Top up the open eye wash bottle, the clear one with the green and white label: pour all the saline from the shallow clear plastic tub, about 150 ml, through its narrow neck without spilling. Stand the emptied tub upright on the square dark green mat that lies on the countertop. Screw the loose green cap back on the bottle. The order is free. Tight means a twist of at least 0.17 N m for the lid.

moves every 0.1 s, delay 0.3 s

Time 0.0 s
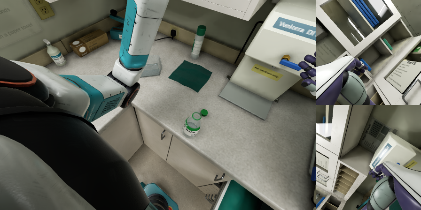C557 R582552302424483563563504577093t515490622i521603619m504605623r487605619l472601598e581602186 L489500376522487597595523482093t515510622i521397619m504395623r487394619l472398598e472589320

hold
L499503500499501501500t500498500r500503500l500502501
L499509501498502502500t500489502i500505502m500503501r500505500l500504502
L499519503497503505500t500499500i500501501m500502500r500501500l500501500
R499499499 L499529504495505508500t500498500i500503501m500504500r500502500l500501501e473516484
L498538506492507510500t500499499i500504501m500503499r500505500e464517479
L498545507491508512500m500504499r500505500e459517474
L498549507491508513500t500497500i500503501m500505500r500504500l500503502e456515472
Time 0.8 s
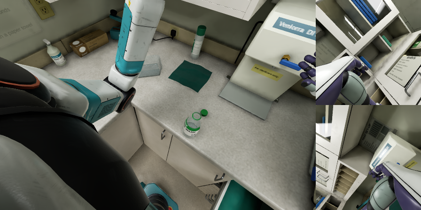C557 R582552302424483563563504578093t515490622i521603619m504605623r487605619l472601598e580602186 L489506377526492596593528477092t515505623i521399620m504397623r487397620l472401600e469592318

L499550508490508513500t500496499m500506500r500504500e456510472
L499549508490509513500t500496500i500504501m500506500r500504500l500504502e458505474
L499549508490509513500t500496500m500505500r500504500l501504502e460501475
L499550508490508513500t500496500i500504501m500506500r500504500l501504502e462497479
L499549509490508513500t500496500i500503501m500506500r500504500l500504502e465493482
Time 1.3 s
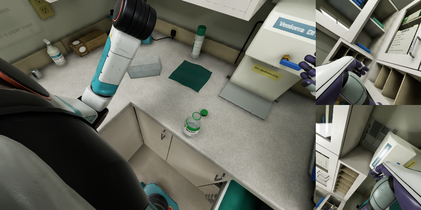C557 R582552302424483563563504578093t515490622i521603619m504605623r487605619l472601598e581602186 L489533381540516590579543457081t515500622i521404621m504405623r488405620l472404601e446601304

L500550509490509513500t500494500i500506501m500505500r500504500l500504502e468491485
L500549509490509514500t500496500m500505500r500504500l500504501e471489490
L500549508490509514500t500494500i500505500m500505500r500504500l500504501e474487494
L500549508490508513500t500493500i500505500m500505500r500505500l500503501e477486498
L500550509490508513500t500491500i500505500m500505500r500504500l500505502e480485502
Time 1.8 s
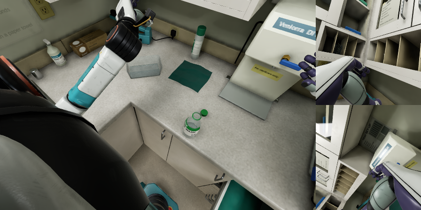C557 R582552302424483563563504578093t515490622i521603619m504605623r487605619l472601598e581602186 L489563386547544577558551436066t515494622i521411623m504413623r488411620l472411604e425598292

L500550509490509513500t500493500i500506500m500505500r500505500l500506502e483485506
L500549509490509513500t500493500i500505500m500505500r500505500l500508502e486485510
L500550509490509513500i500505500m500505500r500505500l500504501e490485513
L500549509490508513500t500494500i500505500m500505500r500505500l501505501e494485516
L501549509490508513500i500505500m500505500r500505500l501504501e498486519
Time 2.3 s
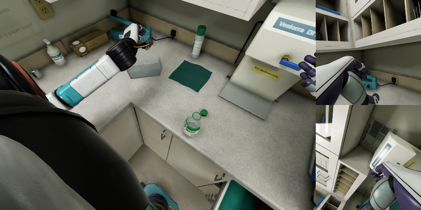C557 R582552302424483563563504577093t515490622i521603619m504605623r487605619l472601598e581602186 L489592390543568559533549419048t515483622i521420623m504421623r488418620l472419607e413591292

L501546508491508512500t500501500i500505500m500503500r500505500
L500540507492507511500t499500500r500504500
L500530505493506508500t500496499m500501500
L501519504496504505500t501487497i500505499m500503499
L501510502498502503500t500499500i500501500m499500500
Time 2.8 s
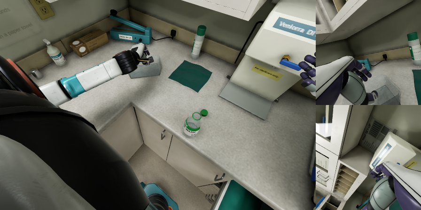C557 R582552302424483563563504577093t515490622i521603619m504605623r487605619l472601598e581602186 L489620394532586539508538408036t515478622i521427623m504428623r488426620l473426608e411584300

L500503500i500499500m500499500
hold
hold
L500500499
L500502499
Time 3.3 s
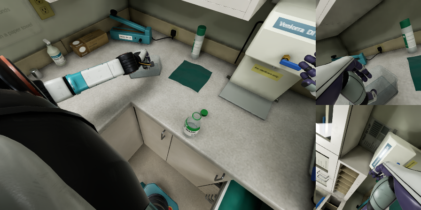C557 R582552302424483563563504577093t515490622i521603619m504605623r487605619l472601598e580602186 L489628396527591532501533406031t515475622i521429623m504429622r488428620l473426608e413583304

L500505500
L500509500
L501512499
L501515498
L500517499
L500516499e505505498
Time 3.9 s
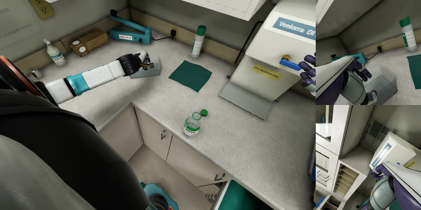C557 R582552302424483563563504577093t515490622i521603619m504605623r487605619l472601598e581602186 L489630396527591532501533406033t515476622i521428623m504428622r488428620l473426608e414584304

L500513499
L500509500
L500506499
hold
hold
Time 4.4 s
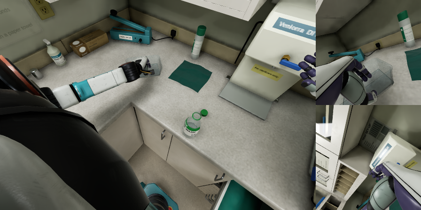C557 R582552302424483563563504577093t515490622i521603619m504605623r487605619l472601598e581602186 L489639395527591532501533406033t515476622i521428623m504428622r488428620l473426608e416588302

Lt500498500m500501500r500502500
L500500500t500495500i500504500m500504500r500506500l500504500
hold
Lt500496500m500504500r500506500l500504500
Lt500496500i500504500m500504500r500506500l500505500
Lt500496500m500504500r500506500l500505500
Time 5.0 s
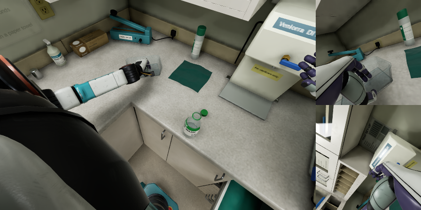C557 R582552302424483563563504577093t515490622i521603619m504605623r487605619l472601598e580602186 L490640395527591532501533406027t515473622i521430623m504431622r488431620l473428608e417588301

Lt500496500i500504500m500504500r500506500l500505500
Lt500496500i500504500m500504500r500506500l500505500
Lt500496500i500504499m500504500r500506500l500505500
Lt500496500i500504499m500504500r500506500l500505500
Lt500496500m500504500r500505500l500505500
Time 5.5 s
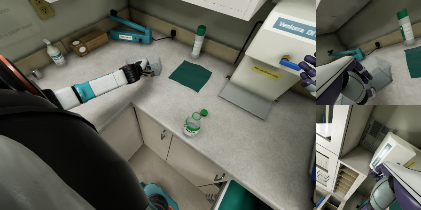C557 R582552302424483563563504577093t515490622i521603619m504605623r487605619l472601598e580602186 L490640395527591532501533406016t515467622i521436623m504437622r488441620l473435608e417589301

Lt500501500i500500501m500504500l500505499
Lm500504501l500505499
Li500501500m500504500
Li500502500m500505500l500501500
Li500504499
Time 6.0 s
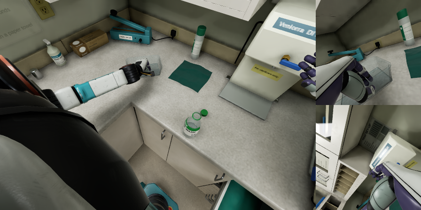C557 R582552302424483563563504577093t515490622i521603619m504605623r487605619l472601598e580602186 L490640395527591532501533406008t515464622i521440622m504443623r488448620l472444607e417589301

Li500505499
Ll500501500
hold
Lt500498500i500499500
Lt501487495i500505498m500504498
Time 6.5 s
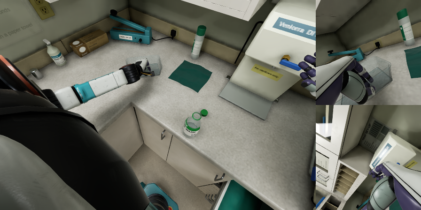C557 R582552302424483563563504577093t515490622i521603619m504605623r487605619l472601598e580602186 L490640395527591532501533406004t515465622i521444621m504448623r488449620l472446607e417589301

Lt503472487i499513495m500508496
Lt506462476i499521490m501512493r500503500l500503499
Lt506462474i498523489m501513492
Lt506463475m502514492r500503500
Li499524488
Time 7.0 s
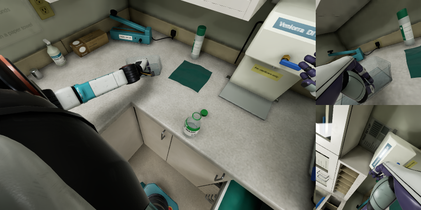C557 R582552302424483563563504577093t515490622i521603619m504605623r487605619l472601598e580602186 L490640395527591532501533406000t516460621i521446621m503449623r488449620l472447607e417589301

Lr501507497
L500498500
L500497500
hold
hold
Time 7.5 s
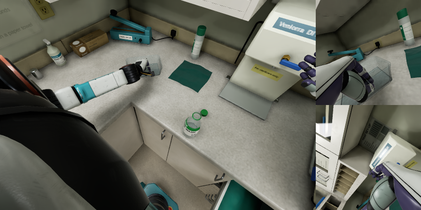C557 R582552302424483563563504577093t515490622i521603619m504605623r487605619l472601598e580602186 L490640395527591532501533406000t516459620i521446621m505449623r488452620l472450606e417589301

hold
L500497499
L500495498
L501493498
L503490497
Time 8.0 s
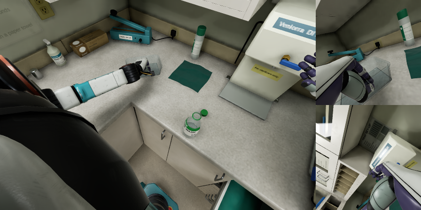C557 R582552302424483563563504577093t515490622i521603619m504605623r487605619l472601598e580602186 L490640395528591532501533406000t516459620i521446621m505450622r488453619l472450606e417588301

L505486496500501500500t504464475r501503499
L507483496501503501500
R499502499 L510479496501504501500
R497506499499500499500 L512476496501505500500
R495511499498501498500 L515473496501507500500
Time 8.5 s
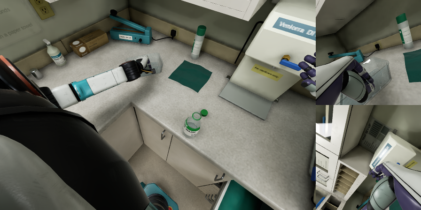C557 R582552302424483563563504577093t515490622i521603619m504605623r487605619l472601598e580602186 L491635394528591531500533406000t517459620i521446621m505450622r488454619l472450606e416587302

R493515498498501497500 L518471496501509501500
R491519498497501496500 L520469496501511500500e495479518
R489523498496501495500t500501500r500499500 L522468496501512500500e496478519
R487528497496501494500m500499500 L524468496502513500500e499479519
R486531497495501494500 L525468496502514500500t503464476i498525487
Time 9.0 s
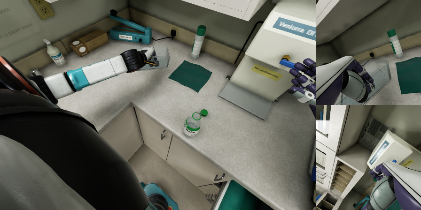C557 R579558302424487564564504577093t515490622i521603619m504605623r487605619l472601598e579603184 L500621391531591529487534407000t517459620i521446621m505450622r488454619l472450606e413581307

R486531497495502494500 L525467496501514500500
R486531497495502494500l500499500 L524468497501514500500
R486531497495501494500i500499500 L522471496502514500500
R485532497495501494500 L521474494502514500500
R485532497495502494500l500498501 L519478492501514500500
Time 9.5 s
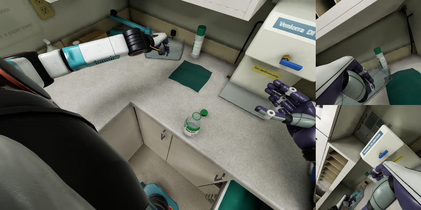C557 R572575301426501567567504574093t515491622i521603619m504604623r487604619l472601598e573604177 L514603389538590522464536414000t517459620i521446621m505450622r488454619l472450606e413569318

R485532497495502494500m500499500l500500501 L517481490501514500500
R486531497495501494500l500499501 L514485488502515500500
R485531497495501494500 L512489487502515500500
R485531497495501493500l500501500 L510494485501515500500t502465477i498525488r500503498
R485532498494501494500t500501500r500499500 L508497483501515500500
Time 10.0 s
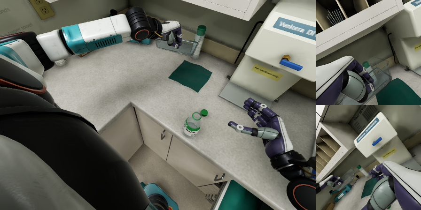C557 R564594300429516568569503572093t515491622i521602619m504604623r487604619l472600599e564605172 L525591385542590513442537428000t517459620i521446621m505450622r488454619l472450606e416560325

R486532498495502494500t500504501i500499501m500499500 L507499482502514499500
R486531497495502494500t500509501i500497501m500497500 L506501481502514499500
R486529497495501494500t500499500i500499500m500499500 L505502481501515500500
R488525498496501495500t500497499i500501500m500501500 L506502481501515500500
R490521498496501496500 L507501482502515500500
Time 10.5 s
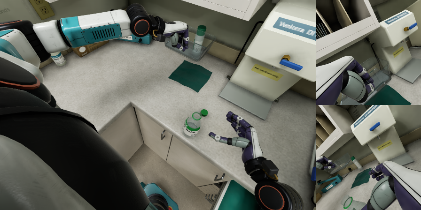C557 R556612298433531568572501570093t515493622i521602619m504603623r488603620l472601599e555607169 L530590375544590503424539448000t516459620i521446621m505450622r487454619l472450606e416554328

R492516498497501497500 L506502481502515500500
R495511499498501498500 L506501480501515500500
R497507499499500498500 L506502480501515500500
R498504499 L506501481502515499500
L506501481502515500500
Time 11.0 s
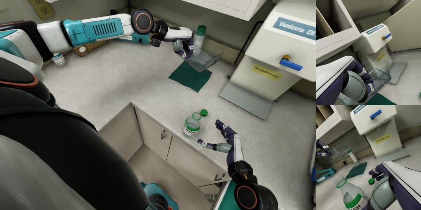C557 R551625297437541566573501568093t515493622i521602619m504603623r488603620l472601599e546608169 L534591365543590492413540472000t516459620i521446621m505450622r487454619l472450606e417555329

L506502481501515500500
R500499500 L507501481501514500500
L506502482502513500500
L505502482502513499500t501465477i499525487
L505502483502512498500e508505502
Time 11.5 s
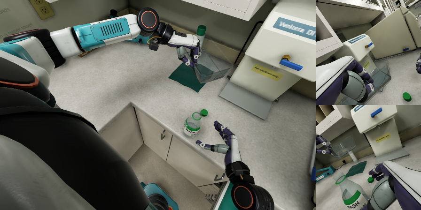C557 R550626297438542566573500569093t515492622i521602619m504603623r488603620l472601599e545608169 L537593354540590482408540499000t516459620i521446621m505450622r487454619l472450606e422560329

L505501484502510498500
L504501485503508498500
L503502485503506497500
L501503487503504496500
L501502488504503496500
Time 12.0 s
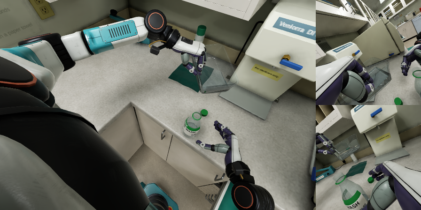C557 R550626297438542566573500569093t515492622i521602619m504603623r488603620l472601599e545608169 L540594344537590478411541521000t516459620i520446621m505450622r487454619l472450606e427564330

L501502489504502496500
L500502490504501495500
L500503489504500494500t501465478i499526487m501514491
L500503490504500494500
L500502491504500495500
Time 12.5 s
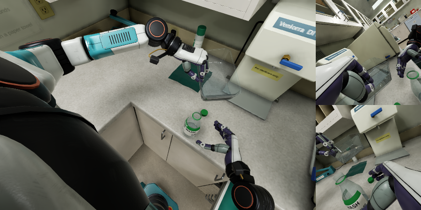C557 R550626297438542566573500569093t515492622i521602619m504603623r488603620l472601599e545608169 L541596337541589482416545530000t516459620i520446621m505450622r487454619l472450606e426566329

L500502491503500496500
L500502492503500496500
L500501493503500496500
L500501495502500497500
L500501496501500498500
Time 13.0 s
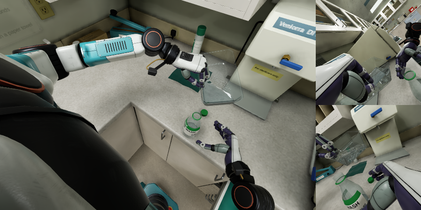C557 R550626297438542566573500569093t515492622i521602619m504603623r488603620l472601599e545608169 L541598333549586488420550533000t516460621i520446621m504451622r487454619l472450606e423568326

L500500497501500498500
L500500497
hold
hold
hold
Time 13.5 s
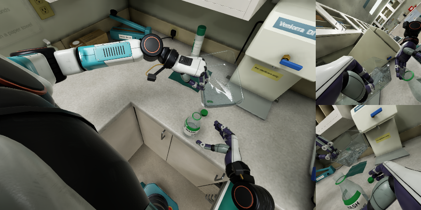C557 R550626297438542566573500569093t515492622i521602619m504603623r488603620l472601599e545608169 L542599331553584491422552535000t516460621i520446621m504451622r487454619l472450606e421569324

hold
hold
hold
Lt500465478
hold
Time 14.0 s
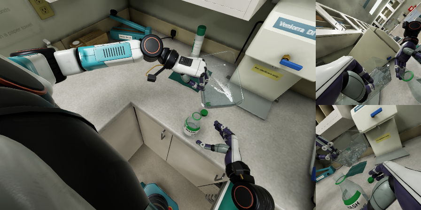C557 R550626297438542566573500569093t515492622i521602619m504603623r488603620l472601599e545608169 L542599330553584491422552535000t516460621i520446621m504451622r487454619l472450606e421569324

hold
hold
hold
hold
hold
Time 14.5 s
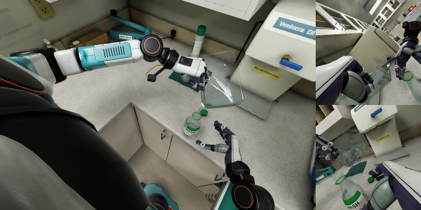C557 R550626297438542566573500569093t515492622i521602619m504603623r488603620l472601599e545608169 L542599330553584491422552535000t515460621i520446621m504451622r487454619l472450606e421569324

hold
hold
hold
hold
L499500499501500499500
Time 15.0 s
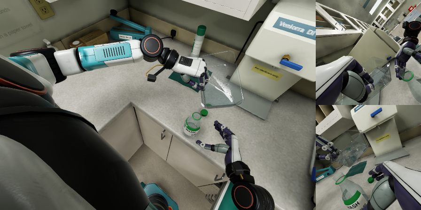C557 R550626297438542566573500569093t515492622i521602619m504603623r488603620l472601599e545608169 L542599330553584491422552535000t515460621i520446621m504451622r487454619l472450606e421569324

L498501499502501498500
L497502499502502498500
L496503498502502498500
L497503498501502498500
L498502498501501498500
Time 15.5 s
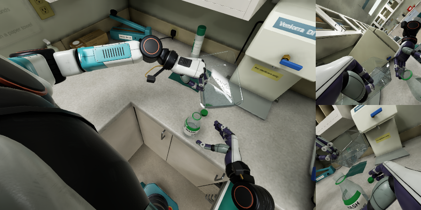C557 R550626297438542566573500569093t515492622i521602619m504603623r488603620l472601599e545608169 L541599330554584492424553537000t515460621i520446621m504451622r487454619l472450606e421569323

L499502498502500497500
L499501499503500496500
L499499499503500496500
L498498499504499496500
L498498498504499496500
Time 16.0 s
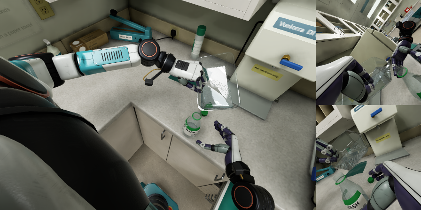C557 R550626297438542566573500569093t515492622i521602619m504603623r488603620l472601599e545608169 L540601329557582494427555540000t515460621i520446621m504451622r487454619l472450606e419571321

L498499498504500496500
L499499499504500496500
L500499499504500496500
L500499499503500496500
L500499499502500497500
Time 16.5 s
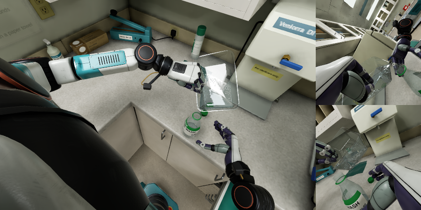C557 R550626297438542566573500569093t515492622i521602619m504603623r488603620l472601599e545608169 L539601329563578500430556544000t515460621i520447621m504450622r487453619l472450606e417573318

Le499498501
hold
hold
L499499500501500499500t499465478
hold
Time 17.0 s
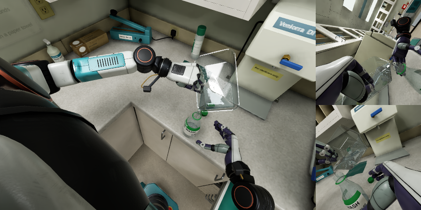C557 R550626297438542566573500569093t515492622i521602619m504603623r488603620l472601599e545608169 L540601329566575503433558547000t515460621i520447621m504450622r487453619l472450606e416574317

hold
hold
hold
hold
L500498499501500499500
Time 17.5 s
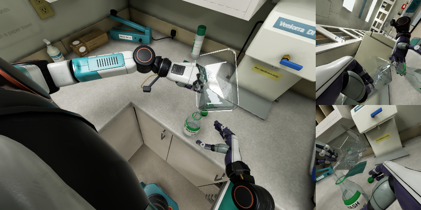C557 R550626297438542566573500569093t515492622i521602619m504603623r488603620l472601599e545608169 L539601329567574504433558547000t515460621i520447621m504450622r487453619l472450606e416574317

hold
hold
L499499500
L499499500500500499500
hold
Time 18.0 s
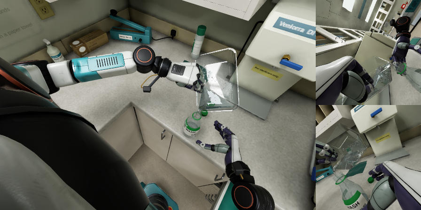C557 R550626297438542566573500569093t515492622i521602619m504603623r488603620l472601599e545608169 L540600329567574505433558548000t515460621i520447621m504450622r487453619l472450606e416574316

hold
L500499499501500499500
hold
hold
hold
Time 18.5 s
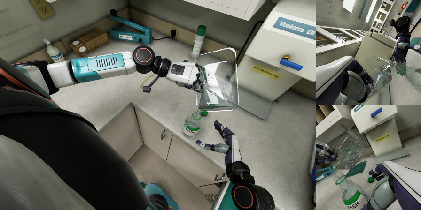C557 R550626297438542566573500569093t515492622i521602619m504603623r488603620l472601599e545608169 L539600329568573505434558548000t515460621i520447621m504450622r487453619l472450606e416574316

hold
L499499500501500499500
hold
L500499499
L500499499
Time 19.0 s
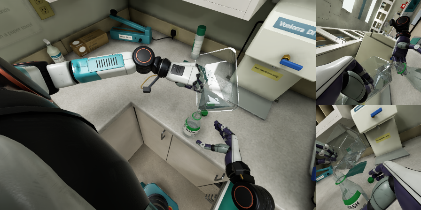C557 R550626297438542566573500569093t515492622i521602619m504603623r488603620l472601599e545608169 L539600329568573506434558548000t515460621i520447621m504450622r487453619l472450606e416574316

hold
hold
hold
hold
L500500500
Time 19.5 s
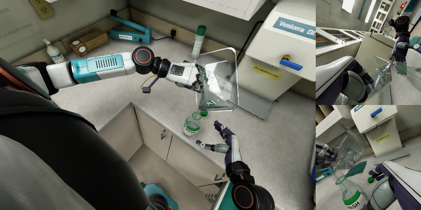C557 R550626297438542566573500569093t515492622i521602619m504603623r488603620l472601599e545608169 L539600329569573506435558549000t515460621i520447621m504450622r487453619l472450606e415574315

hold
hold
hold
hold
hold
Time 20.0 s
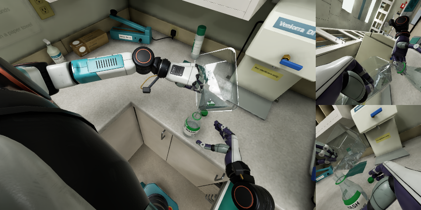C557 R550626297438542566573500569093t515492622i521602619m504603623r488603620l472601599e545608169 L539600329569573506434558549000t515460621i520447621m504450622r487453619l472450606e415574315

hold
hold
L499499499501499498500
L499499498501499496500
L499499498501499496500
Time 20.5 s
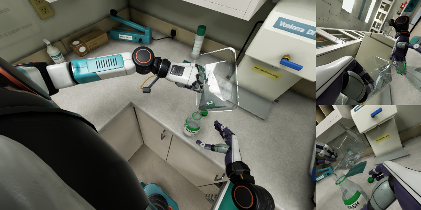C557 R550626297438542566573500569093t515492622i521602619m504603623r488603620l472601599e545608169 L539600329569573506434558549000t515460621i520447621m504450622r487453619l472450606e415574315

L499499498501499497500
L499499498500499498500
L500500499500499498500t500466479i499526486r502505498
L500499499500499498500
hold
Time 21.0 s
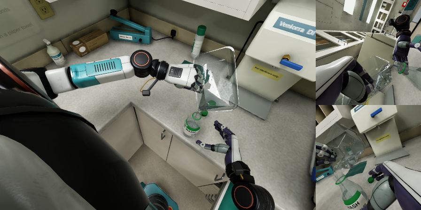C557 R550626297438542566573500569093t515492622i521602619m504603623r488603620l472601599e545608169 L539600328572569509437560548000t515460621i520447621m504450622r487453619l472450606e414577312

hold
L500499499501500499500
hold
hold
L499499500501500499500
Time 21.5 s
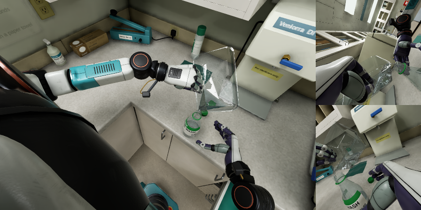C557 R550626297438542566573500569093t515492622i521602619m504603623r488603620l472601599e545608169 L539600328573567510437561548000t515460621i520447620m504450622r488452620l472450606e414578311

hold
L500499499501500499500
L500499499
hold
L499499499501500499500
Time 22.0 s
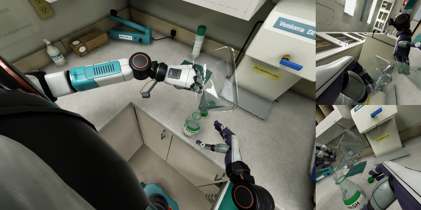C557 R550626297438542566573500569093t515492622i521602619m504603623r488603620l472601599e545608169 L539600328574566511438561549000t515460621i520447620m504450622r488453620l472450606e414578310

hold
L499499499501500499500
hold
L500499500501500499500
hold
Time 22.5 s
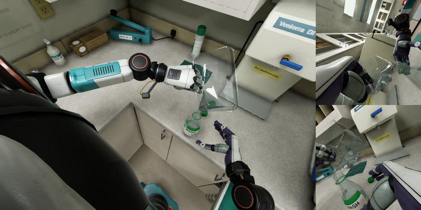C557 R550626297438542566573500569093t515492622i521602619m504603623r488603620l472601599e545608169 L539600328575565512439561550000t515460621i520447620m504450622r488453620l472450606e414579310

L500500499501500499500
L499500499
L499499499501500499500
L499499499501500499500
L500499499501500499500
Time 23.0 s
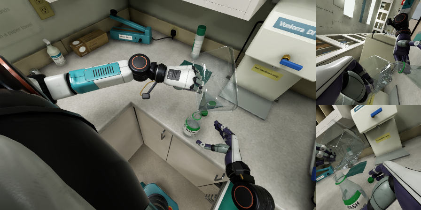C557 R550626297438542566573500569093t515492622i521602619m504603623r488603620l472601599e545608169 L539600328576564513440561551000t515460621i520447620m504450622r488453619l472450606e413580309

L500499499501500498500
hold
L499499500501500499500
L499499500502500499500
L499499499
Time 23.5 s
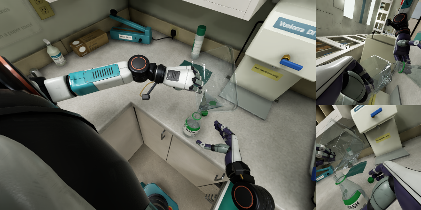C557 R550626297438542566573500569093t515492622i521602619m504603623r488603620l472601599e545608169 L539600328577562514441562552000t515460621i520447620m504450622r488453619l472450606e413581307

L499499499501500499500
hold
L500499499
hold
hold
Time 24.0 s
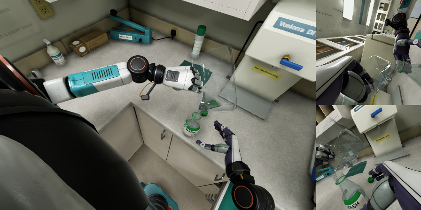C557 R550626297438542566573500569093t515492622i521602619m504603623r488603620l472601599e545608169 L538599328578561516442561553000t515460621i520447620m504450622r488453619l472450606e413581306

hold
hold
hold
hold
hold
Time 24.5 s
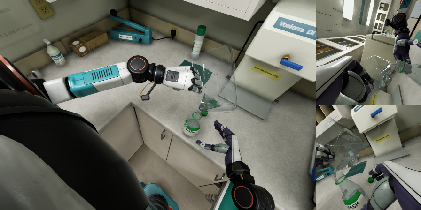C557 R550626297438542566573500569093t515492622i521602619m504603623r488603620l472601599e545608169 L538599327578561516442561553000t515460621i520447620m504450622r488453619l472450606e413582306

L500499500501500498500
L499499499502500497500
L499498498503499496500
L499497498503499495500
L499498498503499496500
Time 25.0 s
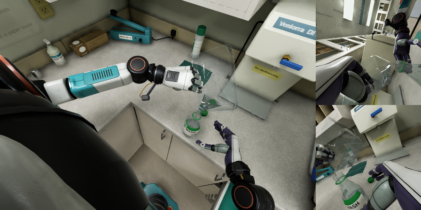C557 R550626297438542566573500569093t515492622i521602619m504603623r488603620l472601599e545608169 L538599327579559516443562554000t515460621i520447620m504450622r488453619l472450606e413582305

L499499499504499496500
L499499498503500497500
L498498498502500497500
L498498499502500497500
L499498499503500498500
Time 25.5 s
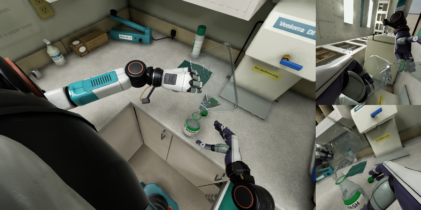C557 R550626297438542566573500569093t515492622i521602619m504603623r488603620l472601599e545608169 L538598327583552521447562557000t515460621i520447620m504450622r488453619l472450606e413587299

L499498499503500498500
L499499498503500497500
L499499498503499497500
L498498498503499497500e499502494
L498498498503500497500
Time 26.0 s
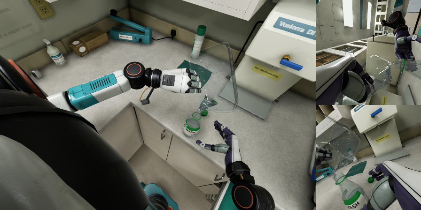C557 R550626297438542566573500569093t515492622i521602619m504603623r488603620l472601599e545608169 L537597326585547523449562560000t515460621i520447620m504450622r488453619l472450606e414589296

L498499498503500497500
L498499498504500496500
L498498497505499495500
L497498497505499495500
L496498497505500495500
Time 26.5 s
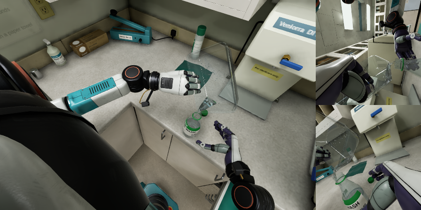C557 R550626297438542566573500569093t515492622i521602619m504603623r488603620l472601599e545608169 L536597325587540527452561563000t515460621i520447620m504450622r488453619l472450606e414591292

L496498497506499494500
L496498496506499493500
L496498495506499493500
L496499496507499493500
L496500496507499492500
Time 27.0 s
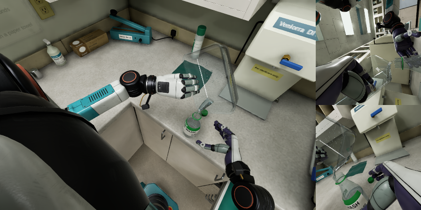C557 R550626297438542566573500569093t515492622i521602619m504603623r488603620l472601599e545608169 L534595324591528532458559569000t515460621i520447620m504450622r488453619l472450606e416596283

L496499496506499492500
L497499496505499494500
L497500497505499495500
hold
hold
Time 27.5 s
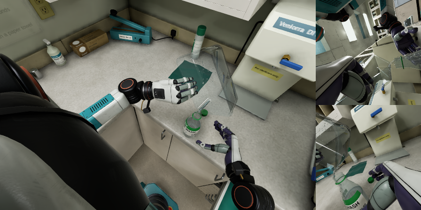C557 R550626297438542566573500569093t515492622i521602619m504603623r488603620l472601599e545608169 L532594322593511536465555575000t515460621i520448620m504450622r488453619l472450606e420601272

hold
hold
hold
hold
hold
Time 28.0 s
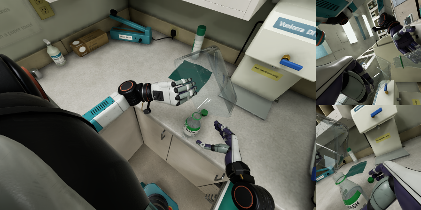C557 R550626297438542566573500569093t515492622i521602619m504603623r488603620l472601599e545608169 L532594322593506537466554577000t515460621i520448620m504450622r488453619l472450606e422603269

hold
hold
hold
hold
hold
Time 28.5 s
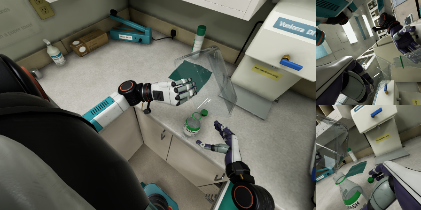C557 R550626297438542566573500569093t515492622i521602619m504603623r488603620l472601599e545608169 L532594322593506537466554577000t515460621i520448620m504450622r488453619l472450606e422603270

Lt501466479i499525487r501504498
hold
hold
hold
hold
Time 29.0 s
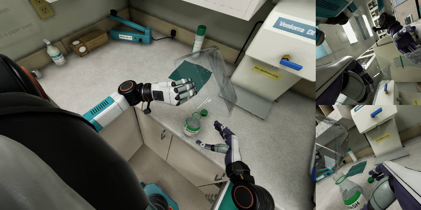C557 R550626297438542566573500569093t515492622i521602619m504603623r488603620l472601599e545608169 L532594322593506537466554577000t515460621i520447620m504450622r488453619l472450606e422603270

hold
hold
hold
hold
L501499500499500501500
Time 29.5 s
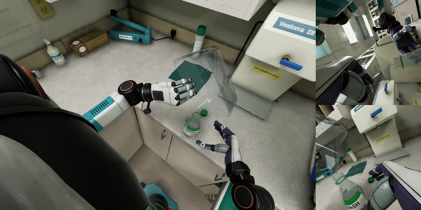C557 R550626297438542566573500569093t515492622i521602619m504603623r488603620l472601599e545608169 L532594322593506537466554577000t515460621i520447620m504450622r488453619l472450606e422603270

L502497501497501502500
L503496503495501504500
L505495505493501507500
L506493506491501509500
L507492507489500510500
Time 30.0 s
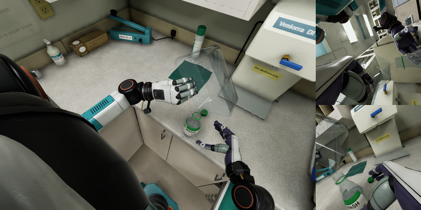C557 R550626297438542566573500569093t515492622i521602619m504603623r488603620l472601599e545608169 L532594322593510536465556575000t515460621i520447620m504450622r488453619l472450606e421602271

L508493508487499510500
L508493510487499511500
L508494510487499511500
L507494510487497510500
L506495511487496510500
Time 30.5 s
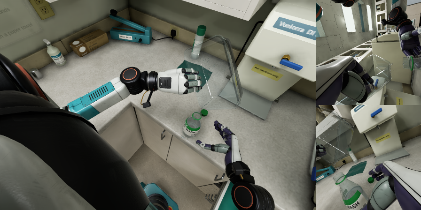C557 R550626297438542566573500569093t515492622i521602619m504603623r488603620l472601599e545608169 L536591326589534531454563563000t515460621i520447620m504450622r488453619l472450606e416596284

L507495511486496510500e493462542
L507495511486496510500e496457544
L507495511487495510500e500455541
L507495511487495510500e505455538
L506495511487496510500e508461531
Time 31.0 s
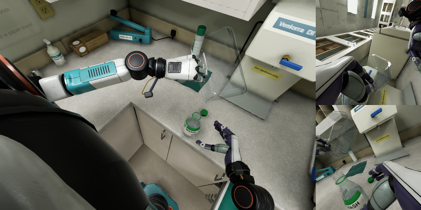C557 R550626297438542566573500569093t515492622i521602619m504603623r488603620l472601599e545608169 L540590332578558524438565543000t515460621i520447620m504450622r488453619l472450606e412580307

L506496512486496510500e510473523
L506496512486495510500e512484517
L506496513486495511500
L506497513486495510500
L506501516488493509500
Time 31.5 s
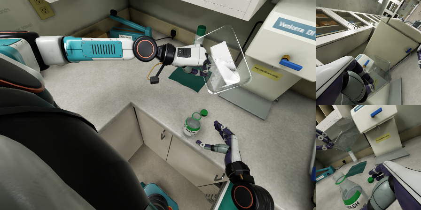C557 R550626297438542566573500569093t515492622i521602619m504603623r488603620l472601599e545608169 L543588338562577513422560521000t515460621i520447620m504450622r488453619l472450606e415558326

L506506519489491508500
L505512522490490506500
L503517526491488504500
L502522530492486503500
L502526532493484503500
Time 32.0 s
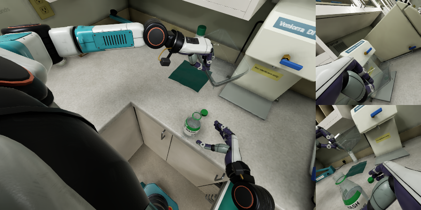C557 R550626297438542566573500569093t515492622i521602619m504603623r488603620l472601599e545608169 L546590347547588500412547497000t515460621i520447620m504450622r488453619l472450606e423557331

L502527532494484502500
L502527533494484502500
L502527533494484502500
L502528533494484502500
L502529531495484503500
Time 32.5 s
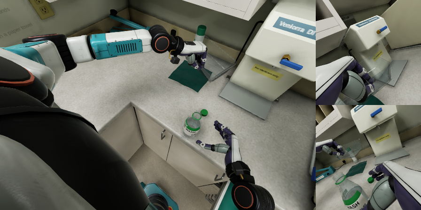C557 R550626297438542566573500569093t515492622i521602619m504603623r488603620l472601599e545608169 L548604364542591498415539465000t515460621i520447620m504450622r488453619l472450606e429564331

L502528528495486502500
L502528523496488501500t502466480
L501529518498491502500
L500529511499494501500
L500527506
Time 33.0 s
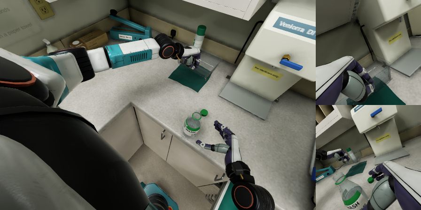C557 R550626297438542566573500569093t515492622i521602619m504603623r488603620l472601599e545608169 L549620381539592498427530438000t515460621i520447620m504450622r488453619l472450606e439573330

L500525502500499500500
L500521500
L500515499
L499509500
L500505500
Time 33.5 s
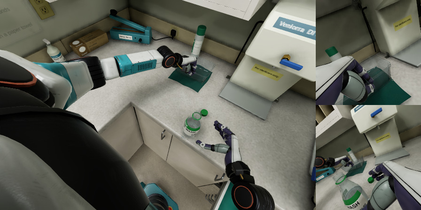C557 R550626297438542566573500569093t515492622i521602619m504603623r488603620l472601599e545608169 L549635386538593499432527432000t515460621i520447620m504450622r488453619l472450606e447579328

L500503500t501473486i499519491m501511494r500503499l501501500
L500501500t500490496i500507497m501504498r500501500l500500501
Lt499500500i500499500m499500500r500499500
Lt499500500m498500500l499498500
Lt499500499m500499499r500498500l500498500
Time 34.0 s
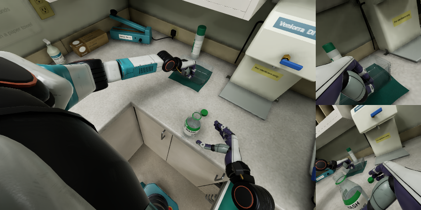C557 R550626297438542566573500569093t515492622i521602619m504603623r488603620l472601599e545608169 L549640386538593499432527432000t515461621i521447620m506450622r488453619l473450606e448581327

Lt499500499i499500500m500499499
Lt499502499i500498500m500497499r500497500l500497500
Lt499506500i500493502m499491500r500493501l500492501
Lt500510500i500490502m500488500r500486500l500488501
Lt500510501i500489502m500487501r500485500l500487501
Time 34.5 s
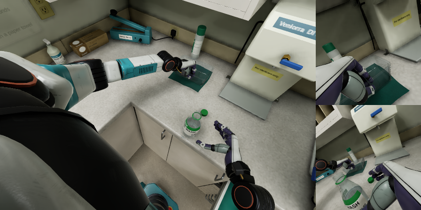C557 R550626297438542566573500569093t515492622i521602619m504603623r488603620l472601599e545608169 L549640386538593499432527432002t515463621i520445621m504448622r488451620l472448606e448581327

Lt500509501i500491501m500489501r500486499l499488501
Lt500504501i501494500r500491500l501493500
Ll501495500
Li500499499
Ll500498500
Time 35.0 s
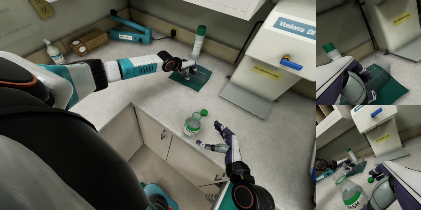C557 R550626297438542566573500569093t515492622i521602619m504603623r488603620l472601599e545608169 L549640386538593499432527432029t515475622i520431624m504431623r488432620l471430608e448581327

hold
hold
hold
R498500502t500501500i500499500m500498500r500499500l500499501 L500495499
R496502504t500506501i500497501r500497500l500497501 L500489499t500501500i500499501m500499500r500499500l500499500
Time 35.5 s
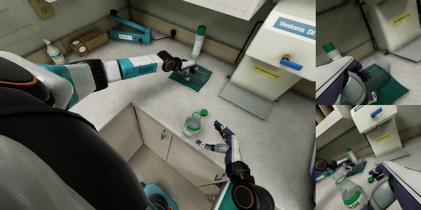C557 R550626297438542566573500569093t515492622i521602619m504603623r488603620l472601599e545608169 L549640386538593499432527432032t515476622i521429623m504429623r488429620l472427608e448581327

R494504506t501519502i500492502m500495501 L500483499500501501500
R492506509t500502500i500500501m500498500 L500477498501502501500t500502500i500499500m500499500r500498500l500499500
R490508511t500498499i500499500m500497500r500498500 L501476493501505501500i500499500m500498500l500498500
R487509513t500502500i500499501m500499500r500496500l500499501 L502480487501508502500t501500500i500500499m501500500r500500499l500501500
R487509514t501520499i500491502m500495500l500498502 L504486482502512504500t500502500i500497500m501497500r500498500l500498500
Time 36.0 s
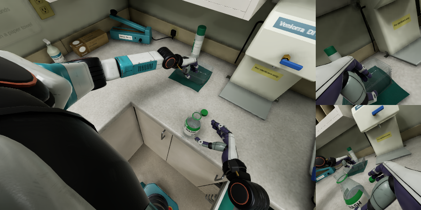C557 R548627300438542566573500569080t515503623i521597621m504600623r488600620l472598600e544609170 L549634386537593499431527433033t515476622i521428624m503428623r488428620l472426608e447580327

R488508513t500499500i500501500m500498500r500499500l500502499 L506491478503515505500t500501500i500499500m501500500r499500500l500499500
R489508512i500501500l500501500 L506495476503516505500t500504500i500496500m500497500r500496500l500496499e499488507
R490507510t499488499l500498501 L506496475503517504500t500501500i501500500m499500500r500499500l500499500
R493505507t500495499 L505496475503517505500t500504500i500497500m499496500r500496500l500497499
R496503504t500500499i500499500m500499499r500499500l500499500 L505496474503517505500t500501500i500499500m500499500r500499500l500499500
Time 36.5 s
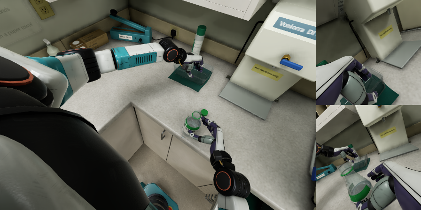C557 R542632307438542566573500569074t515507623i521595622m504596623r488597620l472598600e538611177 L551626376530595497417525450037t515478622i521426623m505426623r487426620l472424608e444574331

Rt500504500i500496501m500495500r500495500l500498501 L506496475503517505500t500504500i500496500m500496500r500496500l500497499
Rt500508500i500493501m500492500r500492500l501496502 L506497474503517505500
R500499500t500510500i500492501m500490500r500490500l501495502 L507499474503517505500
Rt500510500i500491501m500490500r500490500l500493503 L507503473503517505500l501500500
Rt500508500i500490500m500489500r500489500l500492503 L507508472503517505500l501501501
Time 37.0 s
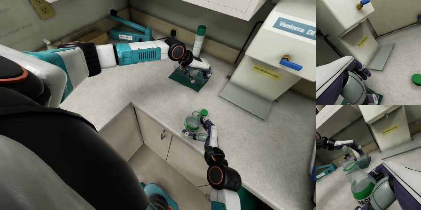C557 R539635310438542566573500569077t515502622i521594622m504593623r488594620l472595602e536612181 L554625362520598495403518482045t515482622i521422623m504422623r488422620l472421607e445571333

Rt500496500i500497500m500497500r500490500l500492502 L507513470503517505500
Rt501514499i500491500m500497499r500497500l500494502 L507518469503516505500l500499500
Rt502535493i499484499m500493498r500497499 L507521469503516505500
Rt504549485i499475497m500489498r500495499 L506519472502515505500
R500500500t503546485 L505516476502513504500
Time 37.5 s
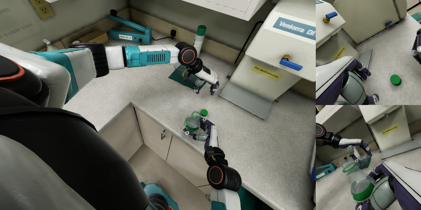C557 R539634310438542566573500569062t515506622i521583623m504582623r488580620l472583606e536612181 L557629347509600497402509515048t515484622i521421623m504421623r488420620l473420607e451571334

Rt504548482i500469495m500483497l500497501 L504512483502509503500
Rl501495501 L502507489501505502500
Rt503548482 L501503495
L500501499500501500500
hold
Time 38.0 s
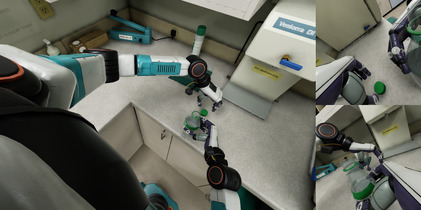C557 R539634310438542566573500569057t516511623i521582623m504583623r487581619l472579607e536612181 L560638334500600500407500538048t515484622i521421623m504421623r488420620l473419607e459575333

L500499500
hold
L500501500
L500504500
L500507500
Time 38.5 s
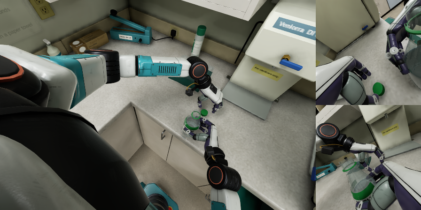C557 R539634310438542566573500569057t516510623i522582623m504582623r487581619l473576607e536612181 L560639333500600500408500539048t515484622i521421623m504421623r488420620l473419607e460576332

L500510500
Rt502548481 L500512500
L500514500
L500513499
L500510499e502501499
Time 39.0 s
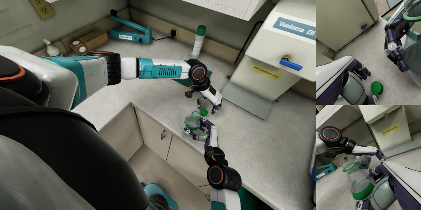C557 R539634310438542566573500569057t516510623i522582623m504582623r487581619l473576607e536612181 L560643333500600500408500539048t515484622i521421623m504421623r488420620l473419607e461577332

L500507500
Rt501547482i499470495m501484497r501494500 L499504501
L499502500
hold
Rt500546483i499471495 L500500500t500498500i500501500m500502500r500502500l500502500
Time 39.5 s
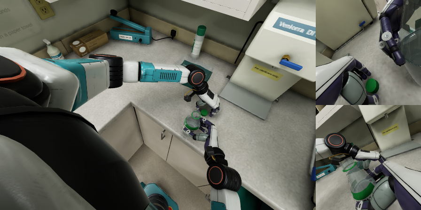C557 R539634310438542566573500569057t516511623i522582623m504582623r487581619l473576607e536612181 L560649333500600500408500539048t515484622i521421623m504421623r488420620l473419607e462579330

Lt500495500i500504500m500506500r500505500l500505501
Lt500492500i500508500m500509500r500509500l500508501
Lt500490500i500510500m500511500r500510500l500509501
Lt500489500i500507500m500506500r500506500l500508500
Lt500496500i500507500m500506500r500505500l500506500
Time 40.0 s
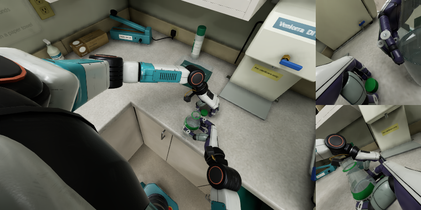C557 R539634310438542566573500569057t516510623i521582623m504582623r488581620l473576607e536612181 L560649333500600500408500539042t515481622i521424623m504425623r488424620l473423607e462579330

Lt501493498i500507499m500503499r500506500l500506500
Lt503476490i499516496m501508497
Lt505461480i499522493m501511495
Lt505464481
Lt505464481i499527492m501515494r500503500l500502500
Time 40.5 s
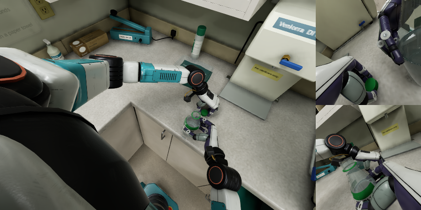C557 R539634310438542566573500569057t516510623i521582623m504582623r488581620l473576607e536612181 L560649333500600500408500539027t515475623i521432623m504433623r488435620l472434608e462579330

Lt504465482i498529491m501517493
Lt504466483l500502500
L500499500t503470487i497525493m500515495
L500496500t503473489i498521495m500514496
L500490499t503476490i499520495m500512496
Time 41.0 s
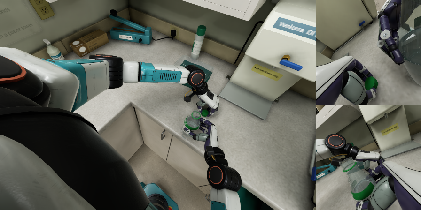C557 R539634310438542566573500569057t516510623i521582623m504582623r488581620l473576607e536612181 L560649333500600500408500539024t515471621i522431623m504432623r488439620l472437608e462579330

L498481498t502478492i499517496m501510496
L496473496t501482494i499515497m501508497
L493464492t501484495i498513497
L490457489
L488452487t501482494
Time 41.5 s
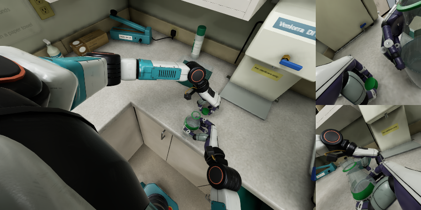C557 R539634310438542566573500569057t516510623i521582623m504582623r488581620l473576607e536612181 L559643333500600500408500539025t515472622i522432623m504433623r488440620l472438608e461577331

L486450485t502477492i499515497m501509497
L485452484t503473490i499518496m501510497
L484454484t503472488i499519495e484479508
L483463482t502473489m500510496
L482473480t502475490i500518495
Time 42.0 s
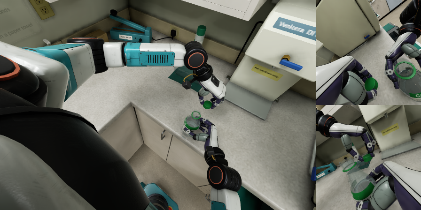C557 R539634310438542566573500569057t516510623i521582623m504582623r488581620l473576607e536612181 L553618326500600501408500539026t515473622i521432623m504433623r488440620l472438608e451569336

Rt500545482 L481484479
L480493479t502476491i499517496m501509497
L483500482
L488503486
L493503492
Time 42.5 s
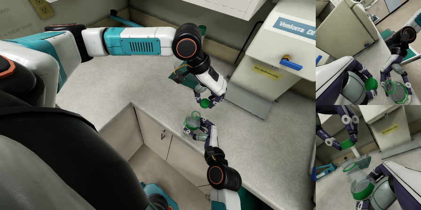C557 R539634310438542566573500569057t516511623i521582623m504583623r488581620l473576607e536612181 L543602315500600500408500539025t515473622i522432623m503434623r488440620l472438608e442560338

Rt499544483r501494499 L497502496
Rt499543484i499472496m500484497 Lt501477492i500517496
Rm500485497 L499501500t501478492
Rt499542485r500495500 Li499516496
Ri499473496 L500500500
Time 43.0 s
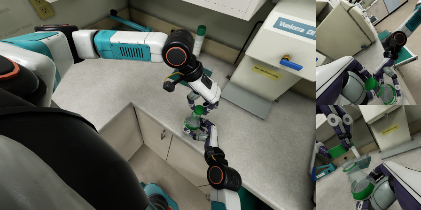C557 R539634310438542566573500569057t515511623i521582623m504583623r488581620l473576607e536612181 L538603310500600500408500539025t515473622i521432623m503433623r488440620l472438608e437560336

hold
L500502501
Rt499543483i500471495m501484497 L499504501
L499507501
L499509502
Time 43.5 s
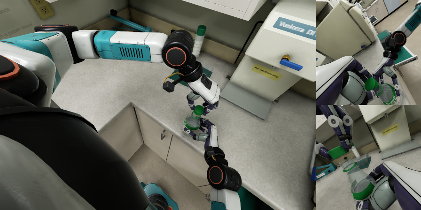C557 R539634310438542566573500569057t515511623i521582623m504583623r488581620l473576607e536612181 L538603310500600500408500539025t515473622i521432623m504433623r488440620l472438608e437560336

L500509501
L500508500
L500507500t502476491i500516496
Rt499542485i499472496m500484497 L499508500500501501500t503470487i500519495m501510496
L499507500500509501500t505458478i499526492m501514495
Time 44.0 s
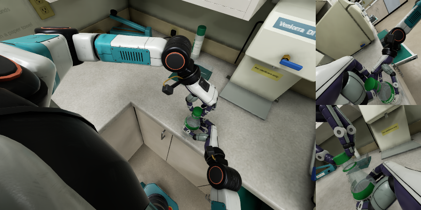C557 R539634310438542566573500569057t515511623i522582623m505583623r488582620l473576607e536612181 L538607311501600500408500539025t515473622i521432623m504434623r488440620l472438608e436561336

Rt499541485m500485497 L499507500500520501500t506456476i498527491
L499507500500531501500i498528491m501515495r500501500l500501500
L501503501500540501500t505458477i500530490m501517493
L501500501500544501500
L500500501500544500500t500463481i502529491m502516493
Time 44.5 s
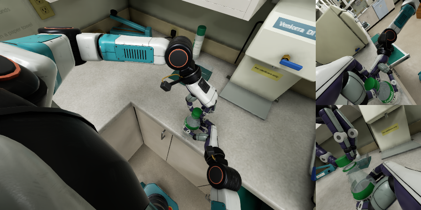C557 R539634310438542566573500569057t515511623i522583623m504583623r488582620l473576607e536612181 L537609311501600500418500558025t515472621i518431623m503433623r488440620l472438608e438561336

L500500501500544500500t499467484i499525492m502514494
L501499501501544501500t499470487i500523494m502513495
L501500500501544501500t498472488i501522494e543495503
L501500500501544500500t500473489m502513495
L501499501501544500500i499520495e539490501
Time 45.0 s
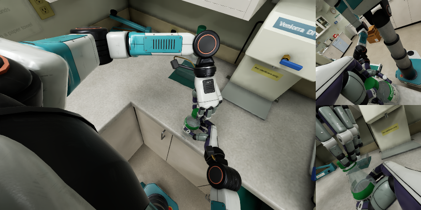C557 R539634310438542566573500568057t515511623i522583623m504583623r488582620l473576607e535612181 L538610311501600499488501599024t516471621i521431623m503434623r488441620l472439608e456563339

L502499500501544500500e539477504
L502500500501544500500t503469487i499522494e539466505
L502500500501544500500t504465484i498524493m500515494e536459504
L501499500501544500500t504463482i498526492m500516494e536455501
L501499500501543499500t504462481e532456498
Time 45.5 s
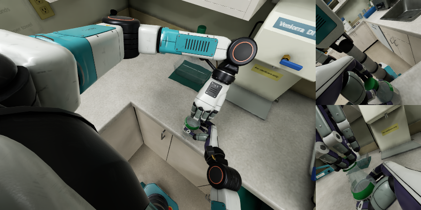C557 R539634310438542566573500568057t515511623i521583623m504583623r488582620l473576607e535612181 L538610311500600499567500574025t514472622i522433623m504433623r488441620l472439608e478557340

L501500500501535499500e525465496
L501499500501524500500t504471488i496519495m501513495
L501499500500513500500t503490497i498506499m501505499
L501498500t502499500i500501500m500501500r500501500l500501500
Lt501500500i501501500m500501500r500499500l500499500
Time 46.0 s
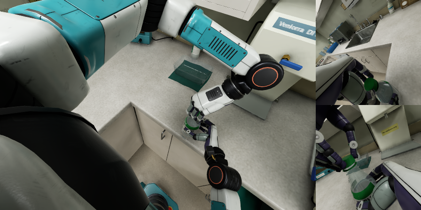C557 R539634310438542566573500568057t515511623i521583623m504583623r488582620l473576607e535612181 L538610311500600500600500509024t511472622i525434623m503433624r488441620l472439608e495536340

Li500501500m500501500
Lt500499499i500500499m500500499r500498500l500498500
Lt500501500i500498500m500498499r500497500l500497500
Lt501505499i500495499m500495498r500493500l500492500
Lt502508500i499492499m501492499r500491500l500488500
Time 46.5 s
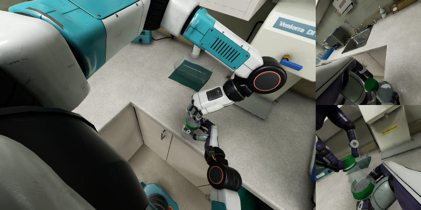C557 R539634310438542566573500568057t515511623i521583623m504583623r488582620l473576607e536612181 L538610311500600500600500502028t513474622i524431624m503431624r488440620l472438608e497535340

Lt502507500i498492499m501492499r500486500l500488499
Li497496500m501497500l500491499
Ll500494499
L499500499500498500500i499501500
L498501500500489500500
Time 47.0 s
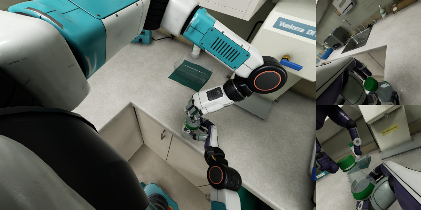C557 R539634310438542566573500569057t515511623i522583623m504583623r488582620l473576607e536612181 L539609311500600500600500502045t514482622i523422623m504422623r488426620l472425608e497535340

L497501500500478500500t500499500
L497501500500465500500e483505506
L498500500500455500500
L499499500500451500500e469505509
L499500499500450500500
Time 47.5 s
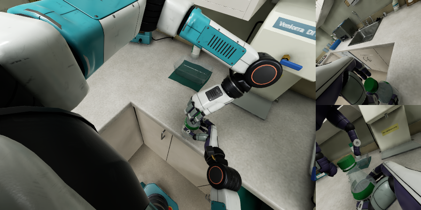C557 R539634310438542566573500569057t515511623i522583623m504583623r488582620l473576607e536612181 L538610311500600500597500526045t515482622i521423623m504422623r488423620l472420607e494536341

L500499499500450499500e460503508
L499500499500450499500
L499500498499449499500e453499505
L500500499499449500500
L500499499500450500500
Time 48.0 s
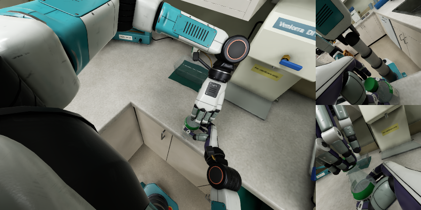C557 R539635310438542566573500569057t515511623i522583623m504583623r488582620l473576607e536612181 L538610311500600501535499594044t515482622i521423623m504423623r488423620l472420607e477539345

L500499499500451499500e458492498
L500499499500456499500
L500499499500462499500
L501500499500465499500
L500500499500470499500
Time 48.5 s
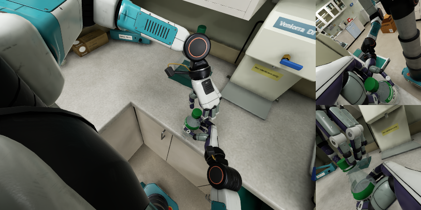C557 R539634310438542566573500569057t515511623i522583623m504583623r488582620l473576607e536612181 L538610311499600500443499582044t515482622i521423623m504423623r488423620l472420607e454536346

L500499498500477499500t500498500i500502500m500502500r500503500l500510501
L500499499499488500500t500494500i500506500m500506500r500506500l500512501
L501499500499496500500t500491500i500509500m500509500r500509500l501511501
Lt500490500i500510500m500510500r500506500
Lt501495499i500501500m500500499l500498500
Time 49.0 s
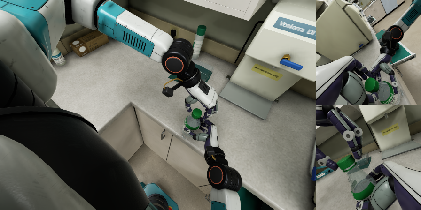C557 R539634310438542566573500569057t515511623i522583623m504583623r488582620l473576607e536612181 L538610310500600500409500540042t515481622i521424623m504424623r488424620l472426608e444534345

Lt502480492i499507498m500501498
Lt505465483i499516495m500506497
L500500499t505461479i499523493m500510497
L500499500500503500500t505464481i499524493m500510497
L500500500500511500500t506462480i499528492m501514496r500503500l500503500
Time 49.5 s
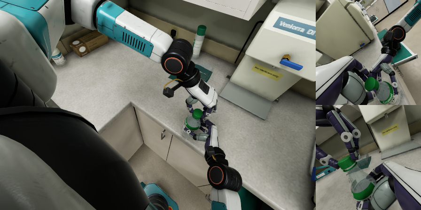C557 R539634310438542566573500569057t515511623i521583623m504583623r488582620l473576607e536612181 L538610310500600500408500539027t515472621i521430623m504431622r488431620l472430608e443534345

L500500500501520500500i499528491
L500501500501528500500
Rt501541485r501495500 L500501500500532501500e516511502
L499500499500536501500
L499500499500541500500t502462479
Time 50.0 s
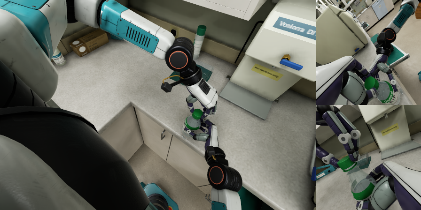C557 R539634310438542566573500569057t515511623i521583623m504583623r488582620l473576607e536612181 L538610311501600501419500558025t516471621i519430623m504432622r488434620l472433608e445533345

L500501499500543500500
L500501500500543501500e537503502
L499500500500543501500
L499500500500542501500
L500500500501536501500t502462479i502528491e534499497
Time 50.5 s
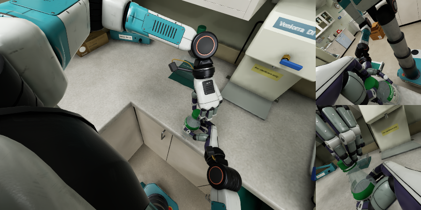C557 R539634310438542566573500569057t515511623i522583623m505583623r488582620l473576607e536612181 L538610311501600500480500598025t517471621i518430622m504432622r488434620l472433608e458539346

L500500500501528501500
L499500501501523500500
L499500501501522500500
L500500500501522501500e519495497
L500500500501523501500t502462480m500513495e522492496
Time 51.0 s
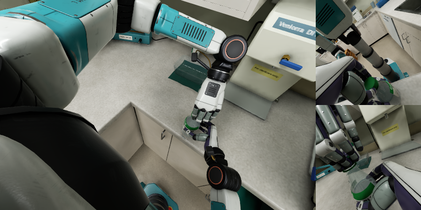C557 R539634310438542566573500569057t515511623i522583623m505583623r488582620l473576607e535612181 L538610311501600499545500589025t515471621i519430623m504432622r488434620l472433608e476540345

L500500500500523500500e519491496
L500500501500522500500
R500500500500500500500 L499500501501516500500
hold
L499500500t498463480
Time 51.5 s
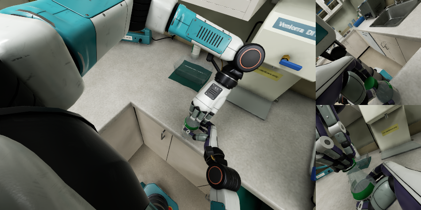C557 R539635310438542566573500568057t515511623i522583623m505583623r488582620l473576607e535612181 L538610311500600499578500563024t517470621i519430623m503433622r488434620l472433608e486537343

hold
hold
hold
L500499500t500467484i501527492m502511496
Lt497484494i501512498m501505498
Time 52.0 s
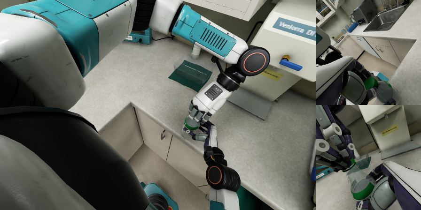C557 R539635310439543567573500568057t516511623i522583623m505583623r488582620l473576607e534612181 L538610311500600500583500555024t518470621i519430623m503433622r488434620l472433608e489537343

Lt499500500i499500500m500499500
Lt499500500i499500500r500499500l500499500
Lt499500500i500499500m500499500
Lt499500500m500499500r500498500l500498500
Lt499501499i500498500m500498500r500497500l500497500
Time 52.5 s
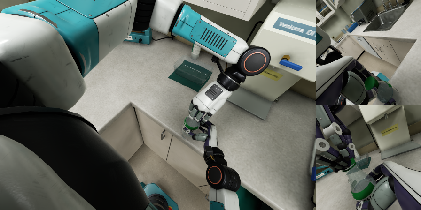C557 R539635310439543566573500568057t516511623i522583623m505583623r488582620l473576607e534612181 L538610311500600500583500555027t519472621i519428623m503432622r488434620l472433608e489537343

Lt499506499i500495500m500494500r500493500l501494499
Lt498511500i501492500m501490500r500490500l501491499
R500500500 Lt498508500i502494500m501493500l500491499
Lt498504501i502498500m501498500l500495499
L500500499500494500500t499500501i501501500
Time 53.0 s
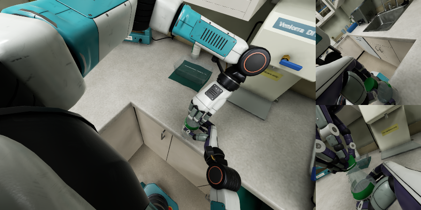C557 R539635310438542566573500568057t515511623i522583623m505583623r488582620l473576607e535612181 L538610311500600500584500555036t517477621i519424623m502427622r488428620l473428608e489537342

L499500499500485500500i500502500
L499500500500481500500i500502500l500501500
Rt502541485i498472496 L499499500499480500500i500501500r500501500l500508501e485500504
L500499500500486500500t500496500i500504500m500503501r500505500l500512501
L500499499500495500500t500493500i500507500m500507501r500508500l500510501
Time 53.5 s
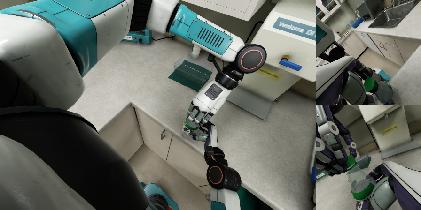C557 R539635310438542566573500568057t516511623i522583623m505583623r488582620l473576607e535612181 L537610311500600500575500566045t515482622i521422623m504423622r488422620l473421607e487537343

L500500499t500490500i500509500m500509500r500510500
Lt500490500i500510500m500506500r500506500
Lt500501500i500505500m500506500r500505500
Lt500496499i500502500m500501500r500504500l500502500
Lt502477492i500511498m501505498
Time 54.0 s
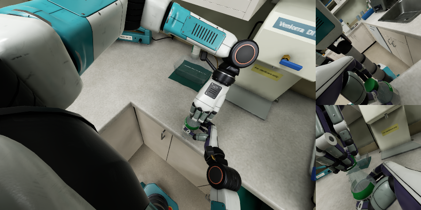C557 R539634310438542566573500568057t516511623i521583623m504583623r488582620l473576607e535612181 L537610311500600500563500578030t515475622i521430623m504430623r488432620l472433608e483537344

Lt504461482i499519494m501509496
Lt505457477i499524492m501512495
Li499525492m501514495
L500499500500503499500t505460477i499526491m501515494
L500500500500508499500
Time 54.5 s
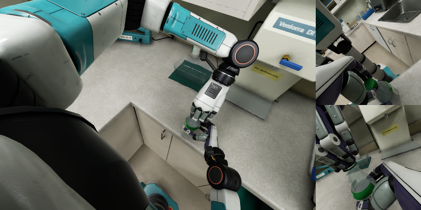C557 R539634310438542566573500568057t516511623i521583623m504583623r488582620l473576607e535612181 L537610311500600500563500577025t516472622i521432623m504431623r488436620l472435608e483537344

L500500500500514500500
L500500500500519500500
L500500499501519500500
L499500500501515500500t499462479i499528491
L499499500500509500500e508496498
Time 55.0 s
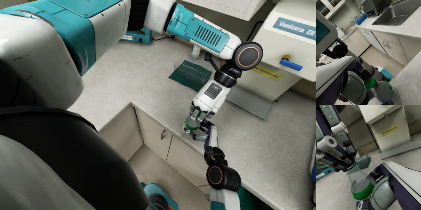C557 R539634310438542566573499568057t516511623i521583623m504583623r488582620l473576607e535612181 L538610311500600499574500567024t520470621i521432623m504432623r488436620l472435608e485538344

Rt500541485i500472496
Lt495462478
hold
Rt499539487i499475497m500487498r500496500 Lt497465482i499525492m501511496
Rt499518497i499489500m500494500r500498500 Lt496483494i499511497m501505498
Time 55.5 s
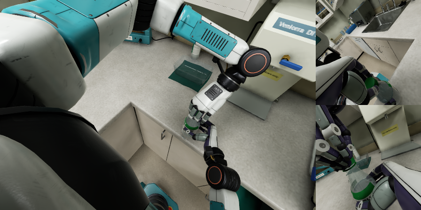C557 R539635310439542567573499568057t516511623i521583623m504583623r488582620l473576607e534612181 L538611311500600499585500552023t523470621i522432623m504433622r488436620l472435608e489537342

Rt500499500i499500500m500501500r500501500 Lt500501500i499500500m500499500
Ri500501500l500501500 Li499499500r500499500l500499500
Rm500501500r500501500 Lm500499500
Rt500501500i500501500m500501500r500501500l500502500 Lt499499500i501500500m500499500r500498500l500498500
Rt500499500i500502500m500502500r500502500l500503500 L500500500t499501500i501499500m500498500r500497500l500497500
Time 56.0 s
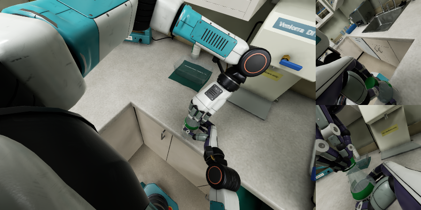C557 R539635310439542567573500568060t517508623i521584623m504584623r488582620l473576607e534612181 L538610311500600500585500552026t524472621i521430623m504432622r488436620l472435608e489537342

Rt500496499i500505500m500505500r500506500l500507499 Lt498505499i500495500m500494500r500493500l500493500
Rt499493498i500508499m500508499r500509500l500509498 Lt494511500i500492500m500489500r500489500l500488499
Rt499494499i500508499m500510500r500511500l500509498 Lt494510500i499492500m500490500r500489500l500489499
Rt499494500i500508498m500510500r499511499l500508497 Lt495506501i499496500m500495500l500493499
Rt499494500i500507498m500509500r499509499l500508497 Lt497501501i499499500m501500501
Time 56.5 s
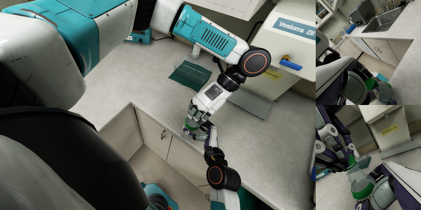C557 R539635310438542566573500568068t517506623i522589623m504588623r488587620l473582606e535612181 L538611311500600500586500552034t523476621i522426623m503427622r488430620l472429608e489536342

Rt499496500i500504499m500505500l499508497 Li500501500
Ri499500500m500501500r500501500 Lt499499500m500502500
Rt500498500i499500500m500501500r500501500l499504498 Lt499500500i500501500
R502498497t500498500i500501500m499500500 L500497500
R505496494l500502499 L500493500t499502500i500499500m500498500r500498500l500498500
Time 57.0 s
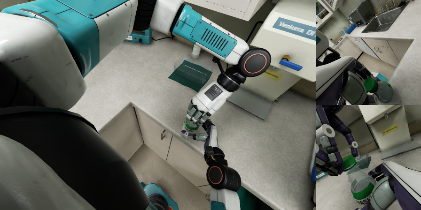C557 R539635310438542566573500568088t515497622i522599620m504601623r487601619l472595602e535612181 L538611311500600500586500552047t516483622i521421623m504421623r488421620l472420607e489537342

R510493489t500497500i500503499m500501500r500502500l500503499 L498487500m500498500
R515489485t500499500i500501500m501500500r500501500l500501499 L496482501501500499500
R519486480t500496500i500503499m500504500r500502500l500503498 L489479504502500496500t500503500i500497500m500497500r500497500l500497499
R521484476i500503499r500500501 L480478508503500493500t500501500i500499500m500499500r500499500l500499500
R521484477l500502499e512494486 L470479513505500490500t500504500i500496500m500496500r500496500l500497499e454481509
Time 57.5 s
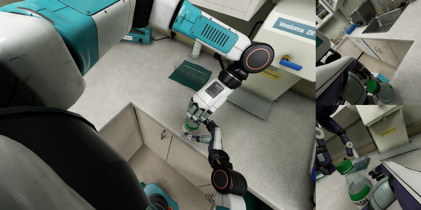C557 R542632307438542566573500568092t515494622i521601620m504602623r487603619l472599600e537611179 L537606311501600500586499552049t515484622i521421623m504420623r487420620l472418606e489535343

R518486480r500502500e515492481 L462482516506500488500t500504500i500496500m500496500r500496500l500497499e440482507
R513489485l500499501 L460485517506500487500e436489502
R509493490l501500500 L464488515506500488500e441492497
R505496495l501500500 L473492511505500491500
R502499498l500501500 L483494507503500495500
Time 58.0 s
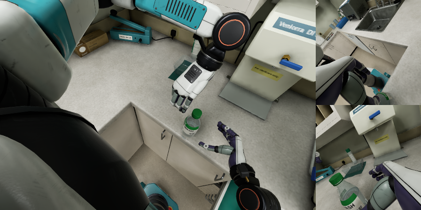C557 R553624295438543566573500568093t515490622i521603619m504605623r487604620l472602598e546607167 L523595318519598509584479551058t515489622i521416623m504416623r487415620l472415605e467526347

L492497504501500498500
hold
L500500500500500500500
hold
hold
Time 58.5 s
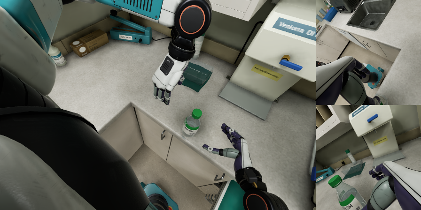C557 R555623293438542566573500568093t515490622i521604619m504605623r487606619l472602598e549606164 L513592323531594515580466549060t515490622i521415623m504415623r487414620l472414605e445524345

hold
hold
hold
hold
hold
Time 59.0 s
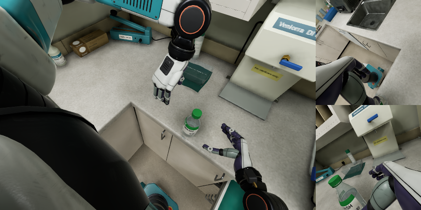C557 R555623293438542566573500568093t515490622i521604619m504605623r487606619l472602598e549606164 L513592323531594515580466549060t515490622i521415623m504415623r487414620l472414605e445524345

hold
hold
hold
hold
hold
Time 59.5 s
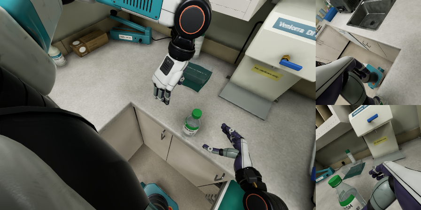C557 R555623293438542566573500568093t515490622i521604619m504605623r487606619l472602598e549606164 L513592323531594515580466549060t515490622i521415623m504415623r487414620l472414605e445524345

hold
hold
hold
hold
hold
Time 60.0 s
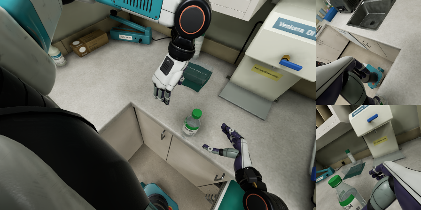C557 R555623293438542566573500568093t515490622i521604619m504605623r487606619l472602598e549606165 L513592323531594515580466549060t515490622i521415623m504415623r487414620l472414605e445524345

done
